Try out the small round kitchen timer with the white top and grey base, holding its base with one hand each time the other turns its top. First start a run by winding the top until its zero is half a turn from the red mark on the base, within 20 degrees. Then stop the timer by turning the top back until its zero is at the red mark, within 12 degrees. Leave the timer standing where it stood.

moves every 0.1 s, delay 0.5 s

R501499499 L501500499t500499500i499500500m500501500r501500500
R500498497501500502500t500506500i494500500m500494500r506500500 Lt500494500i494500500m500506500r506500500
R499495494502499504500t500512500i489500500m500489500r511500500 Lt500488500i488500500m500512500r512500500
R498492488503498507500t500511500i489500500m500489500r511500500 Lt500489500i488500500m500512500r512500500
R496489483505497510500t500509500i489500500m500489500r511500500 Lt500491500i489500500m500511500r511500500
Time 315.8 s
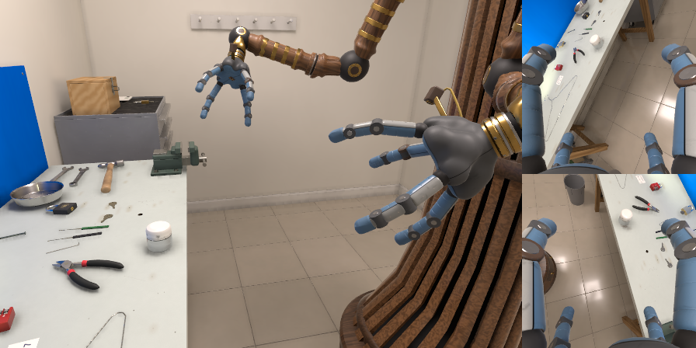C520 R472539518485574434425535556195t500390679i609500679m500609679r391500679e584509555 L548553379427557537537487592195t500610679i610500679m500390679r390500679e646512446

R495488478506495513500t500506500i489500500m500489500r511500500 Lt500494500i489500500m500511500r511500500
R493486475507494515500t500505500i489500500m500489500r511500500 Lt500495500i489500500m500511500r511500500
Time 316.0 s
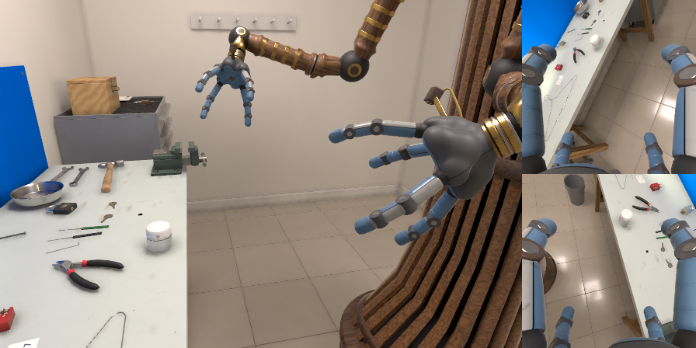C520 R472539518485574434425535556195t500390679i609500679m500609679r391500679e584509555 L548553379427557537537487592195t500610679i610500679m500390679r390500679e646512446

R492485473509494515500t500505500i489500500m500489500r511500500 Lt500495500i489500500m500511500r511500500
R491484472510494514500t500507500i489500500m500489500r511500500 Lt500493500i489500500m500511500r511500500
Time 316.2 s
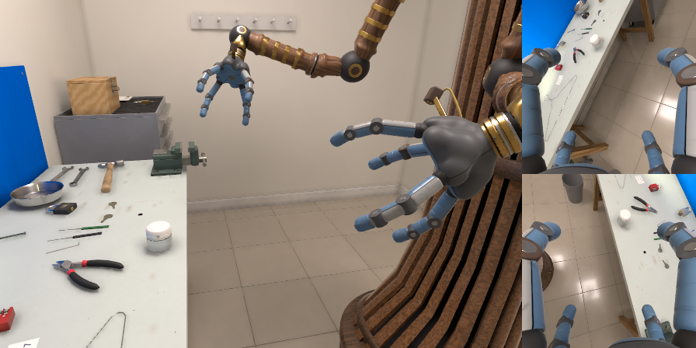C520 R471538516483574435423531556182t500399679i601500679m500601679r399500679e584510554 L548553379427557537537487592182t500601679i601500679m500399679r399500679e646512446

R491484471510493513500t500508500i489500500m500489500r511500500 Lt500492500i489500500m500511500r511500500
R490484470510492513500t500508500i489500500m500489500r511500500 Lt500491500i488500500m500512500r512500500
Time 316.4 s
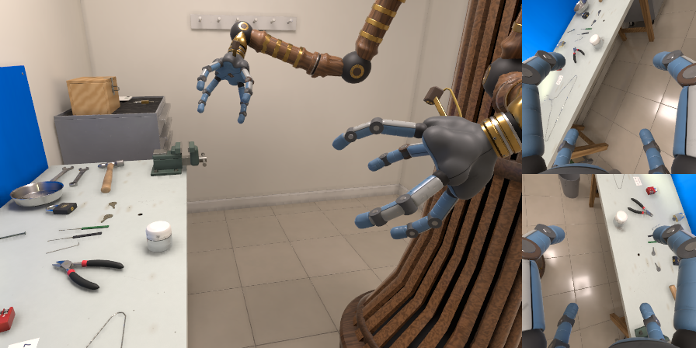C520 R469536513478575438419522555171t500405679i595500679m500595679r405500679e585510552 L548553379427557537537487592170t500595679i594500679m500406679r406500679e646512446

R490484470511492512500t500508500i490500500m500490500r510500500e486495503 Lt500491500i488500500m500512500r512500500
R490483469511492511500t500509500i496500500m500496500r504500500e480492506 Lt500491500i488500500m500512500r512500500
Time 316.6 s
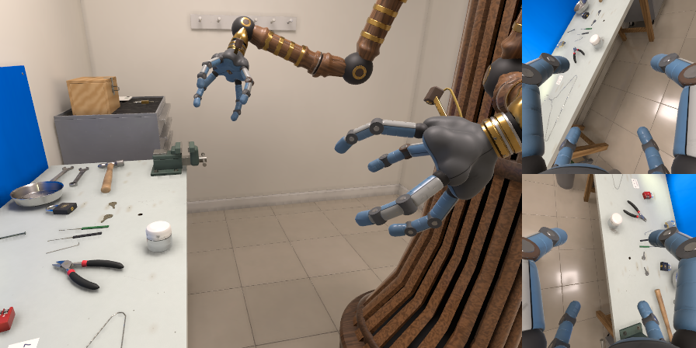C520 R468533508474576440416513552162t500407679i589500679m500589679r411500679e586511550 L548553379427557537537487592162t500593679i589500679m500411679r411500679e646512446

R489483468512491509500t500509500i497500500m500497500r503500500 Lt500491500i488500500m500512500r512500500
R489484468513490508500t500509500 Lt500491500i488500500m500512500r512500500
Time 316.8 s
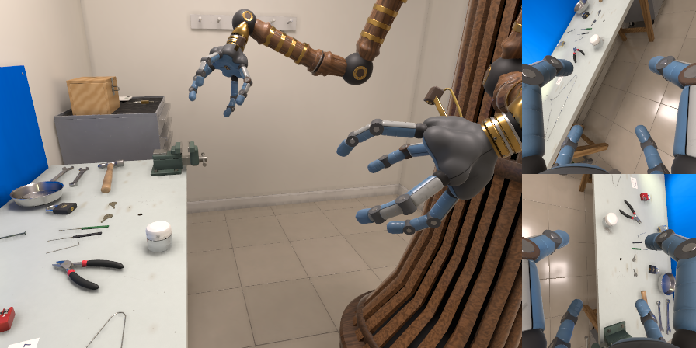C520 R465529501468578446412497547149t500412679i581500679m500581679r419500679e585511549 L548553379427557537537487592149t500588679i581500679m500419679r419500679e646512446

R488484467513489507500t500506499i486500498m500485498r515500498 Lt500490500i489500500m500511500r511500500
R488484466513489506500t500501500i499500500m500499500r501500500 Lt500488500i495500500m500505500r505500500
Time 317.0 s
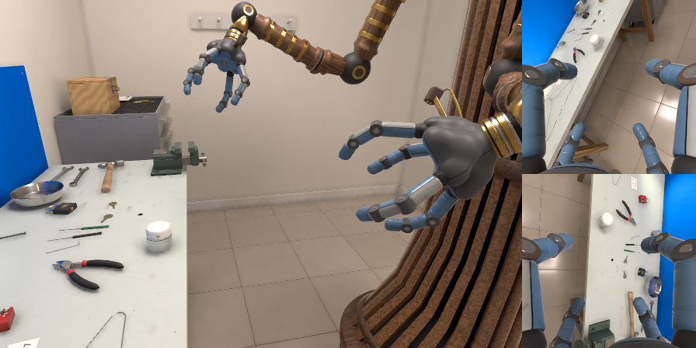C520 R462526495464579450410485540138t500417679i575500679m500575679r425500679e583511548 L548553379427557537537487592136t500582679i574500679m500426679r426500679e646512446

R488485467513489504500t500506499i494500499m500494499r506500499 Lt500488500i496500500m500504500r504500500
R488485467513489502500t500501500i506500500m500506500r494500500 Lt500493500i499500500m500501500r501500500
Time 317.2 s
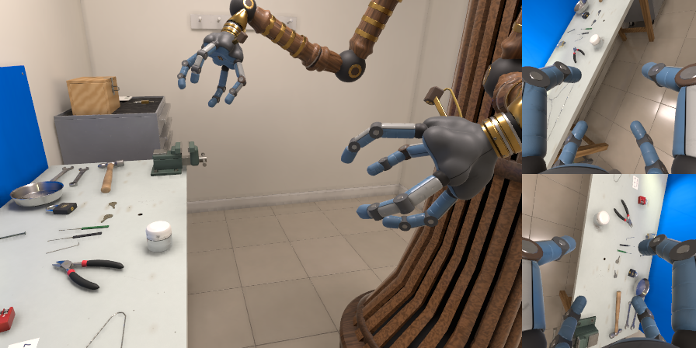C520 R460523488461580455409475533129t500423679i571500679m500571679r428500679e579509550 L548553379427557537537487592123t500576679i566500679m500434679r434500679e646512446

R488486466513488500500i504500500m500504500r496500500e450465493 Lt500493498i485500497m500515497r515500497
R488487466512487499500t500498500 Lt500497500i499500500m500501500r501500500
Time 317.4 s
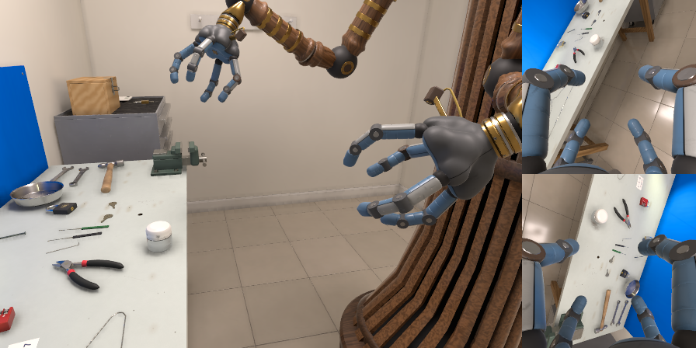C520 R457520481460583460408467522122t500429679i570500679m500570679r430500679e572506551 L548553379427557537537487592110t500570679i559500679m500441679r441500679e646512446

R487488466512488497500 Lt500494499i493500498m500507498r507500498
R486488463512490494500t500499500 Lt500498501i506500501m500494501r494500501
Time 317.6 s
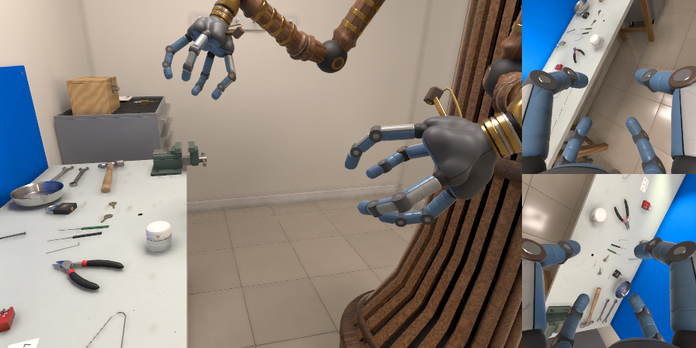C520 R454516474460585465408462511115t500430679i565500679m500565679r435500679e563501551 L548553379427557537537487592099t500563679i556500679m500444679r444500679e646512446

R485489461511493491500m500501500r499500500
R485492461510497489500
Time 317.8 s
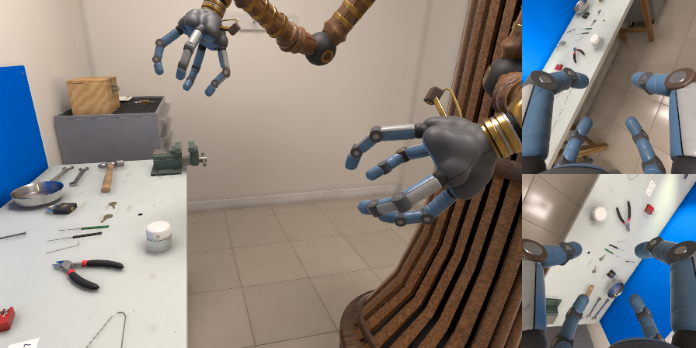C520 R451514467462588471408460499114t500432679i566500678m500566678r434500678e553495550 L548553379427557537537487592093t500558679i555500679m500445679r445500679e646512446

R486495464508499489500
R488497469507500490500 L502499500
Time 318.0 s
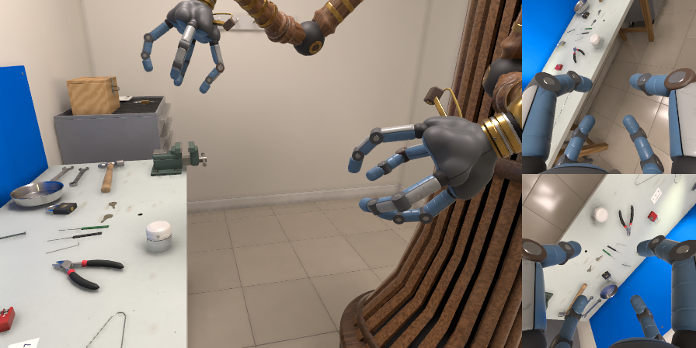C520 R448511460466591476408463486118t500431679i569500679m500569679r431500679e542487547 L548553379427557537537487592084t500555678i549500678m500451678r451500678e646512446

R490499474506500491500
R492500479505500492500
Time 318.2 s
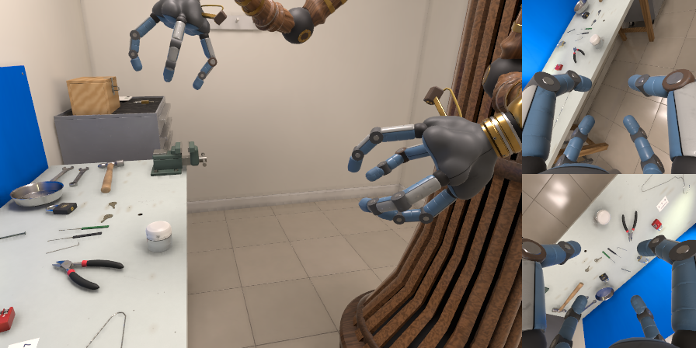C520 R444509452473595482408470476119t500431679i569500679m500569679r431500679e531478541 L548553379427557537537487592083t500553679i550500678m500450678r450500678e646512446

R494502485504500493500
R497502491502501496500
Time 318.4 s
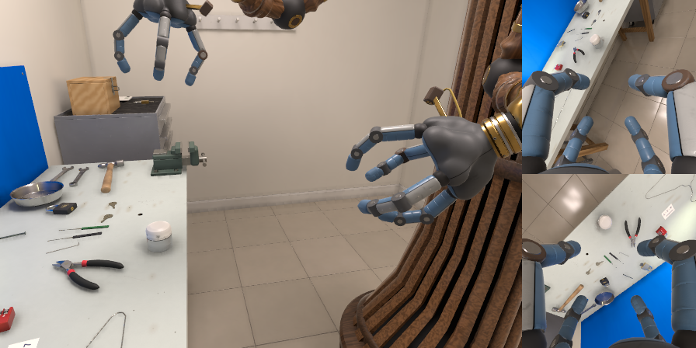C520 R441508443483598490406480473119t500431679i569500679m500569679r431500679e523467529 L548553379427557537537487592087t500553679i553500679m500447679r447500679e646512446

R500500497501501499500
hold
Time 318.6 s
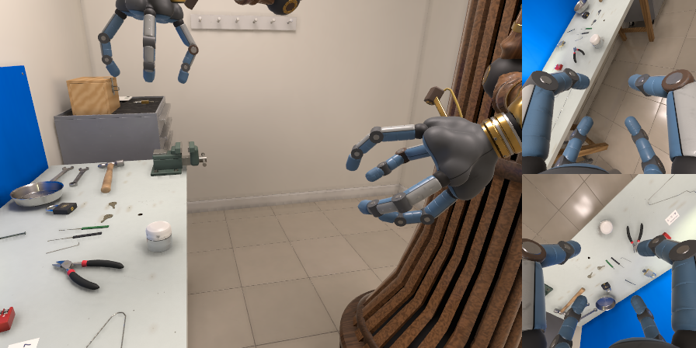C520 R439508438489599493405487472119t500431679i569500679m500570679r431500679e518458518 L548553379427557537537487592087t500553679i553500679m500447679r447500679e646512446

hold
hold
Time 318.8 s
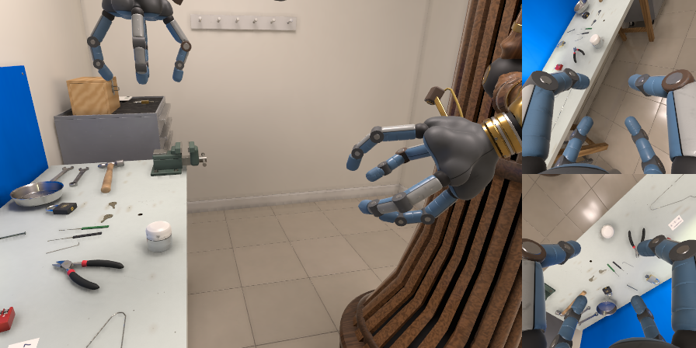C520 R437509432497600499404497472119t500431679i569500679m500570679r431500679e515450507 L548553379427557537537487592087t500553679i553500679m500447679r447500679e646512446

hold
hold
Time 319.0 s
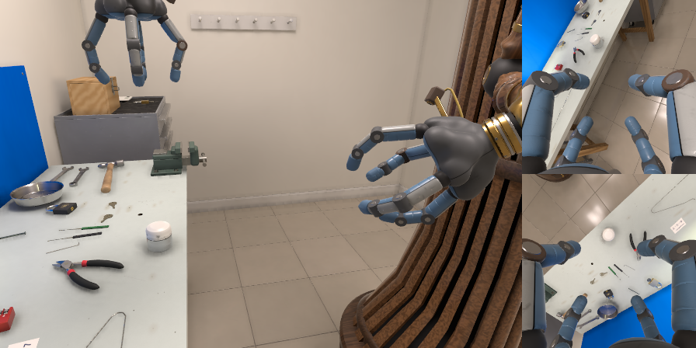C520 R436509430501600500404501472119t500431679i569500679m500570679r431500679e515445500 L548553379427557537537487592087t500553679i553500679m500447679r447500679e646512446

R502499501
R503498501 L502499501
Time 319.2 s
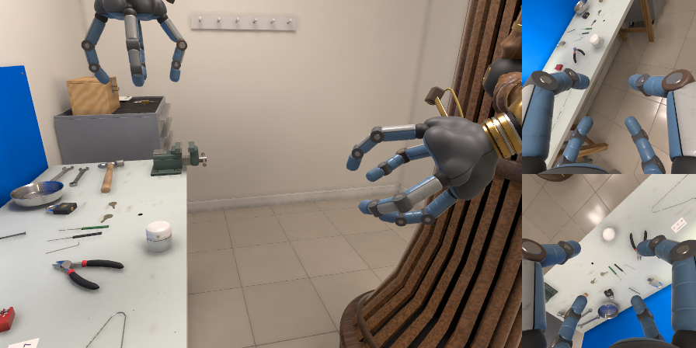C520 R436509431500600500404500472119t500431679i569500679m500570679r431500679e515445500 L548553379427557537537487592087t500553679i553500679m500447679r447500679e646512446

hold
L501499501
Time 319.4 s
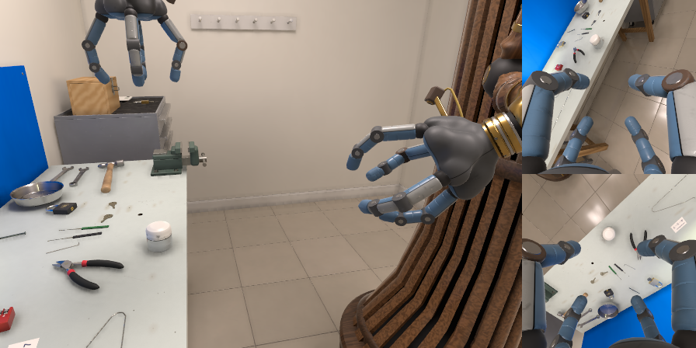C520 R436509431500600500404500472119t500431679i569500679m500570679r431500679e515445500 L548553379427557537537487592087t500553679i553500679m500447679r447500679e646512446

hold
hold
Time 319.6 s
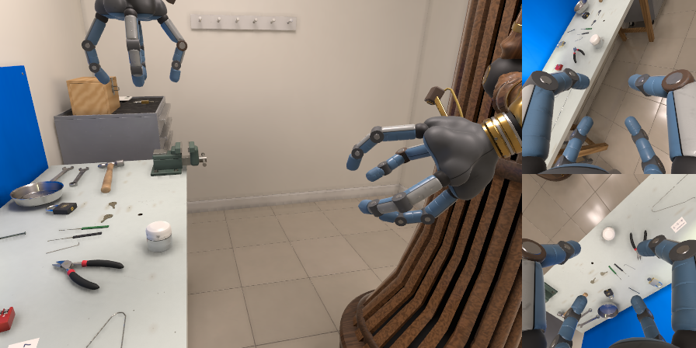C520 R436509431500600500404500472119t500431679i569500679m500570679r431500679e515445500 L548553379427557537537487592087t500553679i553500679m500447679r447500679e646512446

R501501501 L501501500
R501505501e499500497 L501505501e499506498
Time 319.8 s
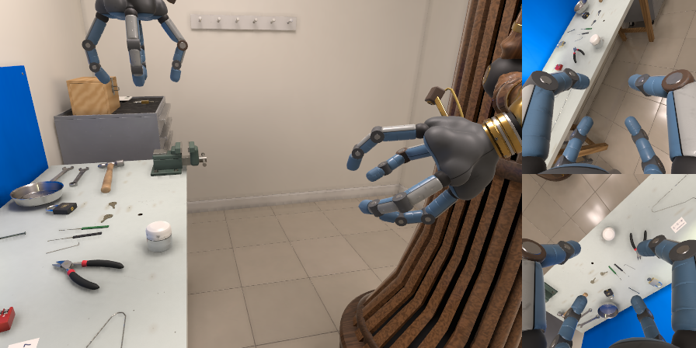C520 R436509431500600500404500472119t500431679i569500679m500570679r431500679e515446500 L548553379427557537537487592087t500553679i553500679m500447679r447500679e646512446

R502509501e499505498 L501509501e499511498
R502511501e499510497 L501512501e499515498
R501514501e500513496 L501514500e500517498
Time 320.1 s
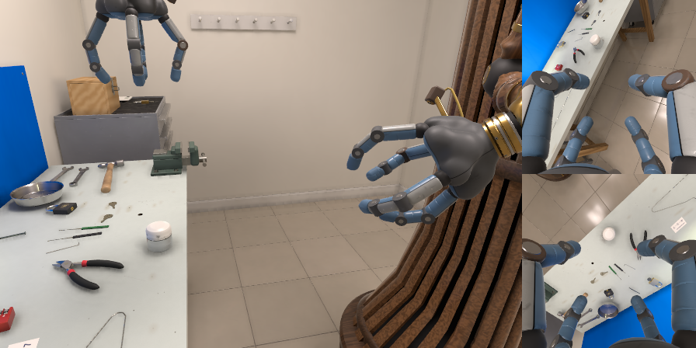C520 R436509431500600500404500472119t500431679i569500679m500570679r431500679e515446500 L548553379427557537537487592087t500553679i553500679m500447679r447500679e646512446

R501519501e500516496 L501518500e500520498
R502522501e500519496 L501522501e500521498
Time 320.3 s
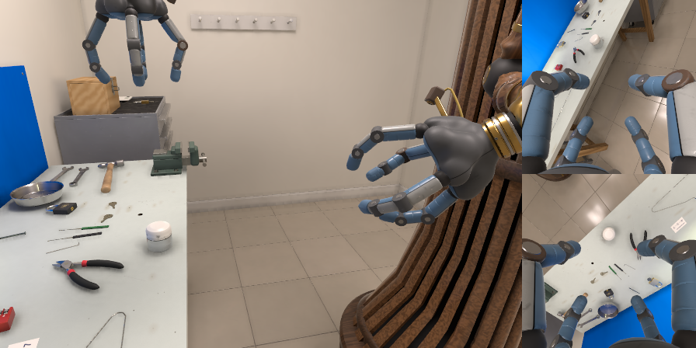C520 R436509431500600500404500472119t500431679i569500679m500570679r431500679e515446500 L548553379427557537537487592087t500553679i553500679m500447679r447500679e646512446

R502525501e501520496 L501526501e500521498
R502523501e501519495 L501524501e499521498
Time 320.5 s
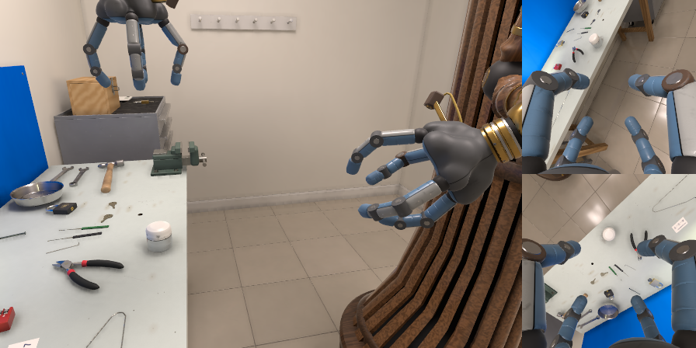C520 R436512431500600500404500472119t500431679i569500679m500570679r430500679e514447501 L548555379427557538537487592087t500553679i553500679m500447679r447500679e646514446

R502520501e500518496 L501520500e499521498
R502518501e500517496 L501518500e499521498
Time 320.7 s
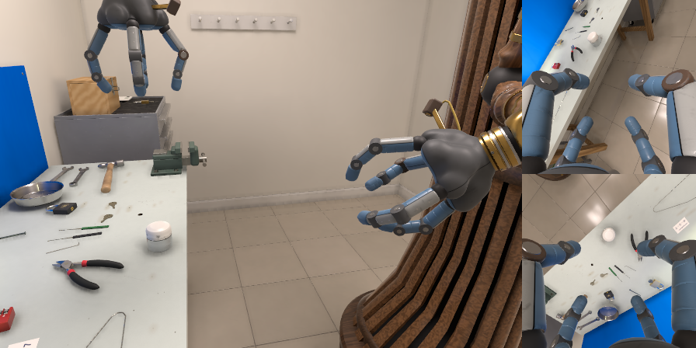C520 R436515431500600500404500472119t500431679i569500679m500570679r430500679e514451500 L548558379427557537537487592087t500553679i553500679m500447679r447500679e646517446

R501518501e500517496 L501519500e500521498
R501519501e500517496 L501520501e500521498
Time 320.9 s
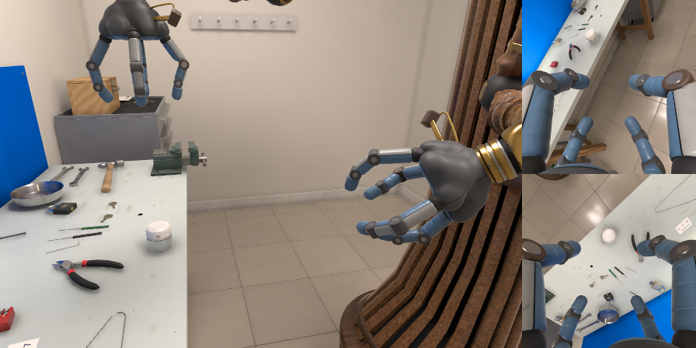C520 R436520431500600500404500472119t500431679i569500679m500570679r430500679e515455500 L548563379427557537537487592087t500553679i553500679m500447679r447500679e646522446

R501518501e500517496 L501519501e500521498
R502519501e500518496 L501519501e499521498
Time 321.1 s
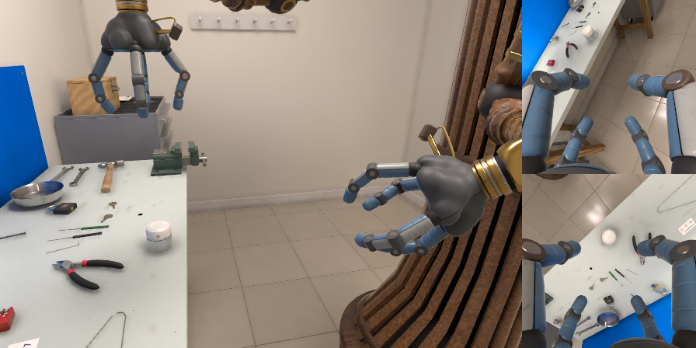C520 R436526431500600500404500472119t500431679i569500679m500570679r430500679e515460500 L548569379427557538537487592087t500553679i553500679m500447679r447500679e646526446

R502519500e500518496 L501519500e499521498
R502520501e500518496 L501520500e499521498
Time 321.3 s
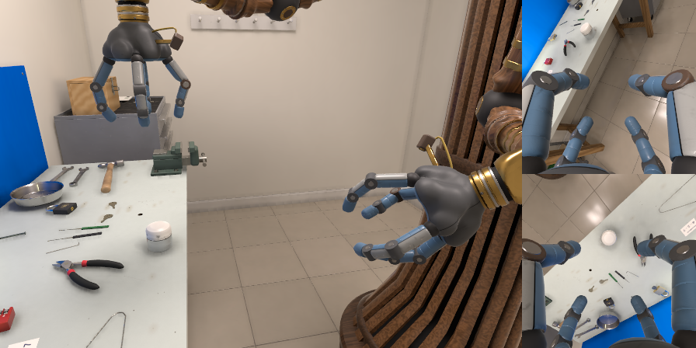C520 R436530431500600500404500472119t500431679i569500679m500570679r430500679e515465500 L548573379427557538537487592087t500553679i553500679m500447679r447500679e646531446

R501519501e500517496 L501519500e500521498
R501519501e500517496 L501519501e500521498
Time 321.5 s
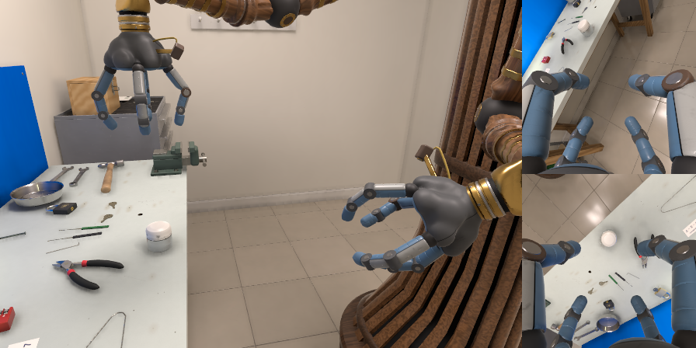C520 R436535431500600500404500472119t500431679i569500679m500570679r430500679e515469500 L548578379427557538537487592087t500553679i553500679m500447679r447500679e646535446

R502518501e500517496 L501518501e499521499
R502519501e500518496 L501520501e499521499
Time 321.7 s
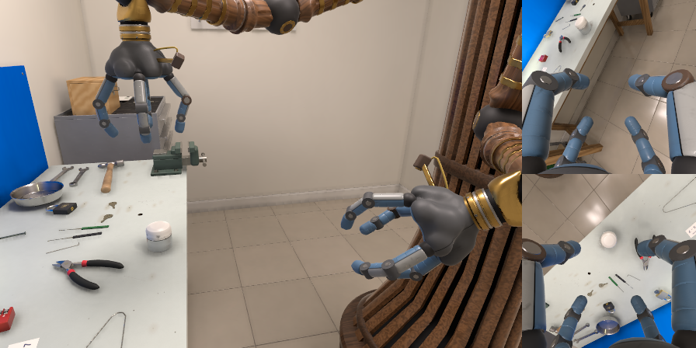C520 R436539431500600500404500472119t500431679i569500679m500570679r430500679e515473500 L548582379427557538537487592087t500553679i553500679m500447679r447500679e646540446

R501519501e500518496 L501520501e500521498
R501519500e500518496 L501519501e500521498
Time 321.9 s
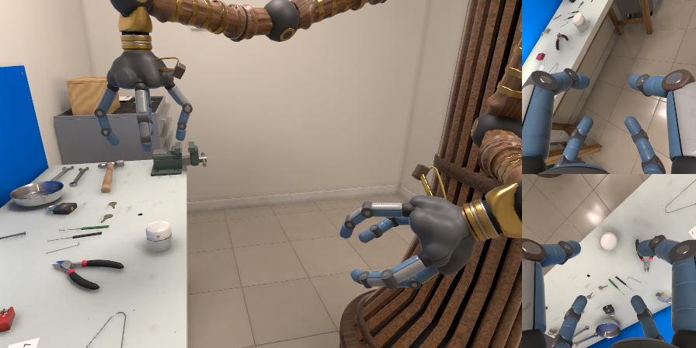C520 R436543431500600500404500472119t500431679i569500679m500570679r430500679e515478500 L548587379427557537537487592087t500553679i553500679m500447679r447500679e646544446

R502520500e500518497 L501520500e499521498
R502519501e500518497 L501519500e499521498
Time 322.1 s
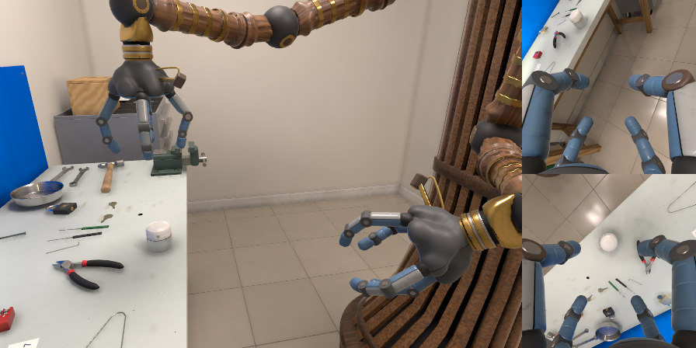C520 R436548431500600500404500472119t500431679i569500679m500570679r430500679e515482500 L548591379427557537537487592087t500553679i553500679m500447679r447500679e646548446

R501519501e500518497 L500519500e500521498
R501518501e500518496 L500519501e500521498
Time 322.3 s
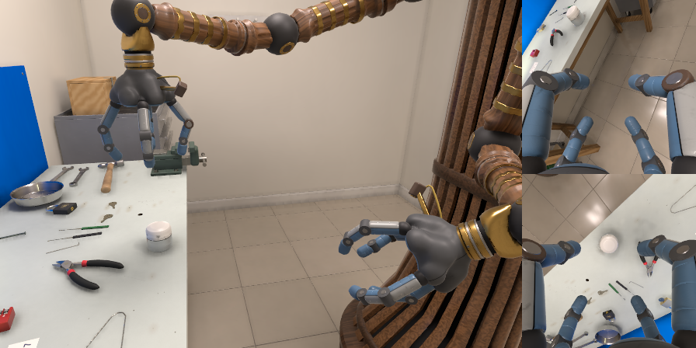C520 R437551431500600500404500472119t500431679i569500679m500570679r430500679e515487500 L548594379427557537537487592087t500553679i553500679m500447679r447500679e646553446

R501519501e500518496 L501520501e499521498
R502520501e500518497 L501520500e499521499
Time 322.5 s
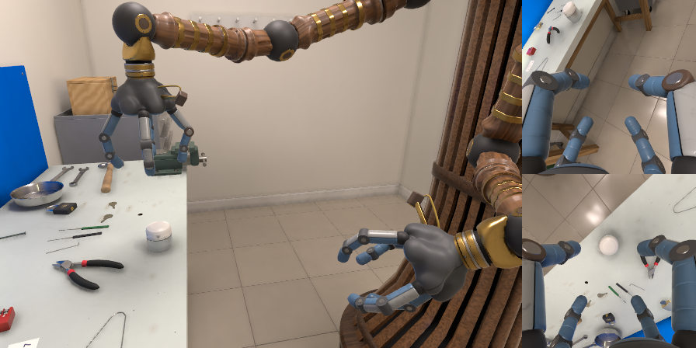C520 R436557431500600500404500472119t500431679i569500679m500570679r430500679e515491500 L549600379427557538537487592087t500553679i553500679m500447679r447500679e646557446

R502519501e500518497 L501519500e500521498
R501519501e500518496 L501520501e500521498
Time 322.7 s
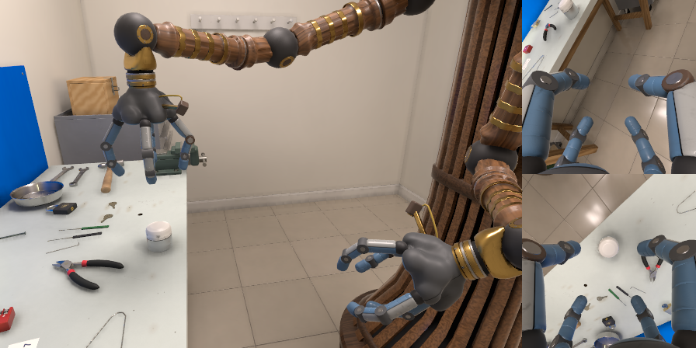C520 R437561431500600500404500472119t500431679i569500679m500570679r430500679e515496500 L549605379427557537537487592087t500553679i553500679m500447679r447500679e646562446

R501520501e500518496 L501520501e500521499
R501520500e500518496 L501520500e499521498
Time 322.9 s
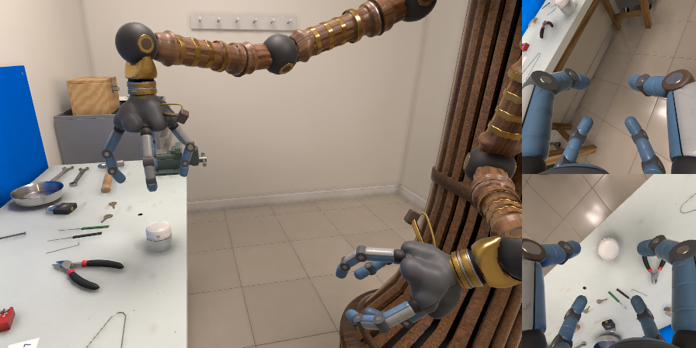C520 R436565431500600500404500472119t500431679i569500679m500570679r430500679e515500500 L548608379427557537537487592087t500553679i553500679m500447679r447500679e646566446

R501519500e500518497 L501519500e499521498
R502518501e500518497 L500519500e499521498
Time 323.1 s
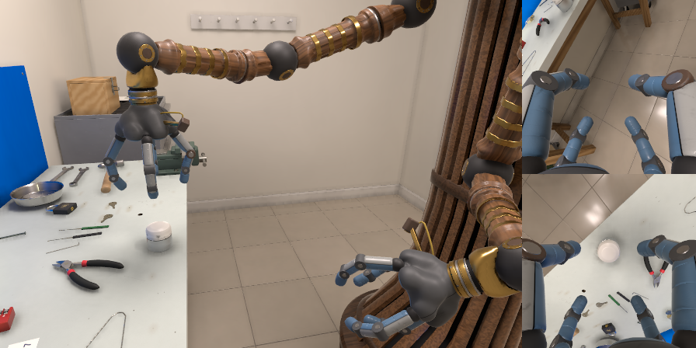C520 R436569431500600500404500472119t500431679i569500679m500570679r430500679e515505500 L548613379427557537537487592087t500553679i553500679m500447679r447500679e646571446

R502519501e500518497 L500519501e500521498
R501518501e500518497 L501518501e500521499
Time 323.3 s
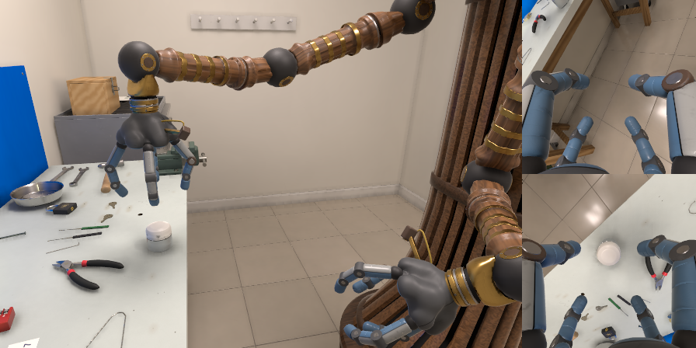C520 R436575431500600500404500472119t500431679i569500679m500570679r430500679e515509500 L548618379427557538537487592087t500553679i553500679m500447679r447500679e646575446

R501515501e499517497 L501515501e499521499
R501511501e499514497 L501511500e499518499
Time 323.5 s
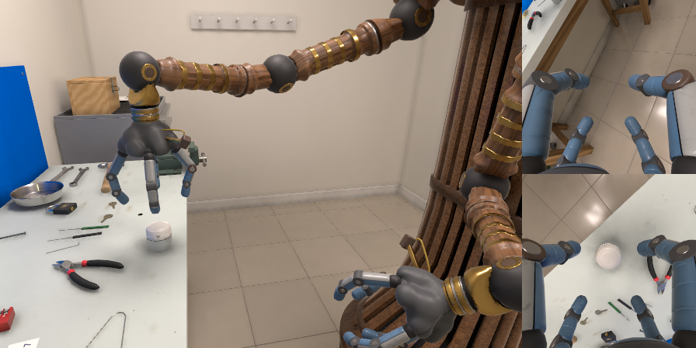C520 R436579431500600500404500472119t500431679i569500679m500570679r430500679e515514500 L549623379427557537537487592087t500553679i553500679m500447679r447500679e646580446

R501507501e500508497 L501508500e500512498
R501503500 Le500505498
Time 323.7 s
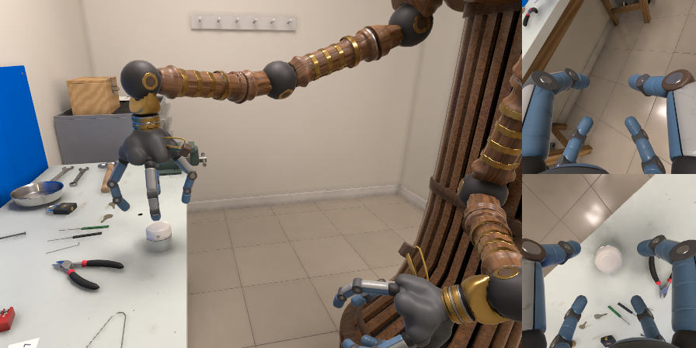C520 R436583431500600500404500472119t500431679i569500679m500570679r430500679e515518500 L549626379427557537537487592087t500553679i553500679m500447679r447500679e646584446

hold
hold
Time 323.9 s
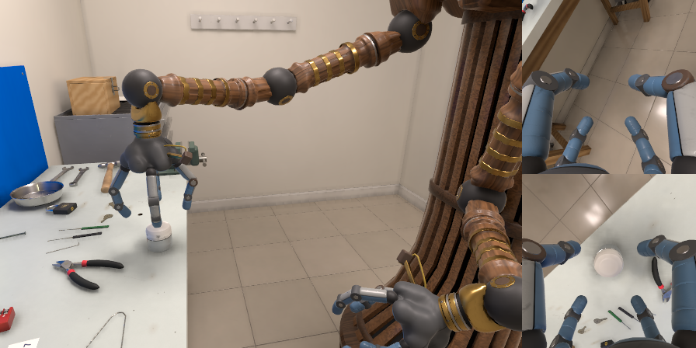C520 R436588431500600500404500472119t500431679i569500679m500570679r430500679e515523500 L548631379427557538537487592087t500553679i553500679m500447679r447500679e646589446

hold
R500507502t500503500i497500500m500497500r503500500
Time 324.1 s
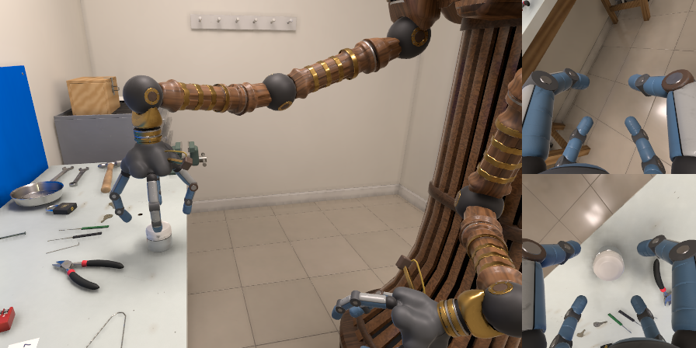C520 R436591431500600500404500472119t500431679i569500679m500570679r430500679e514526500 L548634379427557537537487592087t500553679i553500679m500447679r447500679e646593446

R499515503t500508500i492500500m500492500r508500500
R500520503t500512500i488500500m500488500r512500500
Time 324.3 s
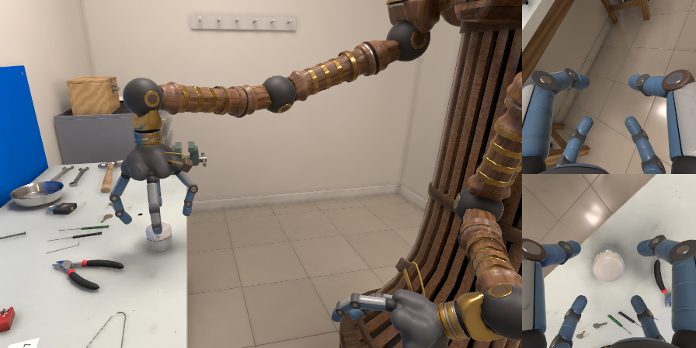C520 R436592431500600500404500472119t500431679i569500679m500570679r430500679e514527500 L548635379427557537537487592087t500553679i553500679m500447679r447500679e646594446

R500521502499499500500t500512500i488500500m500488500r512500500
R500516501t500512500i488500500m500488500r512500500
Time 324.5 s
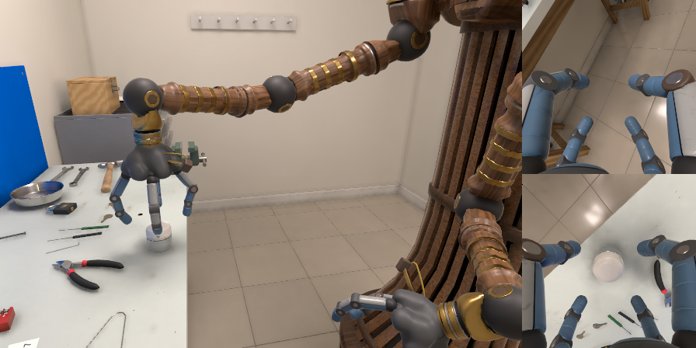C520 R436592431500600500404500472119t500431679i569500679m500570679r430500679e514527500 L549635379427557537537487592087t500553679i553500679m500447679r447500679e646594446

R501509501t500512500i488500500m500488500r512500500
R501504500t500512500i488500500m500488500r512500500
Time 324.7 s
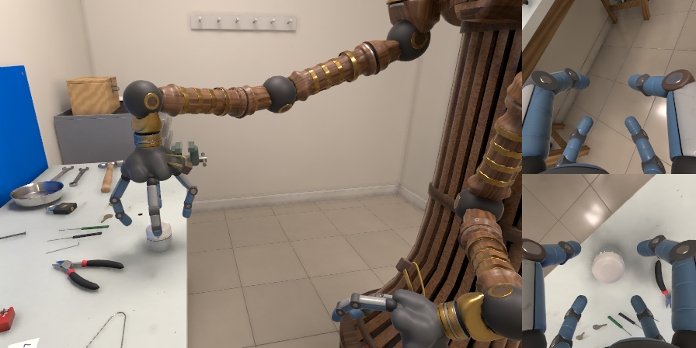C520 R436594431500600500404500472117t500432679i568500679m500568679r432500679e515527500 L549635379427557537537487592087t500553679i553500679m500447679r447500679e646594446

R501501501t500512500i488500500m500488500r512500500
Rt500512500i488500500m500488500r512500500
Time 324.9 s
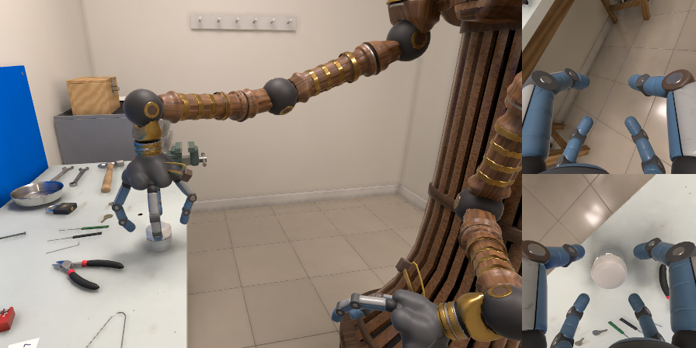C520 R436599431500600500404500472101t500440679i561500679m500561679r439500679e515529499 L549635379427557537537487592087t500553679i553500679m500447679r447500679e646594446

Rt500512500i488500500m500488500r512500500
Rt500502499i497500499m500497499r503500499
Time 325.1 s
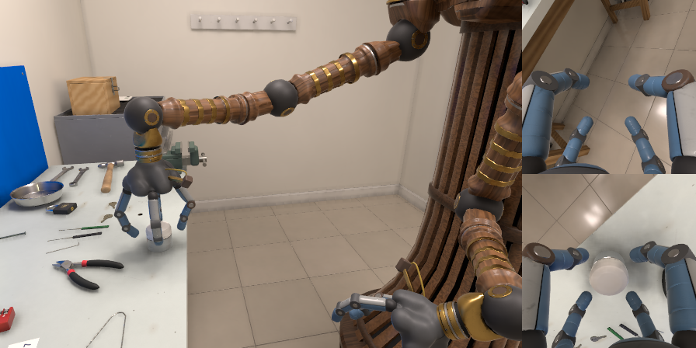C520 R436602431500600499404500472087t500447679i554500679m500554679r446500679e516530499 L548635379427557537537487592087t500553679i553500679m500447679r447500679e646594446

Rt500511494i483500492m500482492r517500492
Rt500523487i468500481m500466481r533500481
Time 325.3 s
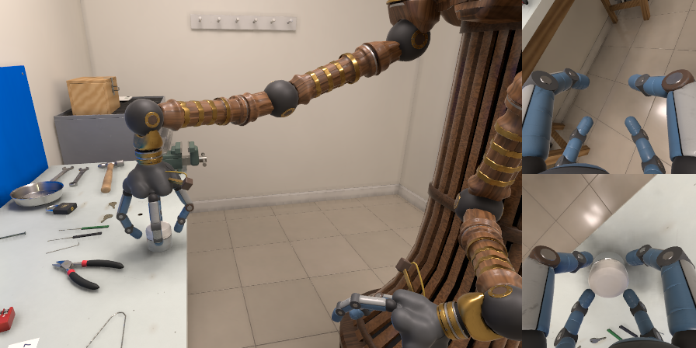C520 R436603431500600499404500472072t500455679i547500679m500547679r453500679e516530498 L549635379427557537537487592087t500553679i553500679m500447679r447500679e646594446

Rt500529484i460500476m500459476r540500476
Ri462500477
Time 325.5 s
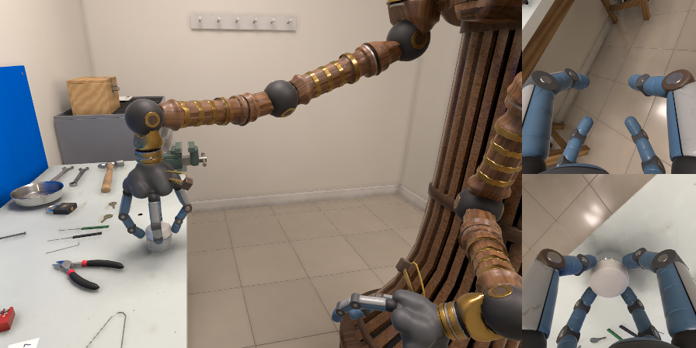C520 R436603431500600499404500472059t500462679i540500679m500540679r460500679e516530499 L549635379427557537537487592087t500553679i553500679m500447679r447500679e646594446

Rt500527485i462500478r538500478 L501500501
Rm499461477r538499478
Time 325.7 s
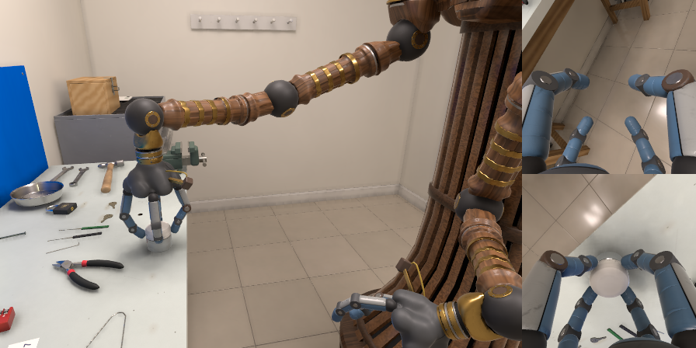C520 R436603431500600499404500472058t500462679i539500679m500540679r461500679e516530499 L549635379427557537537487592087t500553679i553500679m500447679r447500679e646594446

hold
hold
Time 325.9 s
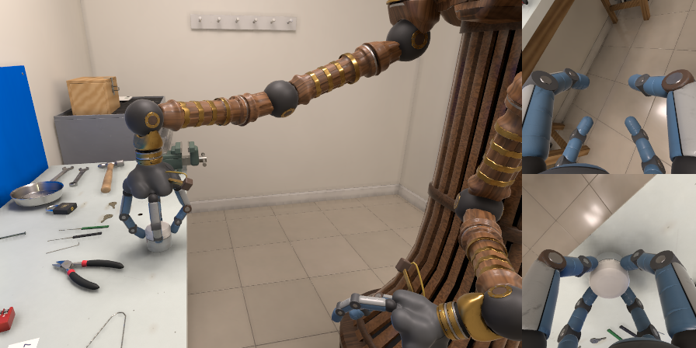C520 R435603431500600499404500472055t500464678i537500678m500538678r462500678e516530499 L548635379427557537537487592087t500553679i553500679m500447679r447500679e646594446

hold
R502497501
hold
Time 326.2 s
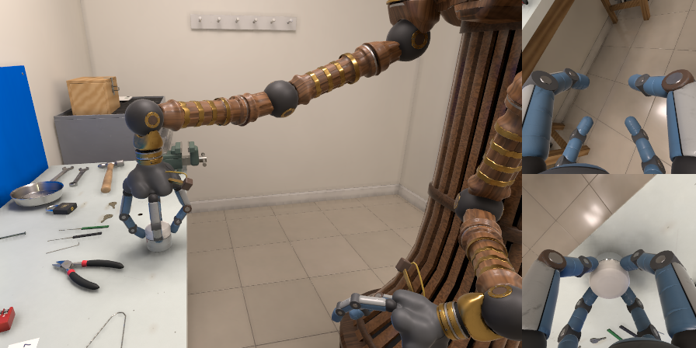C520 R435603431500600499404500472054t500464677i537500677m500538678r463501677e516530499 L549635379427557537537487592087t500553679i553500679m500447679r447500679e646594446

hold
R501499500
R501494500 L496495500501501501500
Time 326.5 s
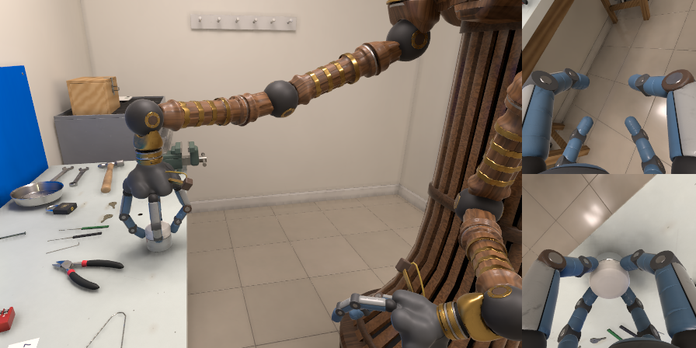C520 R435603431500600499404500472054t500464677i537500677m500538678r463500677e516530499 L549635379427557537537487592087t500553679i553500679m500447679r447500679e646594446

R502485501 L489489501504504502500
R503477502496499499500 L480481502507507504500
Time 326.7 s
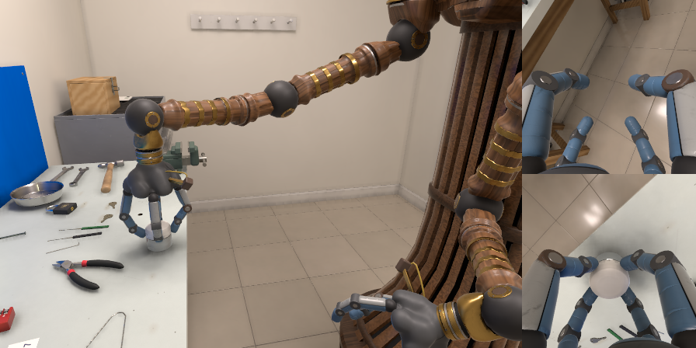C520 R436603432500600499404500472054t500464677i537500677m500538678r463500677e516531499 L549635379427557537537487592087t500553679i553500679m500447679r447500679e646594446

R505471503490496498500 L471473502510509505500
R507469505485495498500 L466469503511510506500
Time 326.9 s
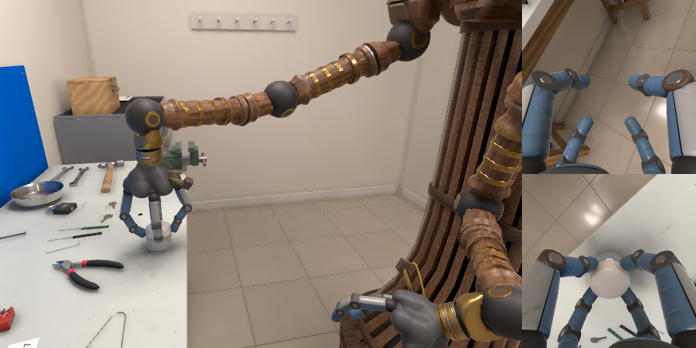C520 R436603432500600499404500472054t500464677i537500677m500538678r463500677e516531499 L549635379427557537537487592087t500553679i553500679m500447679r447500679e646594446

R510470505483494497500e500512533 L465467504511511507500
R512473506482493497500e502513531 L465467505512511507500
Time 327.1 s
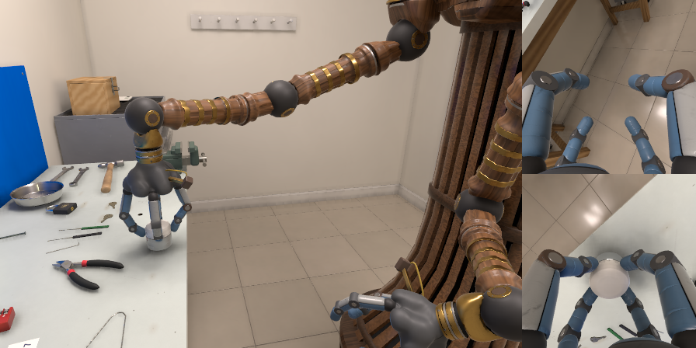C520 R436601431500600499404500472054t500464677i537500677m500538678r463500677e516530499 L547634379427556539538486591087t500553679i553500679m500447679r447500679e646594445

R513474506481493497500e505516528 L465467505512511507500
R514476507481494497500 L465467506512511507500
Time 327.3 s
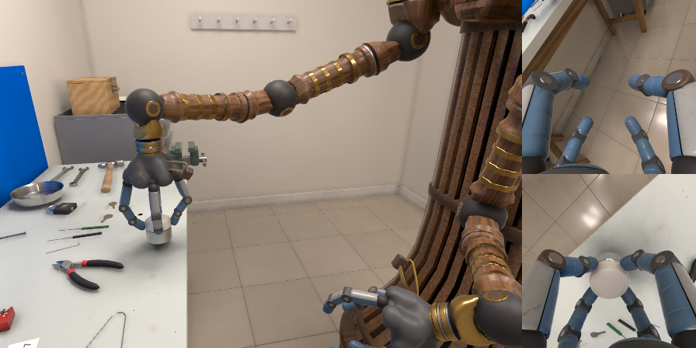C520 R436596431501600495405499470054t500464677i537500677m500538678r463500677e515530501 L542629380428551547544482588087t500553679i553500679m500447679r447500679e645596440

R516477507481494498500 L465467507512511507500
R517478507481494499500 L464467509513511507500
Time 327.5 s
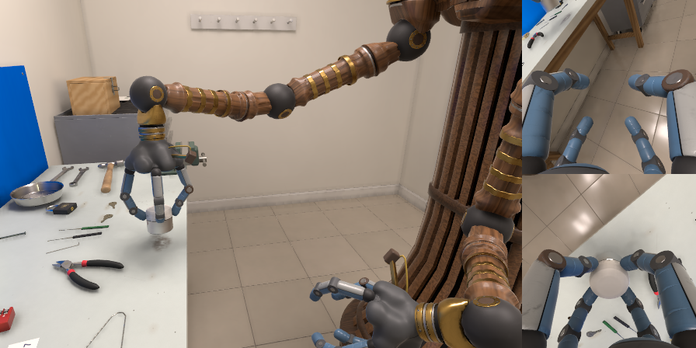C520 R438589432502599483406497466054t500464677i537500677m500538678r463500677e515533509 L534622381430543557552477582087t500553679i553500679m500447679r447500679e642599430

R519479507481494499500 L465467510513510507500
R520481507481495499500 L465467512512510507500
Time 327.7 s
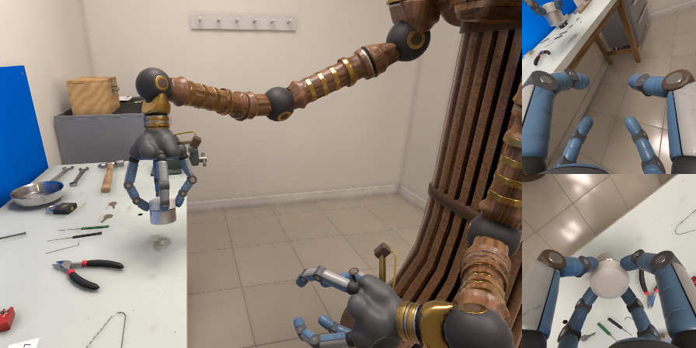C520 R440583433505595471408493462054t500464677i537500677m500538678r463500677e516537516 L526615382433535566560472575087t500553679i553500679m500447679r447500679e640600419

R521482508481495499500 L466468514512510507500
R521483508481495500500 L466468516512510507500
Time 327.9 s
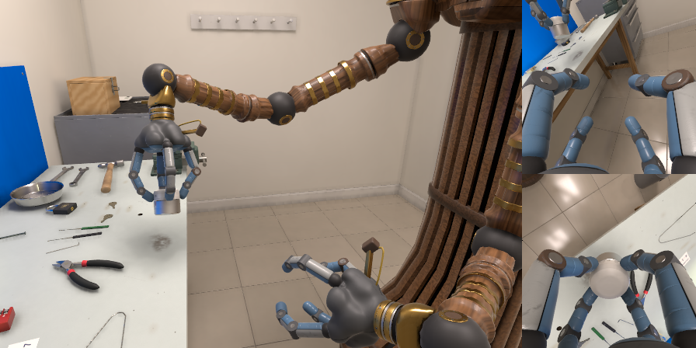C520 R444578434508590458409489459054t500464677i537500677m500538678r463500677e518541522 L518607384438526574567469567087t500553679i553500679m500447679r447500679e636601408

R522484508481495501500 L467469518512510507500
R523485508481495501500 L468469521513510507500
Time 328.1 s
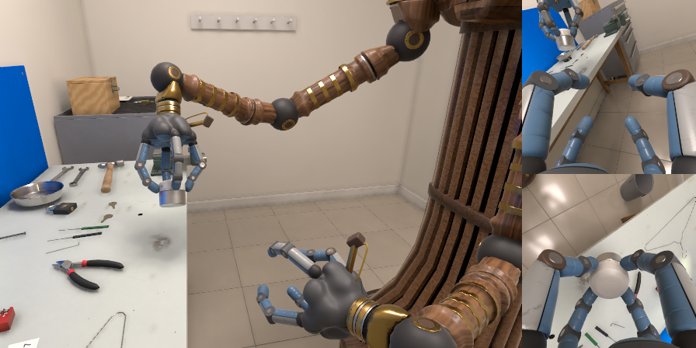C520 R447573434510584446411483457054t500464677i537500677m500538678r463500677e521547527 L511600386444515582575466557087t500553679i553500679m500447679r447500679e632600396

R523485507481496501500 L469470524513510507500
R523486507481496501500e523522506 L471471529512509507500e459480485
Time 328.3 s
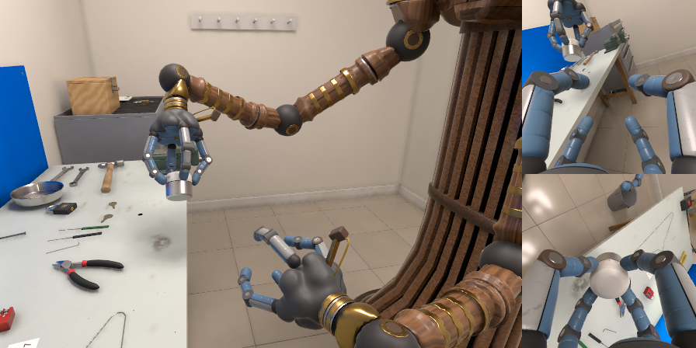C520 R452569436513575436413478457054t500464677i537500677m500538678r463500677e525553531 L503592389451506587581465548087t500553679i553500679m500447679r447500679e627598386

R523488507482496501500 L473472533511508506500
R519491507485497501500 L477474538508506504500
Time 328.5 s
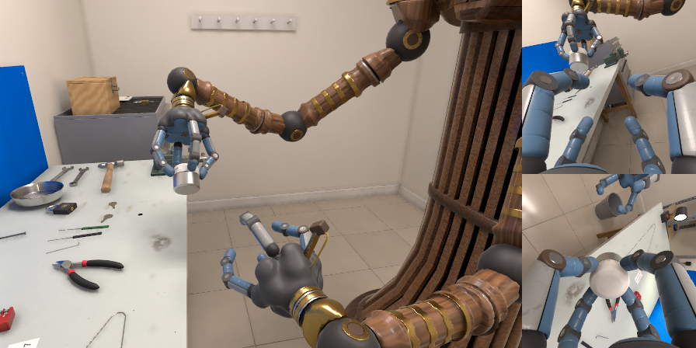C520 R456565437514566426414471457054t500464677i537500677m500538678r463500677e529559534 L496585393459496591586465537087t500553679i553500679m500447679r447500679e620595378

R514493505489499501500 L481475543504503502500
R509495502493499500500 L485478544502501501500
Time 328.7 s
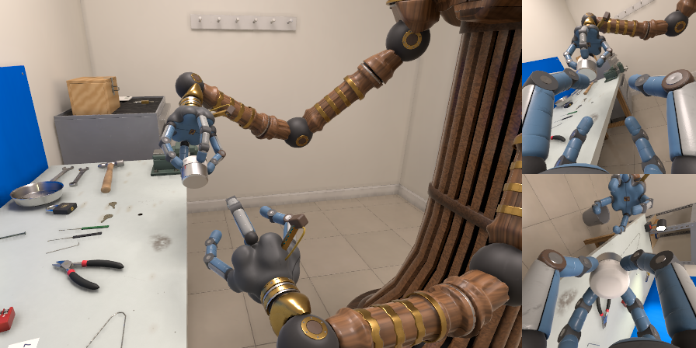C520 R460562438516558420416466459054t500464677i537500677m500538678r463500677e535565536 L491580396465488593589466529087t500553679i553500679m500447679r447500679e612591372

L490483541
L493488534
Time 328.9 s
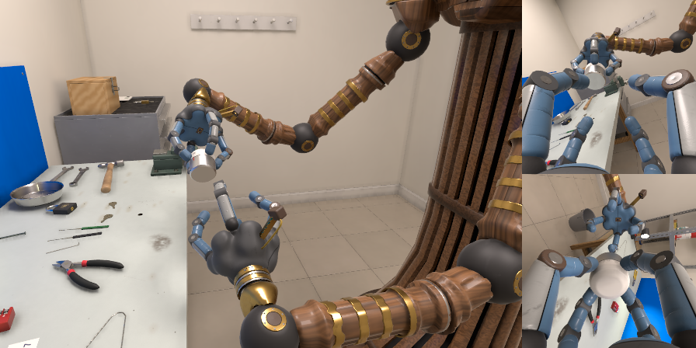C520 R466558439518544412418458462054t500464677i537500677m500538678r463500677e540570537 L483572404475475594594469516087t500553679i553500679m500447679r447500679e603587369

L496492524
L499494514
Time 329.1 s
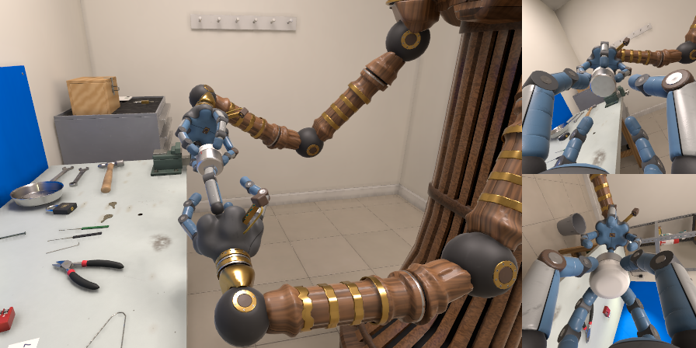C520 R470557441518535408418453466054t500464677i537500677m500538678r463500677e545574538 L478566412481470593595470510087t500553679i553500679m500447679r447500679e595583369

L500497506
L501499501
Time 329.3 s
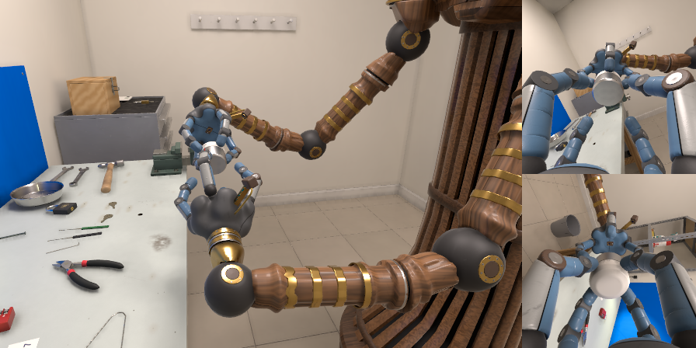C520 R471556441519531407419452467054t500464677i537500677m500538678r463500677e548577537 L475562422482469593595471509087t500553679i553500679m500447679r447500679e592583371

hold
R501499501t500526486i463501478m498460477r538498478
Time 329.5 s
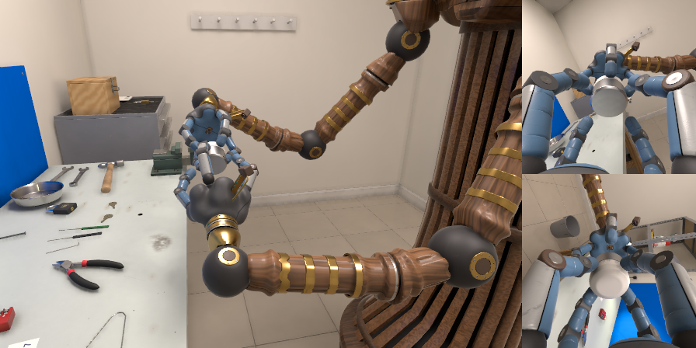C520 R471556441519531407419452467054t500464677i537500677m500538678r463500677e548577537 L473560428482469593595471509087t500553679i553500679m500447679r447500679e591583374

hold
Lt500497500i497500500m500503500r503500500
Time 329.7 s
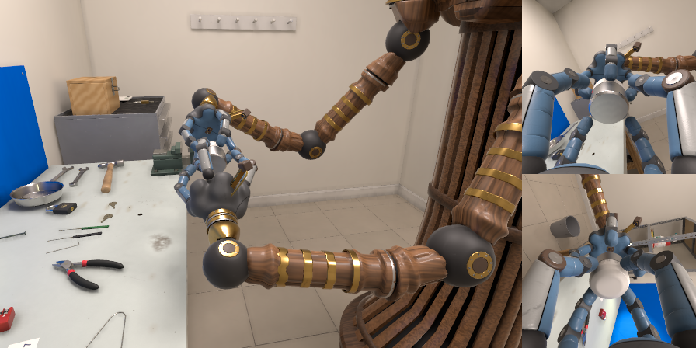C520 R471556441519531407419452467054t500464677i537500677m500538678r463500677e548576537 L473559431481469593595471510087t500553679i553500679m500447679r447500679e590583375

Lt500491500i492500500m500508500r508500500
Lt500487500i488500500m500512500r512500500
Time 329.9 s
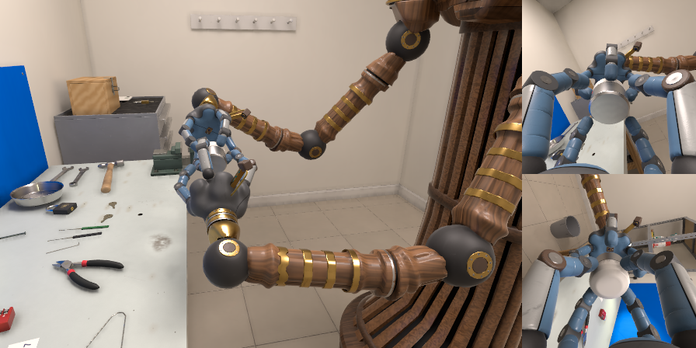C520 R471556441519531407419452467054t500464677i537500677m500538678r463500677e548576537 L473559431481469593595471510087t500553679i553500679m500447679r447500679e590583375

Lt500487500i488500500m500512500r512500500
Lt500488500i488500500m500512500r512500500
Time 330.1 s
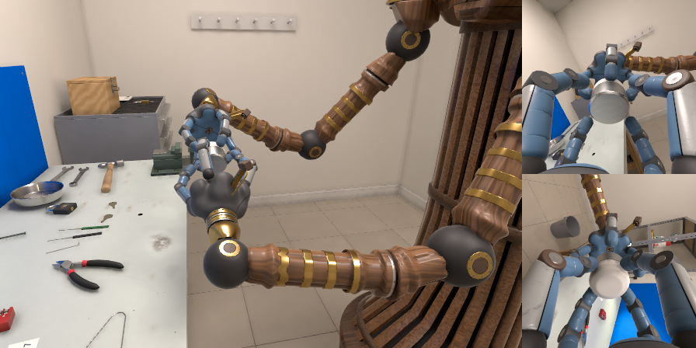C520 R471556441519531407419452467054t500464677i537500677m500538678r462500677e548576537 L473559431481469593595471510087t500553679i553500679m500447679r447500679e591583375

Lt500494500i490500500m500510500r510500500
Lt500500499i495500500m500500499r500500499
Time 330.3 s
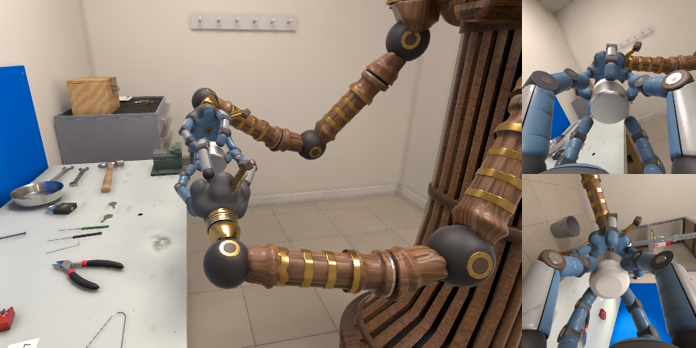C520 R471556441519531407419452467054t500464677i537500677m499538678r462500677e548576537 L473559431481469593595471510084t500552679i552500679m500448679r448500679e591583375

Lt500487494i485500493m500516493r516500493
Lt500476488i470500484m500531484r531500484
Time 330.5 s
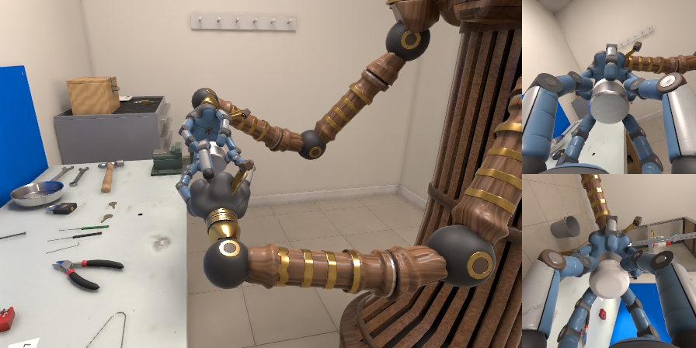C520 R471556441519531407419452467054t500464677i537500677m499538678r462500677e548576537 L473559431481469593595471510068t500543679i545500679m500455679r455500679e591583375

Lt500468483i460500476m500541476r542500476
R502498500500500499500 Lt500468483i459500475m500542475r543500475
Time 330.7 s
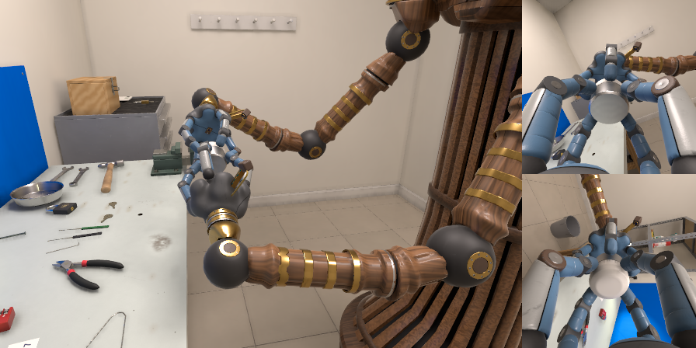C520 R471556441519531407419452467054t500464677i537500677m499538678r462500677e548576537 L473559431481469593595471510058t500538680i539500679m500460679r460500679e591583375

R502498500502503491500i463500479m500460476r538499478 Lm500542475
R502499500503506482500
R501499500505510470500
R501499500508513461500
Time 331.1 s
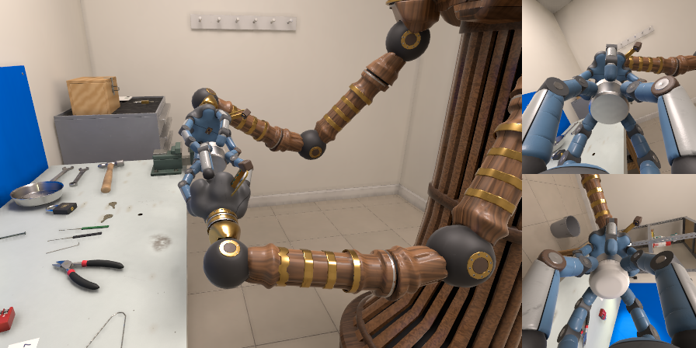C520 R471556441519531407419452467054t500464677i536500677m499538678r462500677e548577537 L473559431481469593595471510057t500538679i537500679m500461679r461500679e591583375

R502498500509514457500
R502498501509515456500
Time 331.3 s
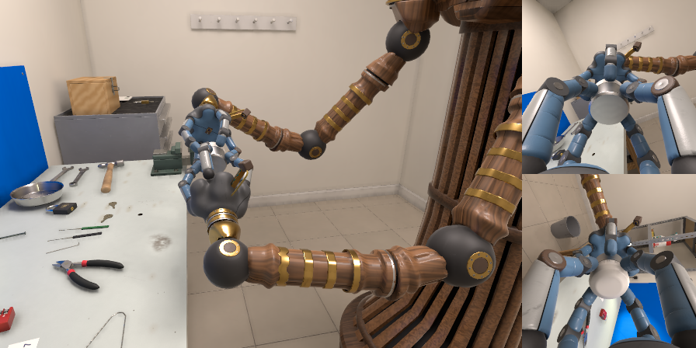C520 R471556441519531407417454467054t500464677i536501677m499538678r462500677e548576537 L473559431481469593595471510055t500536678i536500678m500462678r462500678e591583375

R502499501509515456500e498498502
R501499501508514456500
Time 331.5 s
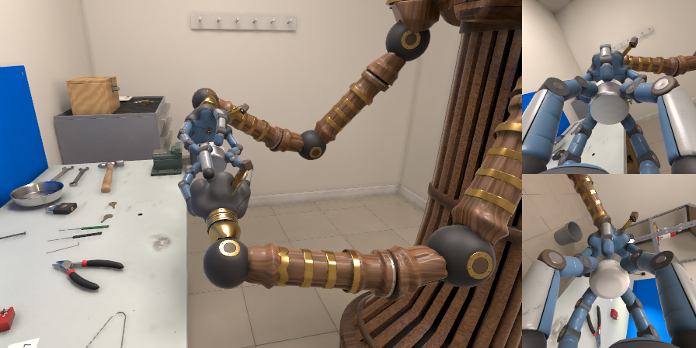C520 R471556441519531407409471471054t500464677i537500677m500538678r462500677e548577537 L473559431481469593595471510055t500536678i536500678m500462678r462500678e591583375

R501499501508514456500
R502499500509515456500
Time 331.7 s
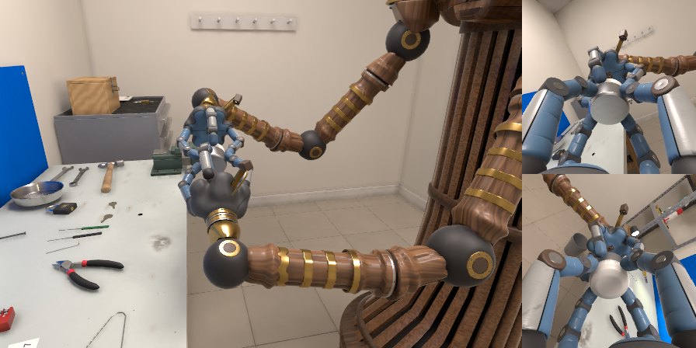C520 R471556441519531407402503481054t500464677i537500677m500538678r462500677e548577537 L473559431481469593595471510055t500536678i536500678m500462678r462500678e591583375

R502499500509515457500
R502499500508514458500
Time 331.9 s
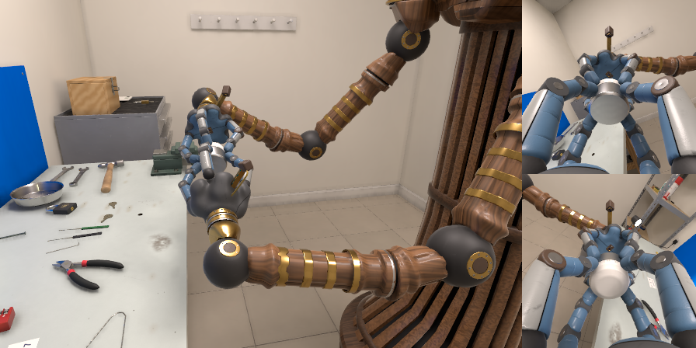C520 R471556441519532407407536493054t500464677i537500677m500538678r462500677e548577536 L473559431481469593595471510055t500536678i536500678m500462678r462500678e591583375

R502499501507511466500
R502499501505508476500
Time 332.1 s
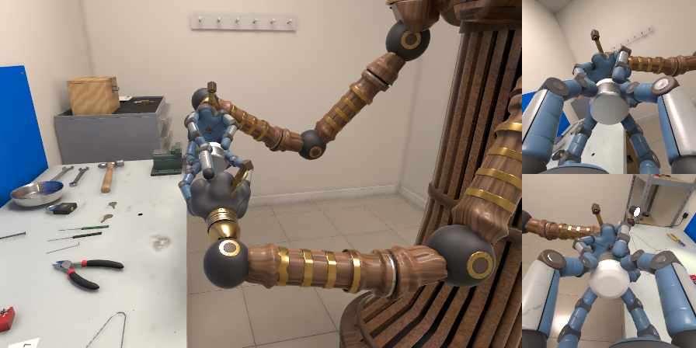C520 R471556441520531407424565506054t500464677i537500677m500538678r463500677e548576537 L473559431481469593595471510055t500536678i536500678m500462678r462500678e591583375

R502499501503504486500
hold
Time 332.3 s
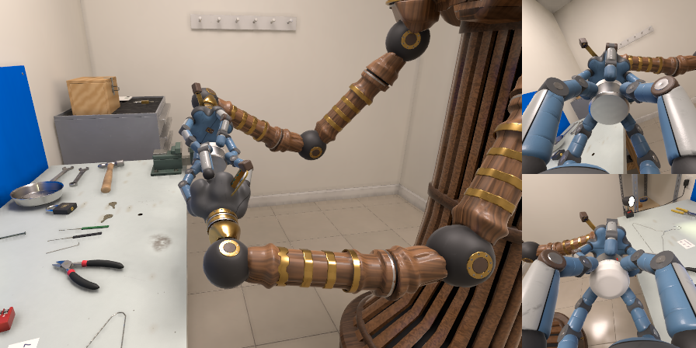C520 R471556441519531407451585519054t500464677i537500677m500538678r463500677e548577536 L473559431481469593595471510055t500536678i536500678m500462678r462500678e591583375

R502499500500500499500
hold
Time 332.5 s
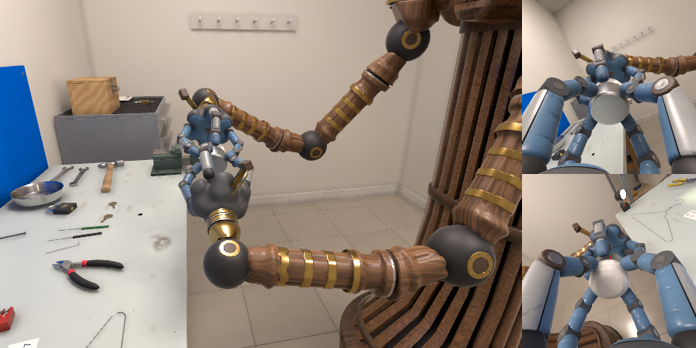C520 R471556441519531407481594528054t500464677i537500677m500538677r463500677e548577536 L473559431481469593595471509055t500536678i536500678m500462678r462500678e591583375

hold
R501499500500500500500
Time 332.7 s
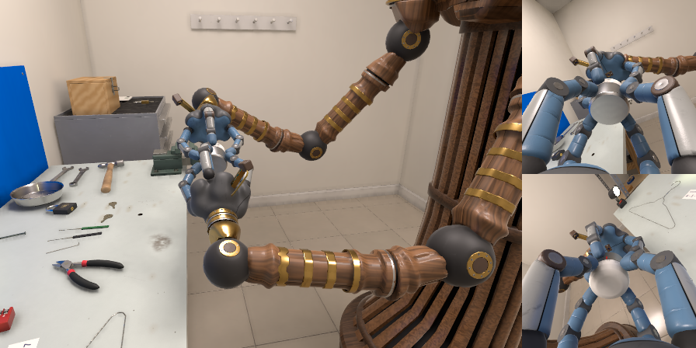C520 R471556441519531407498595531054t500464677i537500677m500538677r463500677e548577536 L473559431481469593595471509055t500536678i536500678m500462678r462500678e591583375

hold
hold
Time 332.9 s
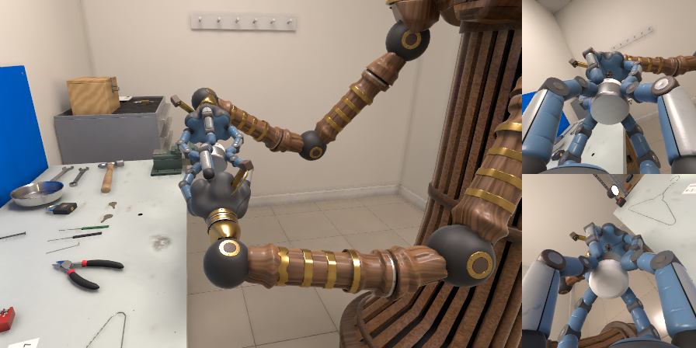C520 R471556441519531407500595532054t500464677i537500677m500538677r463500677e548577536 L473559431481469593595471509055t500536678i536500678m500462678r462500678e591583375

hold
R501499500500500500500
hold
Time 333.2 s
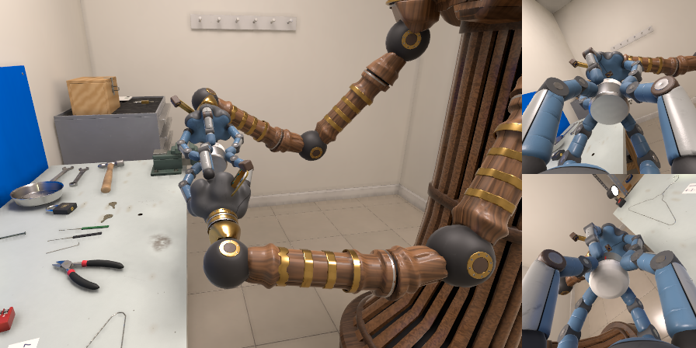C520 R471556441519531407501595532054t500464677i537500677m500538677r463500677e548577536 L473559431481469593595471509055t500536678i536500678m500462678r462500678e591583375

hold
hold
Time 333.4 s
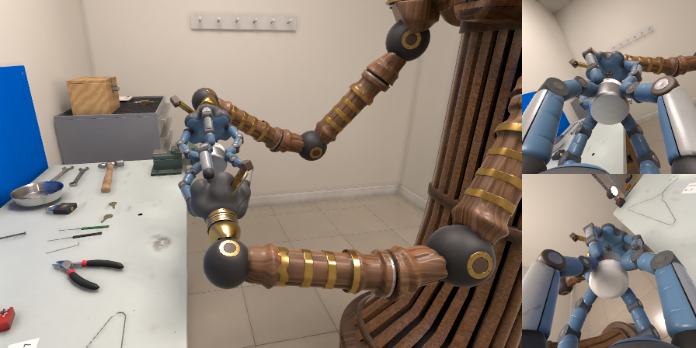C520 R471556441519531407501595532054t500464677i537500677m500538677r463500677e548577536 L473559431481469593595471510055t500536678i536500678m500462678r462500678e591583375

Rt500525487i465500481m499462478r536499480
Rt500513494i482500492m499480491r519499492
Rt500499500i499500500m500499500r501500500 Li460502476m500542476r543499475
Ri501500500m500501500r499500500
Rt500499500i501500500m500501500r499500500
Rt500499500i501500500m500501500r498500500
Rt500497500i502500500m500502500r497500500
Rt500491500i508500500m499508500r492500500
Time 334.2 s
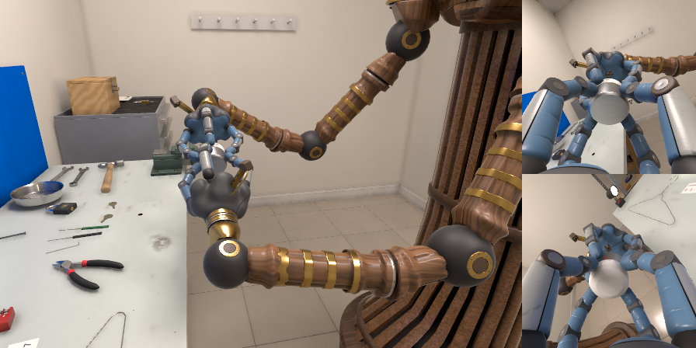C520 R471556441519531407501595532056t500463678i538500678m500539678r462500678e548577536 L473559431481469593595471510055t500536678i536500678m500462678r462500678e591583375

Ri510500500m499508500
Rt500494501i507500501r494500501
Ri503500501
hold
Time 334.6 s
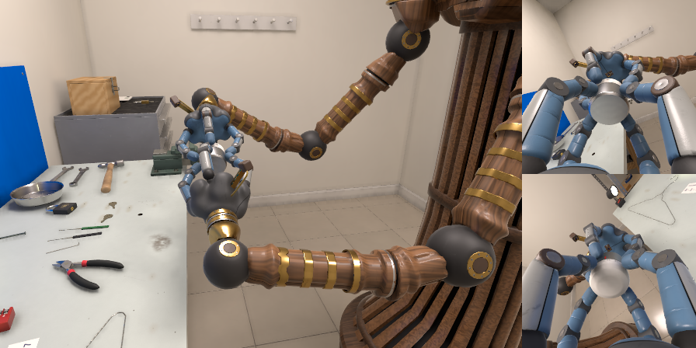C520 R471556441519531407501595532060t500461678i540500678m501541678r460500678e548577536 L473559431481469593595471510055t500536678i536500678m500462678r462500678e591583375

hold
hold
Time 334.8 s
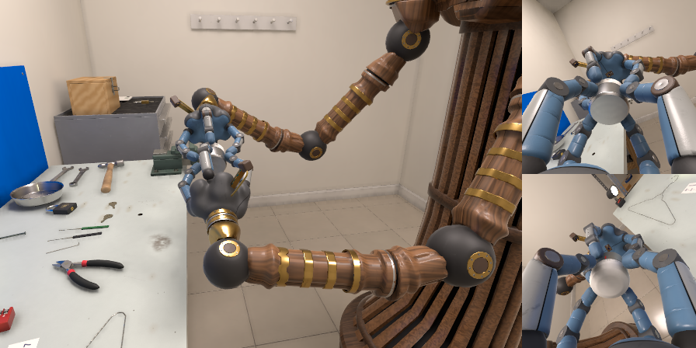C520 R471556441519531407501595532062t500460678i541500678m501542678r459500678e548577536 L473559431481469593595471510055t500536678i536500678m500462678r462500678e591583375

hold
R501499500500499501500
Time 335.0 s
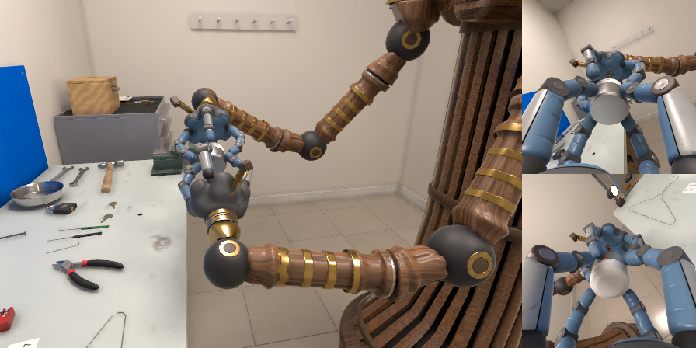C520 R471556441519531407501595532075t500453678i548500678m500547678r454500678e548577536 L473559431481469593595471510055t500536678i536500678m500462678r462500678e591583375

R501500500
Rm500500501
Li460501476m499542476r543500474
R502499500499500501500
Rt500501500i499500500m500499500r501500500
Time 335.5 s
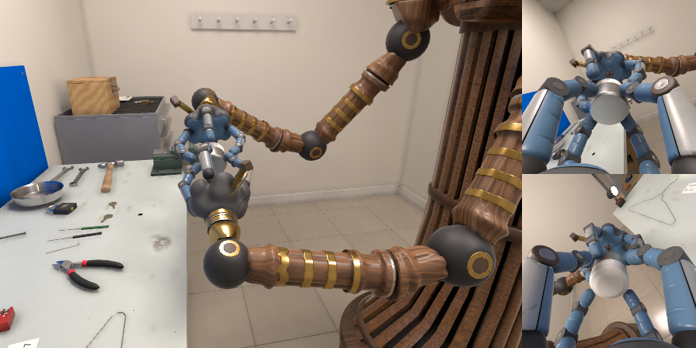C520 R471556441519531407501595532078t500452679i549500679m500549678r452500679e548577536 L473559431481469593595471510055t500536678i536500678m500462678r462500678e591583375

R501499500500500500500t500506500i494500500m500493500r506500500
Rt500512500i488500500m500488500r512500500
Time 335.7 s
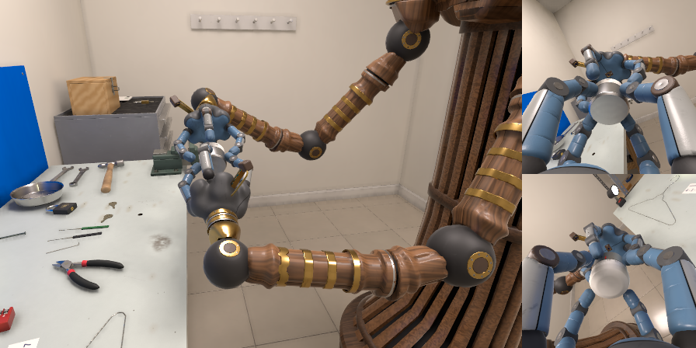C520 R471556441520531407500595532078t500452679i549500679m500549678r452500679e548576536 L473559431481469593595471510055t500536678i536500678m500462678r462500678e591583375

Rt500512500i488500500m500487500r512500500
Rt500504500m500492500r507500500
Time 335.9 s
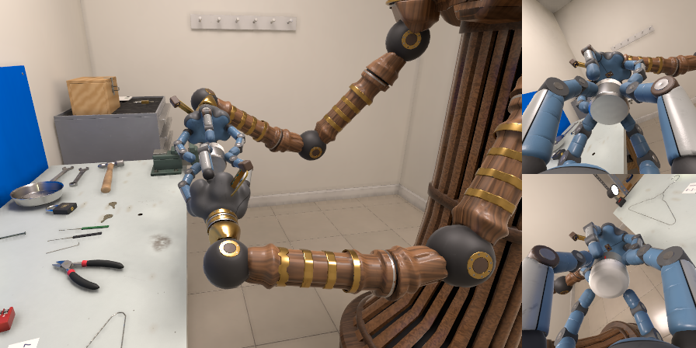C520 R471556441520531407500595532078t500452679i549500679m500549679r452500679e548577536 L473559431481469593595471510055t500536678i536500678m500462678r462500678e591583375

Rt500507496i489500495m500488495r511500495
Rt500519490i473500486m500472485r526500486
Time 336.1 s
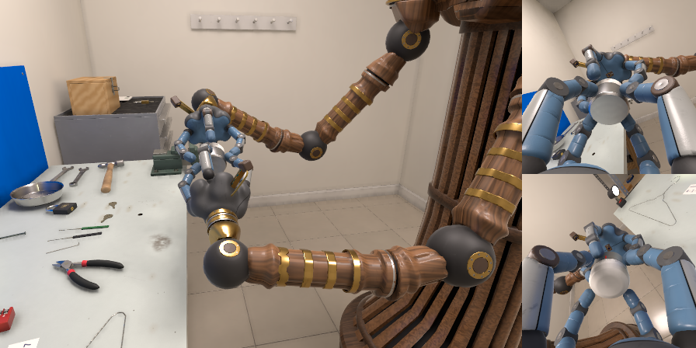C520 R471556440519531407500595531077t500452679i549500679m500549679r452500679e548577536 L473559431481469593595471510055t500536678i536500678m500462678r462500678e591583375

Rt500529484i460500476m500460475r540500476
Rt500529484i460500476m500460475r540500476
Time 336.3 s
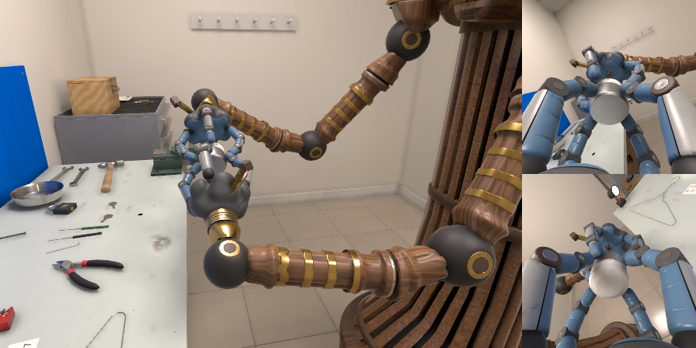C520 R471556440519531407500595532066t500458679i544500679m500544679r457500679e548577536 L473559431481469593595471510055t500536678i536500678m500462678r462500678e591583375

R501498501499498506500m500460476r539500477
R502498502497495515500t500528485
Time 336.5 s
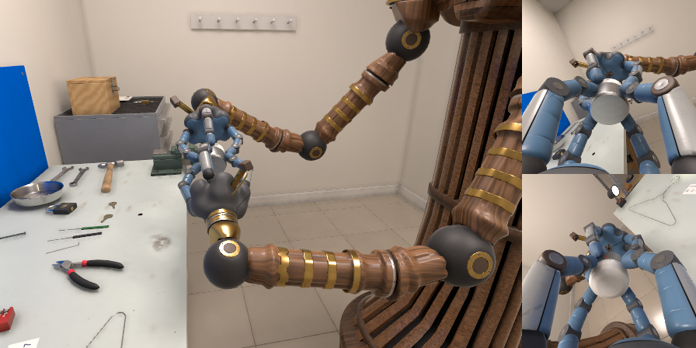C520 R471556441519531407500595532058t500461680i540500680m500539680r461500680e548577536 L473559431481469593595471510055t500536678i536500678m500462678r462500678e591583375

R502498502494491527500
R502499501492488537500
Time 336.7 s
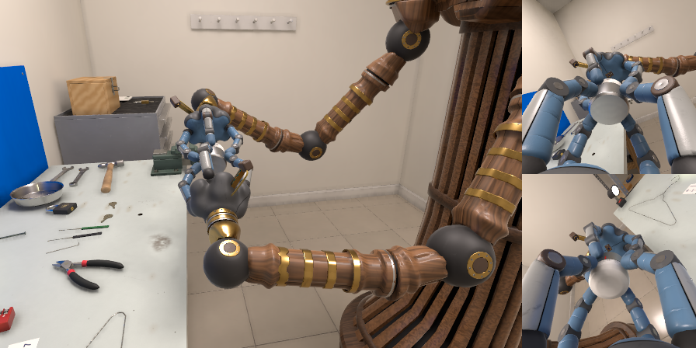C520 R471556440520531407500595532055t500463678i538500678m500538678r463500678e548577536 L473559431481469593595471510055t500536678i536500678m500462678r462500678e591583375

R502499501491486543500
R501499501491485545500
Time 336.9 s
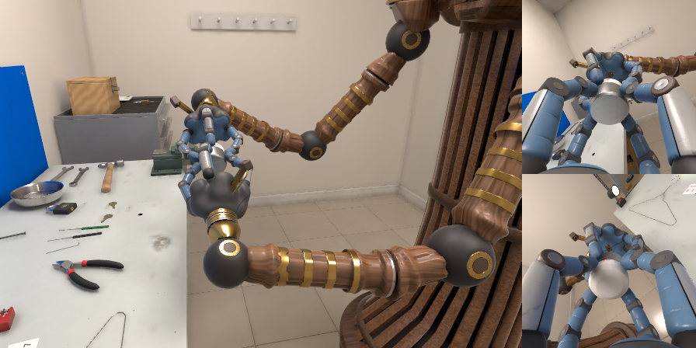C520 R471556440520531407500595532054t500463678i538499678m500537678r463500678e548577535 L473559431481469593595471510055t500536678i536500678m500462678r462500678e591583375

R501498501491485545500 Lt499470484r544500474
R501498501491485544500e497497503
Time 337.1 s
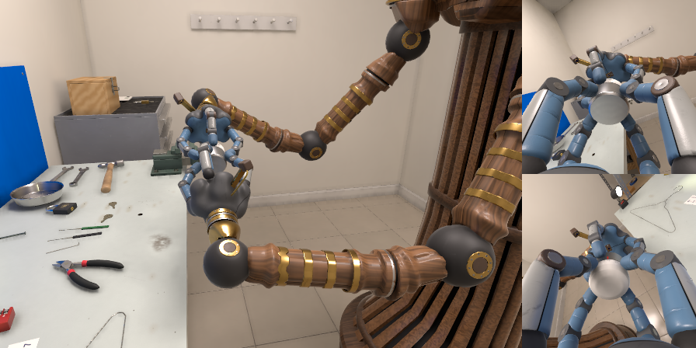C520 R471556440519531407484595528054t500463678i538500678m500537678r463500678e548577535 L473559431481469593595471510055t500536678i536500678m500462678r462500678e591583375

R501498501491485544500
R501498501491485544500
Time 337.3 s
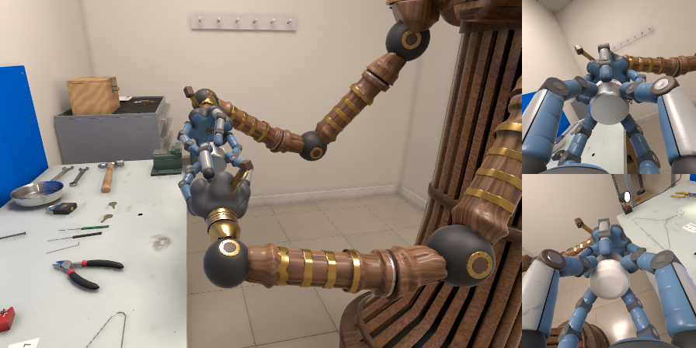C520 R471556440519531407461590522054t500463678i538500678m500537678r464500678e548577535 L473559431481469593595471510055t500536678i536500678m500462678r462500678e591583375

R501499501491485544500
R502499501490485545500
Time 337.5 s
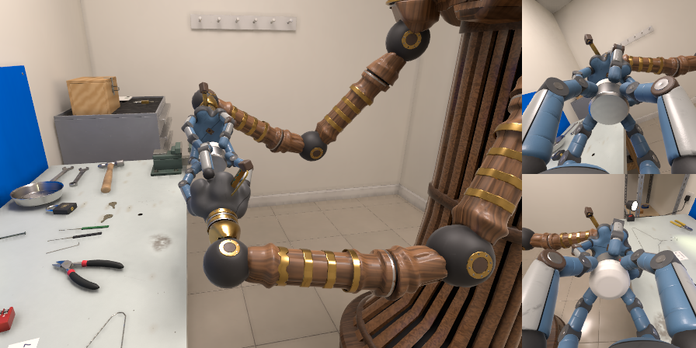C520 R471556440519531407425566507054t500463678i538500678m500537678r463500678e548577535 L473559431481469593595471510055t500536678i536500678m500462678r462500678e591583375

R502498501490485545500
R502498501491486544500e498498503
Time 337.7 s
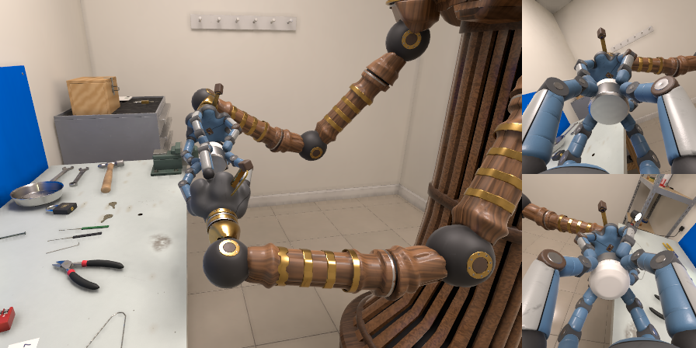C520 R471556440519531407408538493054t500463678i538500678m500537678r463500678e548577536 L473559431481469593595471510055t500536678i536500678m500462678r462500678e590583375

R501498501491486544500 L500499499500499500500
R501498501491485544500
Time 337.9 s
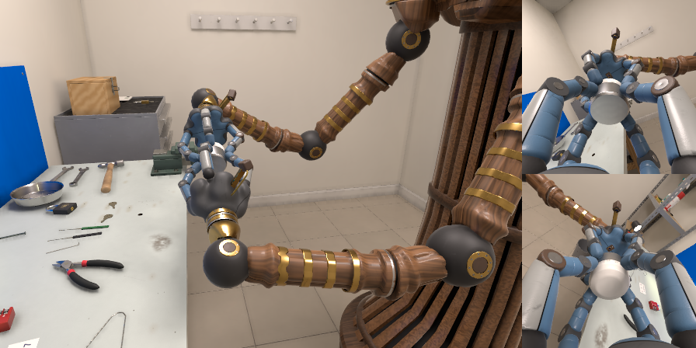C520 R471556440520531407402513484054t500463678i538500678m500537678r463500678e548577536 L473559431481469593595471510055t500536678i536500678m500462678r462500678e591583375

R502498501491485544500
R502499501492487538500
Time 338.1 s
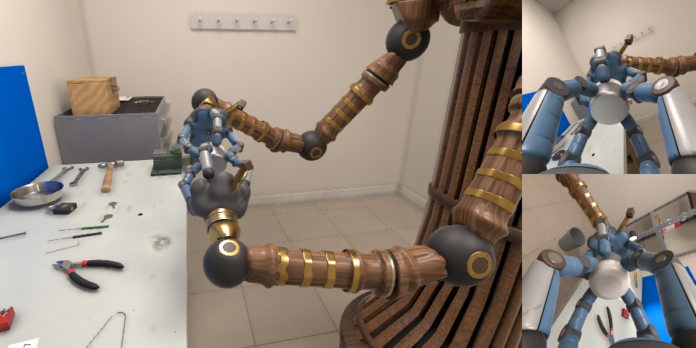C520 R471556440519531407409469471054t500463678i538500678m500537678r463500678e548577536 L473559431481469593595471510055t500536678i536500678m500462678r462500678e591583375

R502499501494490528500 L501500499
R502498501496494517500
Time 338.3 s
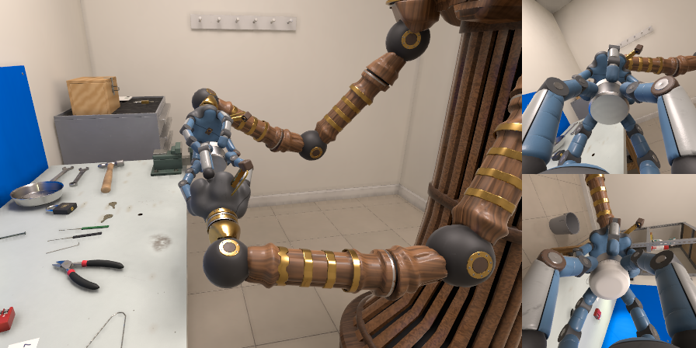C520 R471556440519531407428440465054t500463678i537500678m499537678r463500678e548577536 L473559431481469593595471510055t500536678i536500678m500462678r462500678e591583375

R502498501498498507500
hold
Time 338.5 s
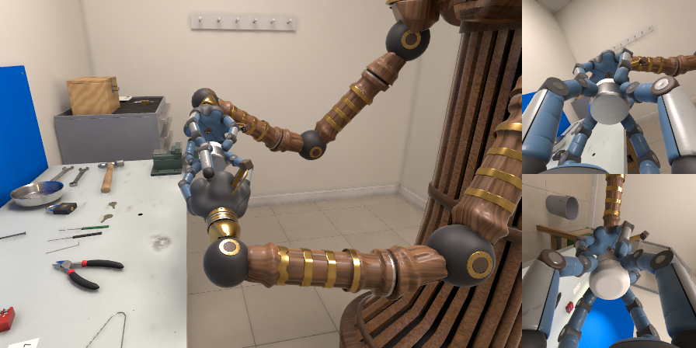C520 R471556440519532407457418463054t500463678i537500678m499537678r463500678e548577536 L473559431481469593595471510055t500536678i536500678m500462678r462500678e591583375

hold
L501499500500500500500
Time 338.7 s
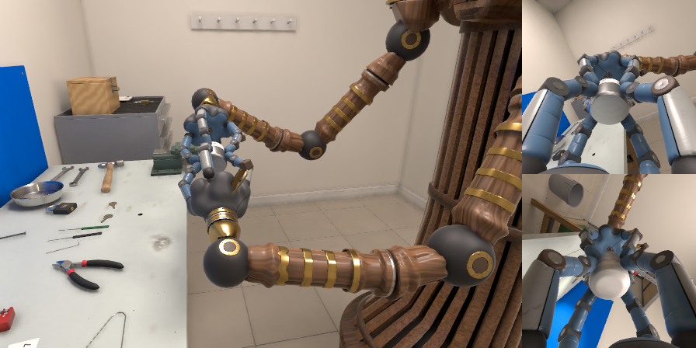C520 R471556440519532407484408465054t500463678i537500678m499537678r463500678e548577536 L473559431481469593595471510055t500536679i536500678m500462678r462500678e591583375

hold
hold
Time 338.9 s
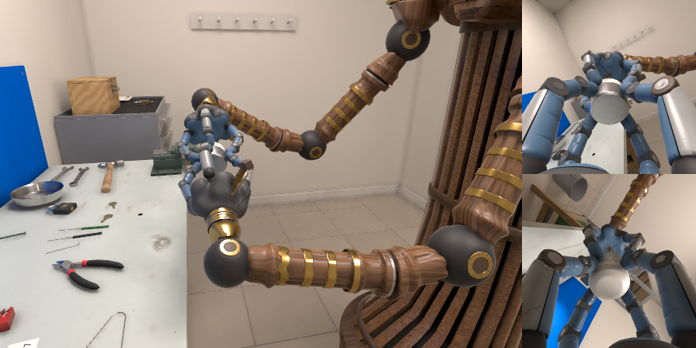C520 R471556440519531407495406467054t500463678i537500678m499537678r463500678e548577536 L473559431481469593595471510055t500536679i536500678m500462678r462500678e591583375

hold
Rm501460476r539499477 L501499500500500500500t499470484m498542476r544500473
hold
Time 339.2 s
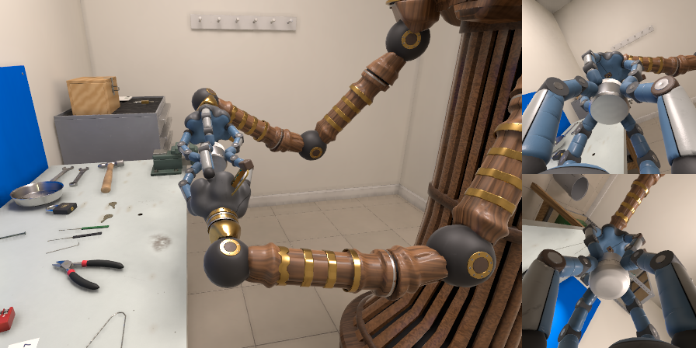C520 R471556440519532407495406467054t500463678i537500678m499537678r463500678e548577536 L473559431481469593595471510055t500536679i536500678m500462678r462500678e591583375

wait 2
Lt499478490i471501485m499531485r533500483
L500500499501499499500t500493498i491500497m500510497r510500497
Lt500501500i501500500m500499500r499500500
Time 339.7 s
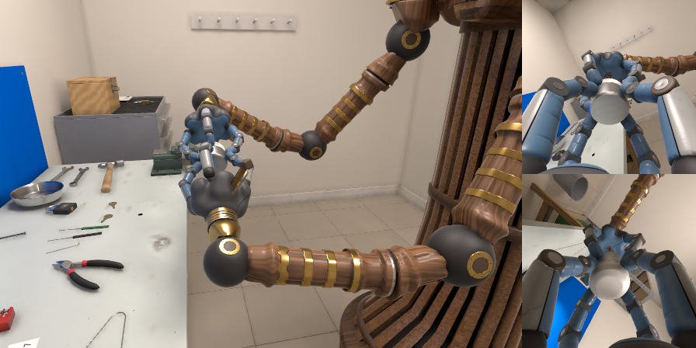C520 R471556441519531407495406467054t500463678i537500678m500537678r463500678e548577536 L473559431481470593595471510055t500536678i536500678m500462678r462500678e591583375

Lt500501500m500499500
Lt500501499i501500499m500498499r499500499
L501500498t500501499i501499499m500498499r499500499
L503502490t500505499i506499500m500494500r495499500
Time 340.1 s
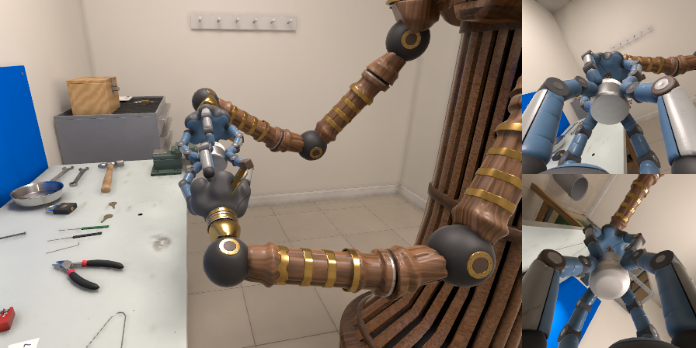C520 R471556441519531407494406467054t500463678i537500678m500537678r463500678e548577536 L473559431481469593595471510055t500537679i536500678m500462678r462500678e591583375

R501499500 L505505482499500500500t500512499i514499500m500488501r487499500
R497501499503500500500 L506506476495498498500t500518500i517500501m500484501r484500501
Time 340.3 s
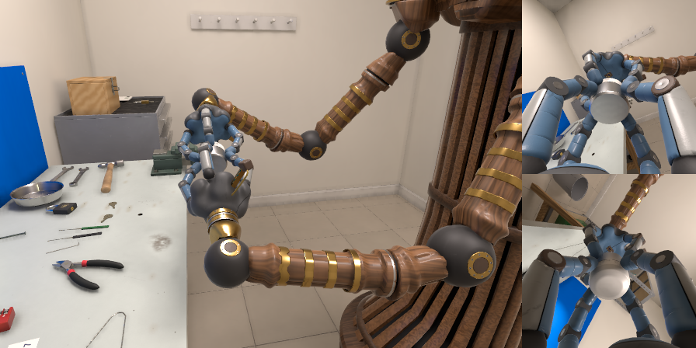C520 R471556441519531407494406467054t500463678i537499678m500537678r463500678e548577536 L473559431481469593595470510059t500539679i538501679m500461679r460501679e591584375

R492503498507500499500 L507505476491495496500t500515500i515500500m500485500r486500500
R487505496512501499500 L507503480487493496500t500508500
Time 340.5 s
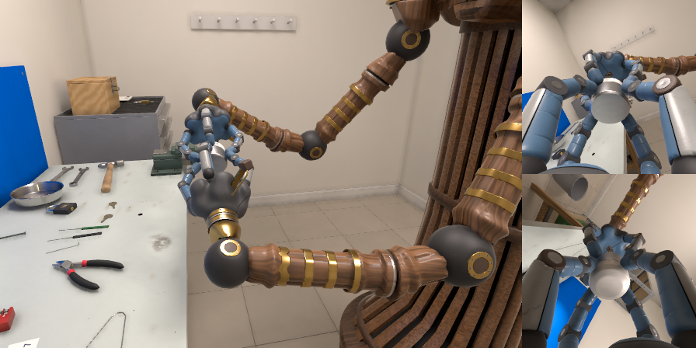C520 R471556441519531407494406467054t500463678i538499678m500537678r463500678e548577536 L473559431480469593595470510061t500540679i539500678m500460678r459501679e591583375

R483507494516502499500 L506501486485493495500
R481510494518503498500 L504499488485493494500
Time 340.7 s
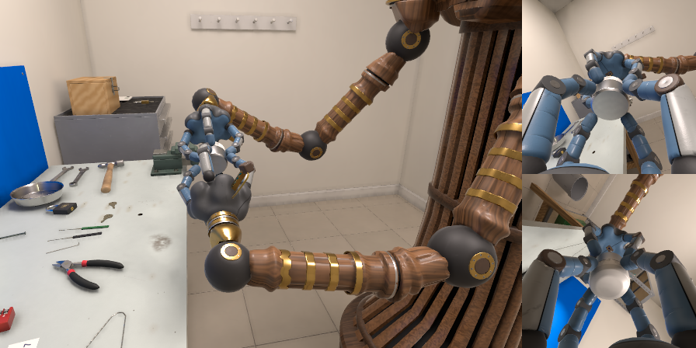C520 R471556441519531407494406467054t500463678i538499678m500537678r463500678e548577536 L473560428480469593595470510067t500543679i542500678m500457678r457500678e591584375

R480511494518504498500 L504500488485492494500
R480511494519504499500 L505500488484492494500
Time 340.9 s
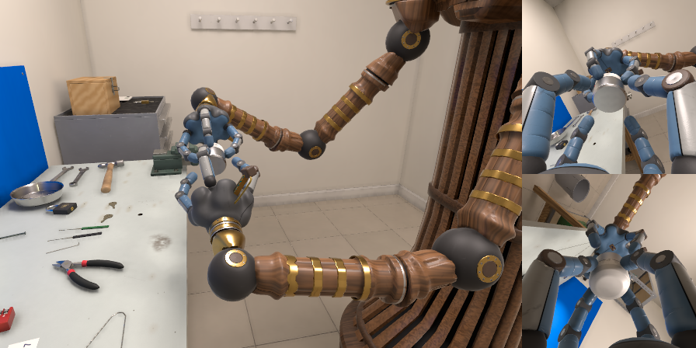C520 R470557440519534408494407464054t500463678i538499678m500537678r463500678e547576536 L474561422477474594594469514089t500555679i553500679m500447679r446500679e593584373

R480511494519504500500 L505499488484492495500e508498488
R481512493519505500500 L504499488485492495500
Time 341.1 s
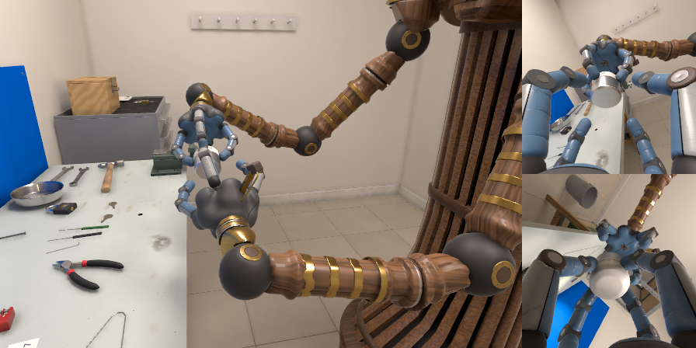C520 R467558440519540410493410458054t500463678i538499678m500537678r463500678e543573536 L475563419473482594592468520098t500560679i558500679m500442678r442500679e597585372

R482514494519506500500 L504499488485493494500
R482515494519506501500 L505499489485493494500
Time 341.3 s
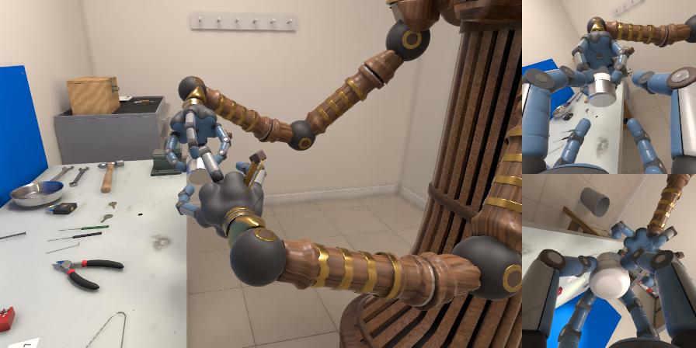C520 R462562438518554418490418443054t500463678i538499678m500537678r463500678e537567536 L476563416465497594589466532100t500560678i559500678m500440678r441500679e600586370

R482515494519506501500 L505498488485492494500
R484516494519506501500 L504498489485492494500
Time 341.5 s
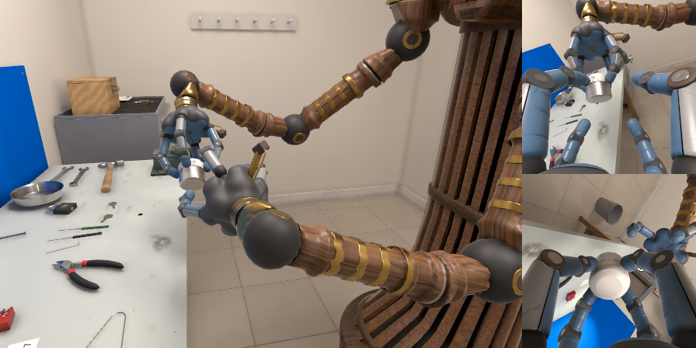C520 R458564437517563424488425435054t500463678i538499678m500537678r463500678e532562534 L476564414461507592586466539100t500560678i559500678m500440678r440500679e603587369

R486518494518506502500m500460476r539498477 L504497489484492494500
R487519494518506502500 L504497489484492495500
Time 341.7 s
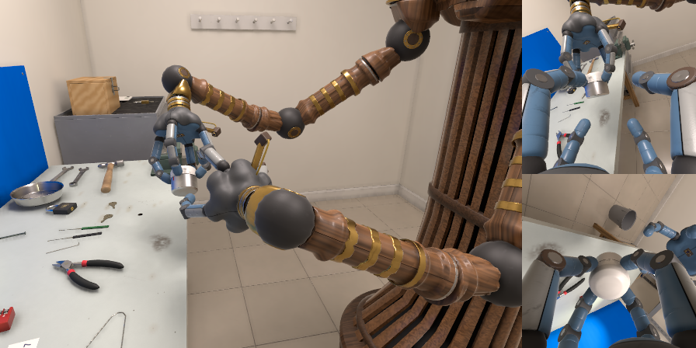C520 R452569436514575436485437423054t500463678i538499678m500537678r463500678e527556532 L477564410455521586580468550100t500560678i559500678m500440678r440500679e605586367

R488520495518506502500 L504497490485493495500
R490521496518506503500 L503496490486493494500
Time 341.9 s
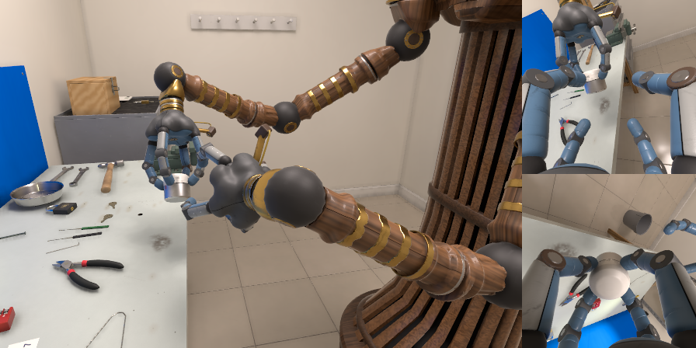C520 R448573435512584446481449416054t500463678i538499678m500537678r463500678e523550528 L478565407451533581576471558100t500560678i559500678m500440678r440500679e606586365

R492523496518506504500 L503495492487493494500
R494524496516506504500 L503495494489494496500e490488486
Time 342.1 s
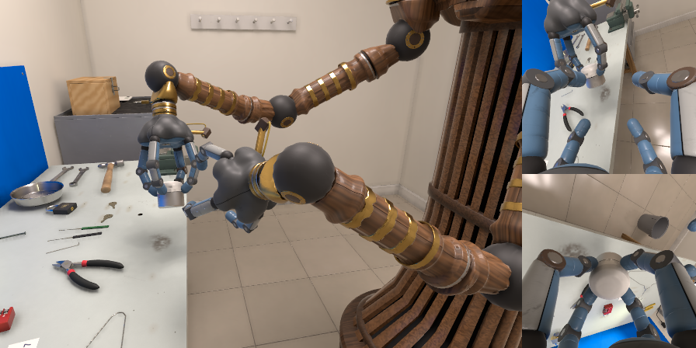C520 R444577434509590458478461411054t500463678i538499678m500537678r463500678e519544523 L478565404448544573571474566100t500560678i559500678m500440678r440500679e606585363

R497525497513505503500 L503496495491496497500
R499525499508503502500 L502497497493497498500
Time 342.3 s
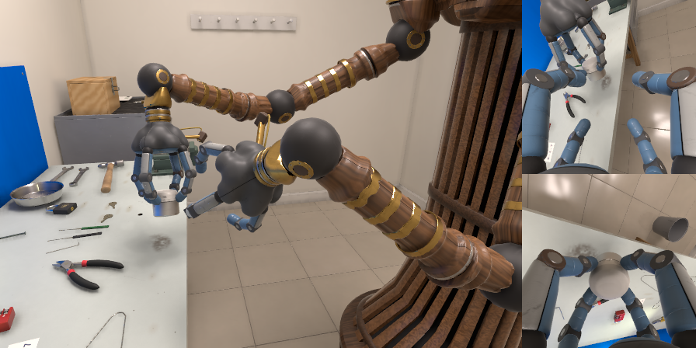C520 R442581433508594467475470408054t500463678i538499678m500537678r463500678e517539518 L479565402446552566567479571100t500560678i559500678m500440678r440500679e605584361

R500524500 L501497499495498498500
R501518502
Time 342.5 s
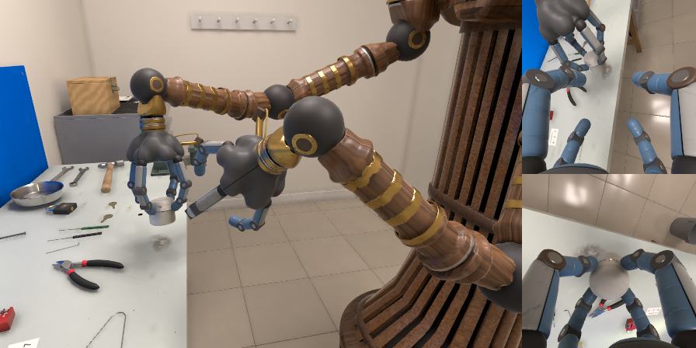C520 R438587432504599484470486406054t500463678i538499678m500537678r463500678e515534511 L479565398445563555561485578100t500560678i559500678m500440678r440500679e603582358

R501511502
R502505501
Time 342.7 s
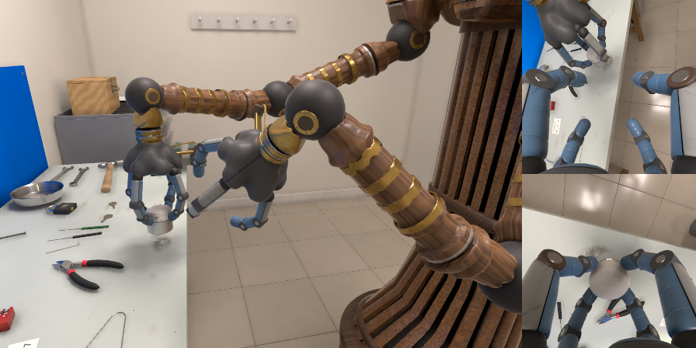C520 R437593431502600495466496406054t500463678i538499678m500537678r463500678e515531504 L480564397445569547557489582100t500560678i559500678m500440678r440500679e601579356

hold
hold
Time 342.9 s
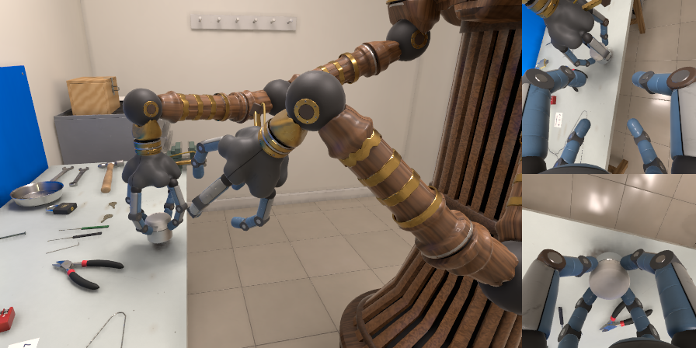C520 R436597431501600499465500406054t500463678i538499678m500537678r463500678e516530499 L480564396445571544555492583100t500560678i559500678m500440678r440500679e600578354

hold
hold
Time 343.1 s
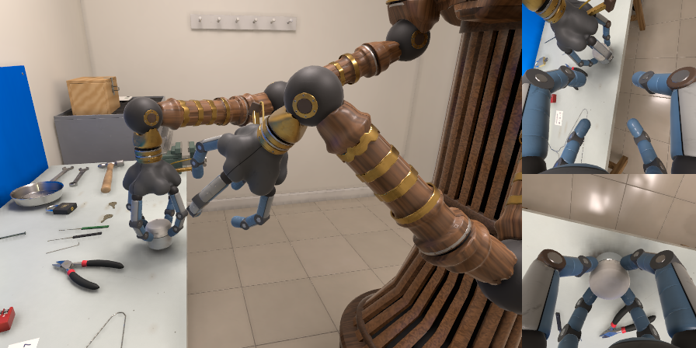C520 R436602431501600500465500406054t500463678i538499678m500537678r463500678e516531498 L480564395445572542555493583100t500560678i559500678m500440678r440500679e599577353

hold
R501498502 L501499502
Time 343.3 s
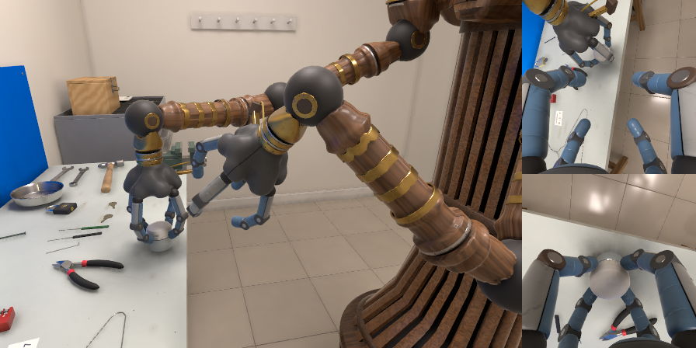C520 R436603431501600500465500406054t500463678i538499678m500537678r463500678e517532498 L480564396445572542555493583100t500560678i559500678m500440678r440500679e599577353

R501497503
L501499502
hold
R502499501
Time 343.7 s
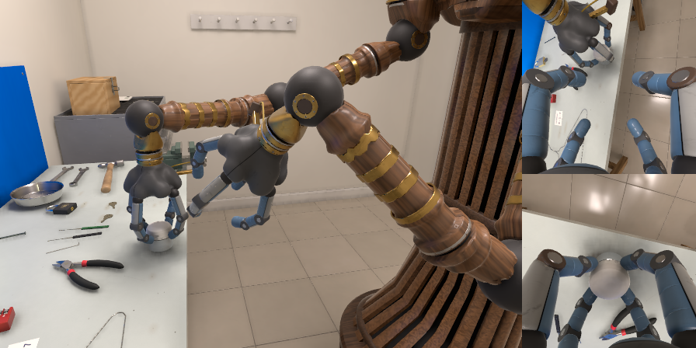C520 R436603431501600500465500406054t500463678i538499678m500537678r463500678e517532498 L480564395445572542555493583100t500560678i559500678m500440678r440500679e599577353

hold
Rt500515494i479499491m500478491r521498491
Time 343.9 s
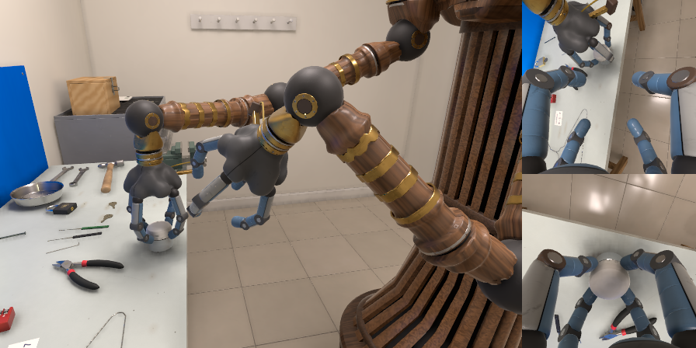C520 R436603431501600500465500406054t500463678i538499678m500537678r463500678e517532498 L480564396445572542555493583100t500560678i559500678m500440678r440500679e599577353

R501498501500499500500t500499500i499500500m500499500r501500500
Ri501500500m500501500r499500500
Rt500499500i501500500m500501500r499500500
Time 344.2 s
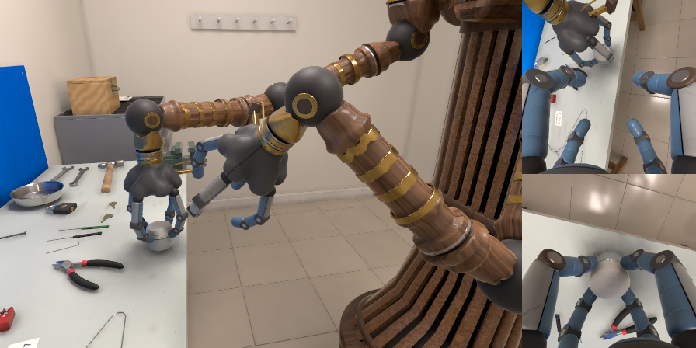C520 R436603432501600500465500406054t500463678i538499678m500537678r463500678e517532499 L480564396445572542555493583100t500560678i559500678m500440678r440500679e599577353

R502498502t500499499i501500499m500501499r499500499
Rt500498499i502500499m500502499r498500499
R502494502t500491500i509501500m500510500r490500500
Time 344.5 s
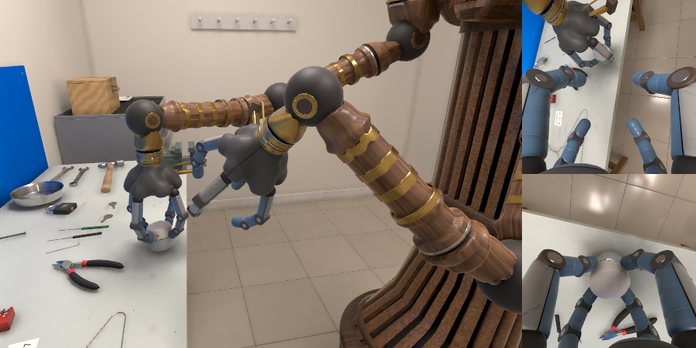C520 R436603431501600500465500406055t500463678i538499678m500537678r463500678e517532499 L480564396445572542555493583100t500560678i559500678m500440678r440500679e599577353

R502486502t500485501i515501501m500516500r485500501e496491500
R502477502499500502500t500482501i518501501m500518500r481500501
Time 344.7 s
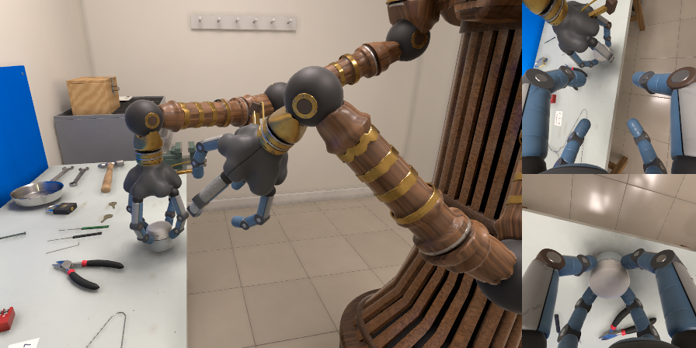C520 R436603431501600500466500406058t500461678i540499678m500539679r462500678e517532498 L480564396445572542555493583100t500560678i559500678m500440678r440500679e599577353

R504470503497500506500t500482500i519500500m500518500r481500500
R506469504495500510500t500485500i516500500m500516500r483500500
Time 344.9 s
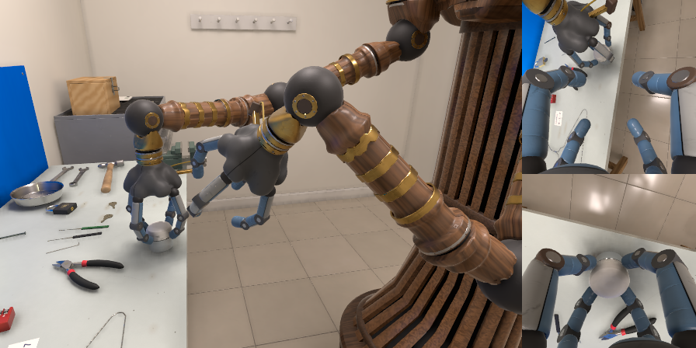C520 R436603431501600500466500406060t500460678i540499678m500540679r461500678e517532499 L480564396445572542555493583100t500560678i559500678m500440678r440500679e599577353

R507472505493500513500t500490500
R509476505492500514500
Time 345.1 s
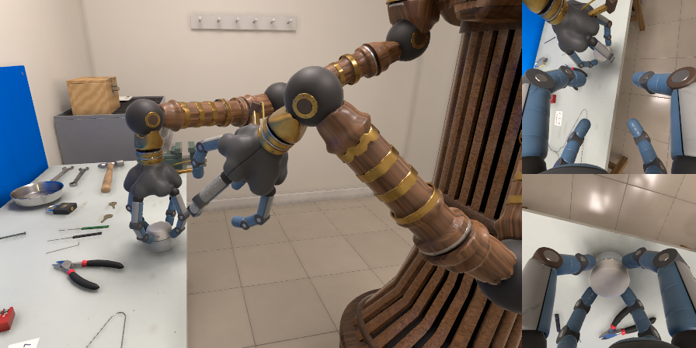C520 R436602432501600500466500406065t500457678i543499678m500542678r458500678e517532499 L480564396445572542555493583100t500560678i559500678m500440678r440500679e599577353

R510477505492500515500 L501499501
R512477506491500516500
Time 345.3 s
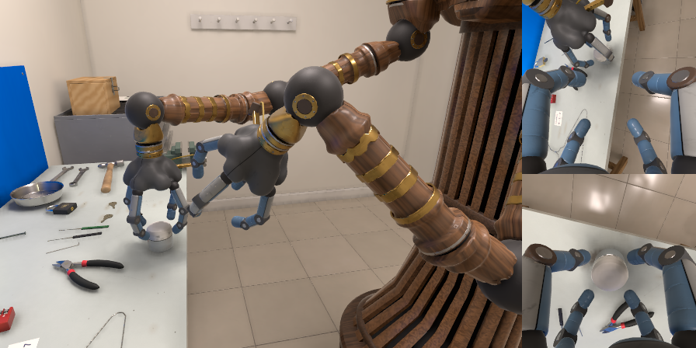C520 R436599432500600500466500406082t500449678i551500679m500551679r450500679e516531502 L480564396445572542555493583100t500560678i559500678m500440678r440500679e599577353

R514478507491500516500
R515480508492500515500e518525529
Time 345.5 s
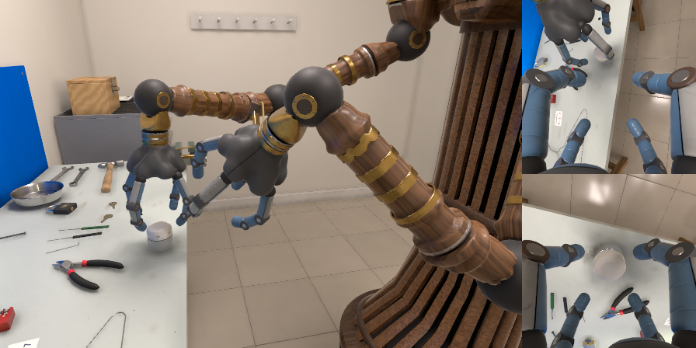C520 R437590432491600496466493406109t500435678i564500679m500564679r436500679e516535509 L480564396445572542555493583100t500560678i559500678m500440678r440500679e599577353

R515483508492500514500e518523526
R514486508493500513500
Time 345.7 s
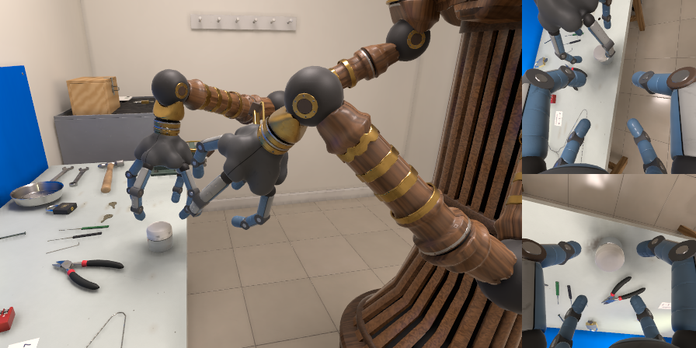C520 R438585433480598490467484407118t500431679i569500679m500569678r431500679e518541518 L480564396445572542555493583100t500560678i559500678m500440678r440500679e599577353

R511491506495500509500
R508495504497500505500
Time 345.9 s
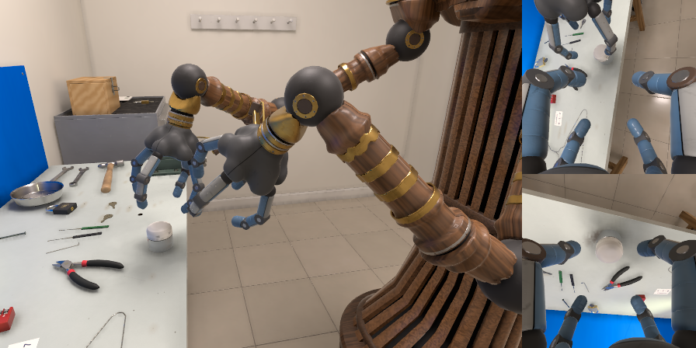C520 R440580434468593484470474408119t500430679i569500679m500569678r431500679e521547525 L480564396445572542555493583100t500560678i559500678m500440678r440500679e599577353

R504498501499500502500
R501499501
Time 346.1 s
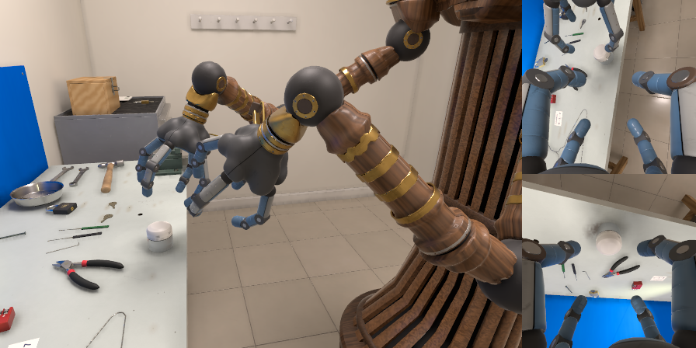C520 R443575435458588478473465410119t500430679i569500679m500569678r431500679e525553531 L480563396445572542555493583100t500560678i559500678m500440678r440500679e599577353

L501499501
hold
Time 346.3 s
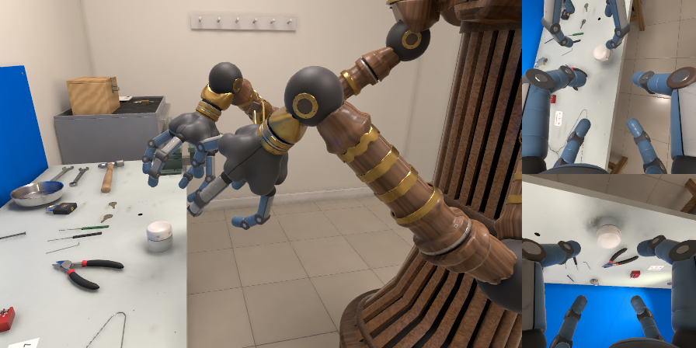C520 R445572437449582473477458412119t500430679i569500679m500569678r431500679e529558537 L480564396445572542555493583100t500560678i559500678m500440678r440500679e599577353

hold
hold
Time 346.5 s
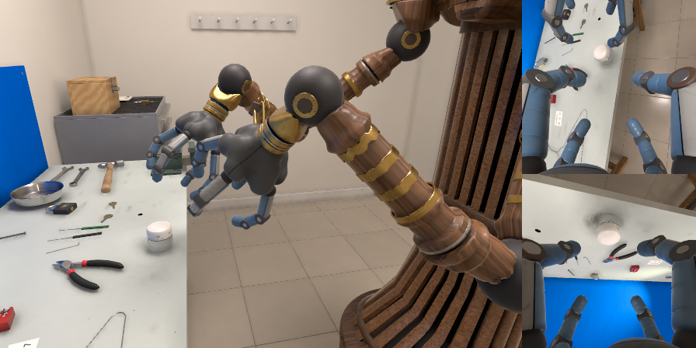C520 R447570437446579471479454413119t500430679i569500679m500569678r431500679e532561538 L480563396445572542555493583100t500560678i559500678m500440678r440500679e599577353

hold
R501500500
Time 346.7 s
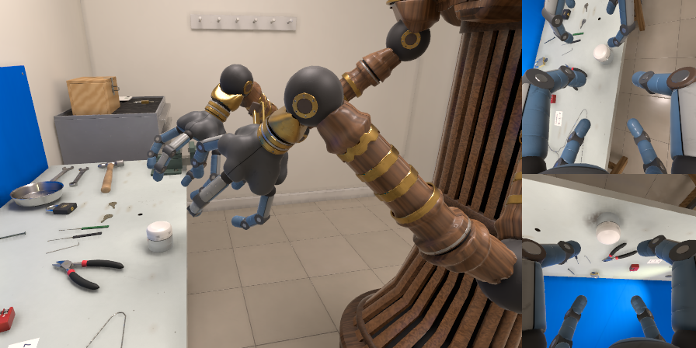C520 R447570437445579471479454413119t500430679i569500679m500569678r431500679e532561538 L480564396445572542555493583100t500560678i559500678m500440678r440500679e599577353

hold
hold
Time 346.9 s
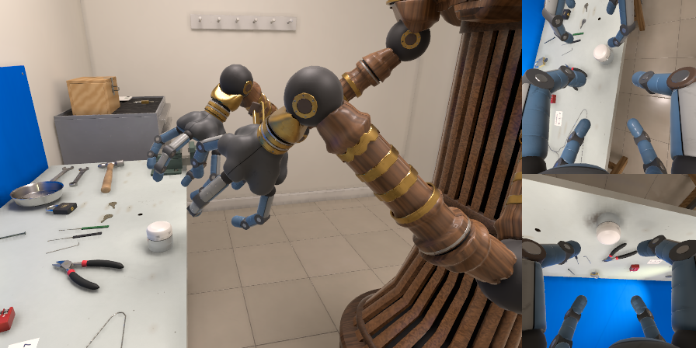C520 R447570437445579471479454413119t500430679i569500679m500569678r431500679e532561538 L480564396445572542555493583100t500560678i559500678m500440678r440500679e599577353

hold
hold
hold
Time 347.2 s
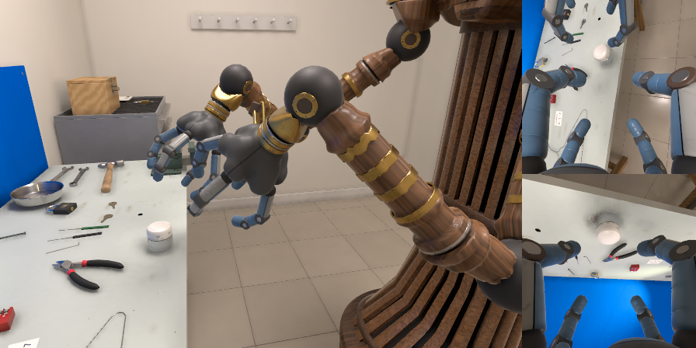C520 R447570437446579472479454413119t500430679i569500679m500569678r431500679e532561538 L480564396445572542555493583100t500560678i559500678m500440678r440500679e599577353

hold
hold
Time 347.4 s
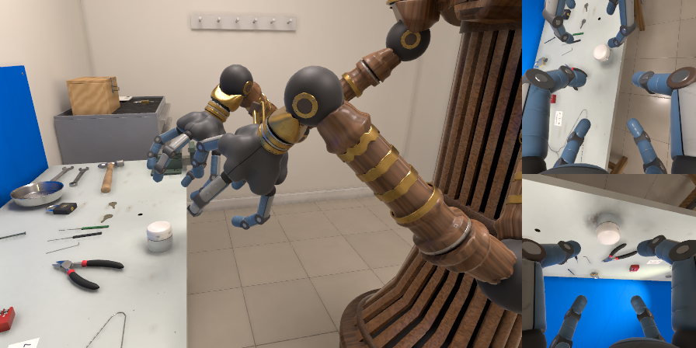C520 R447571437446579472479454413119t500430679i569500679m500569678r431500679e532561538 L480564396445572542555493583100t500560678i559500678m500440678r440500679e599577353

hold
hold
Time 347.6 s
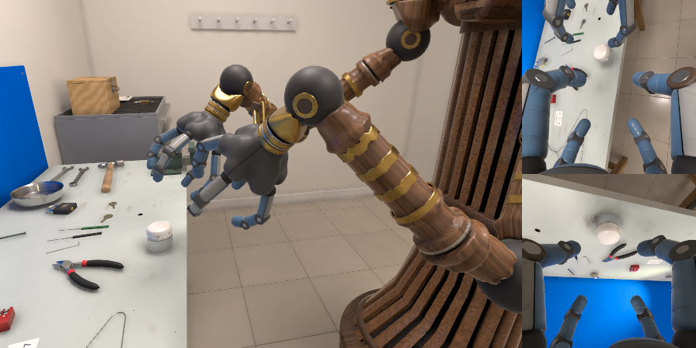C520 R447571437446579472479454413119t500430679i569500679m500569678r431500679e532561538 L480564396445572542555493583100t500560678i559500678m500440678r440500679e599577353

hold
hold
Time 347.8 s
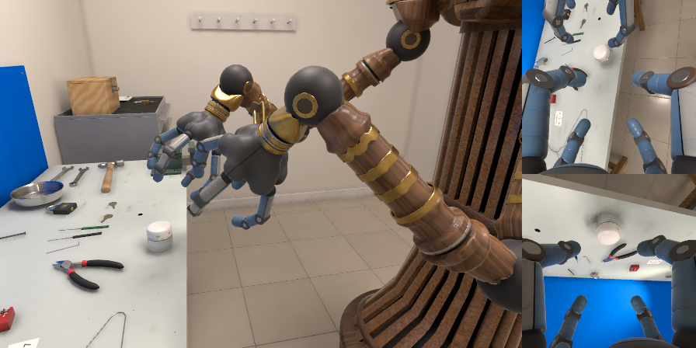C520 R447571437446579472479454413119t500430679i569500679m500569678r431500679e532561538 L480564396445572542555493583100t500560678i559500678m500440678r440500679e599577353

hold
hold
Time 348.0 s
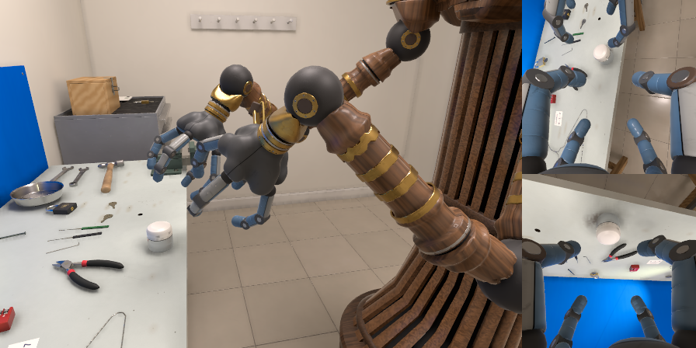C520 R447571437446579472479454413119t500430679i569500679m500569678r431500679e532561538 L480564396445572542555493583100t500560678i559500678m500440678r440500679e599577353

done
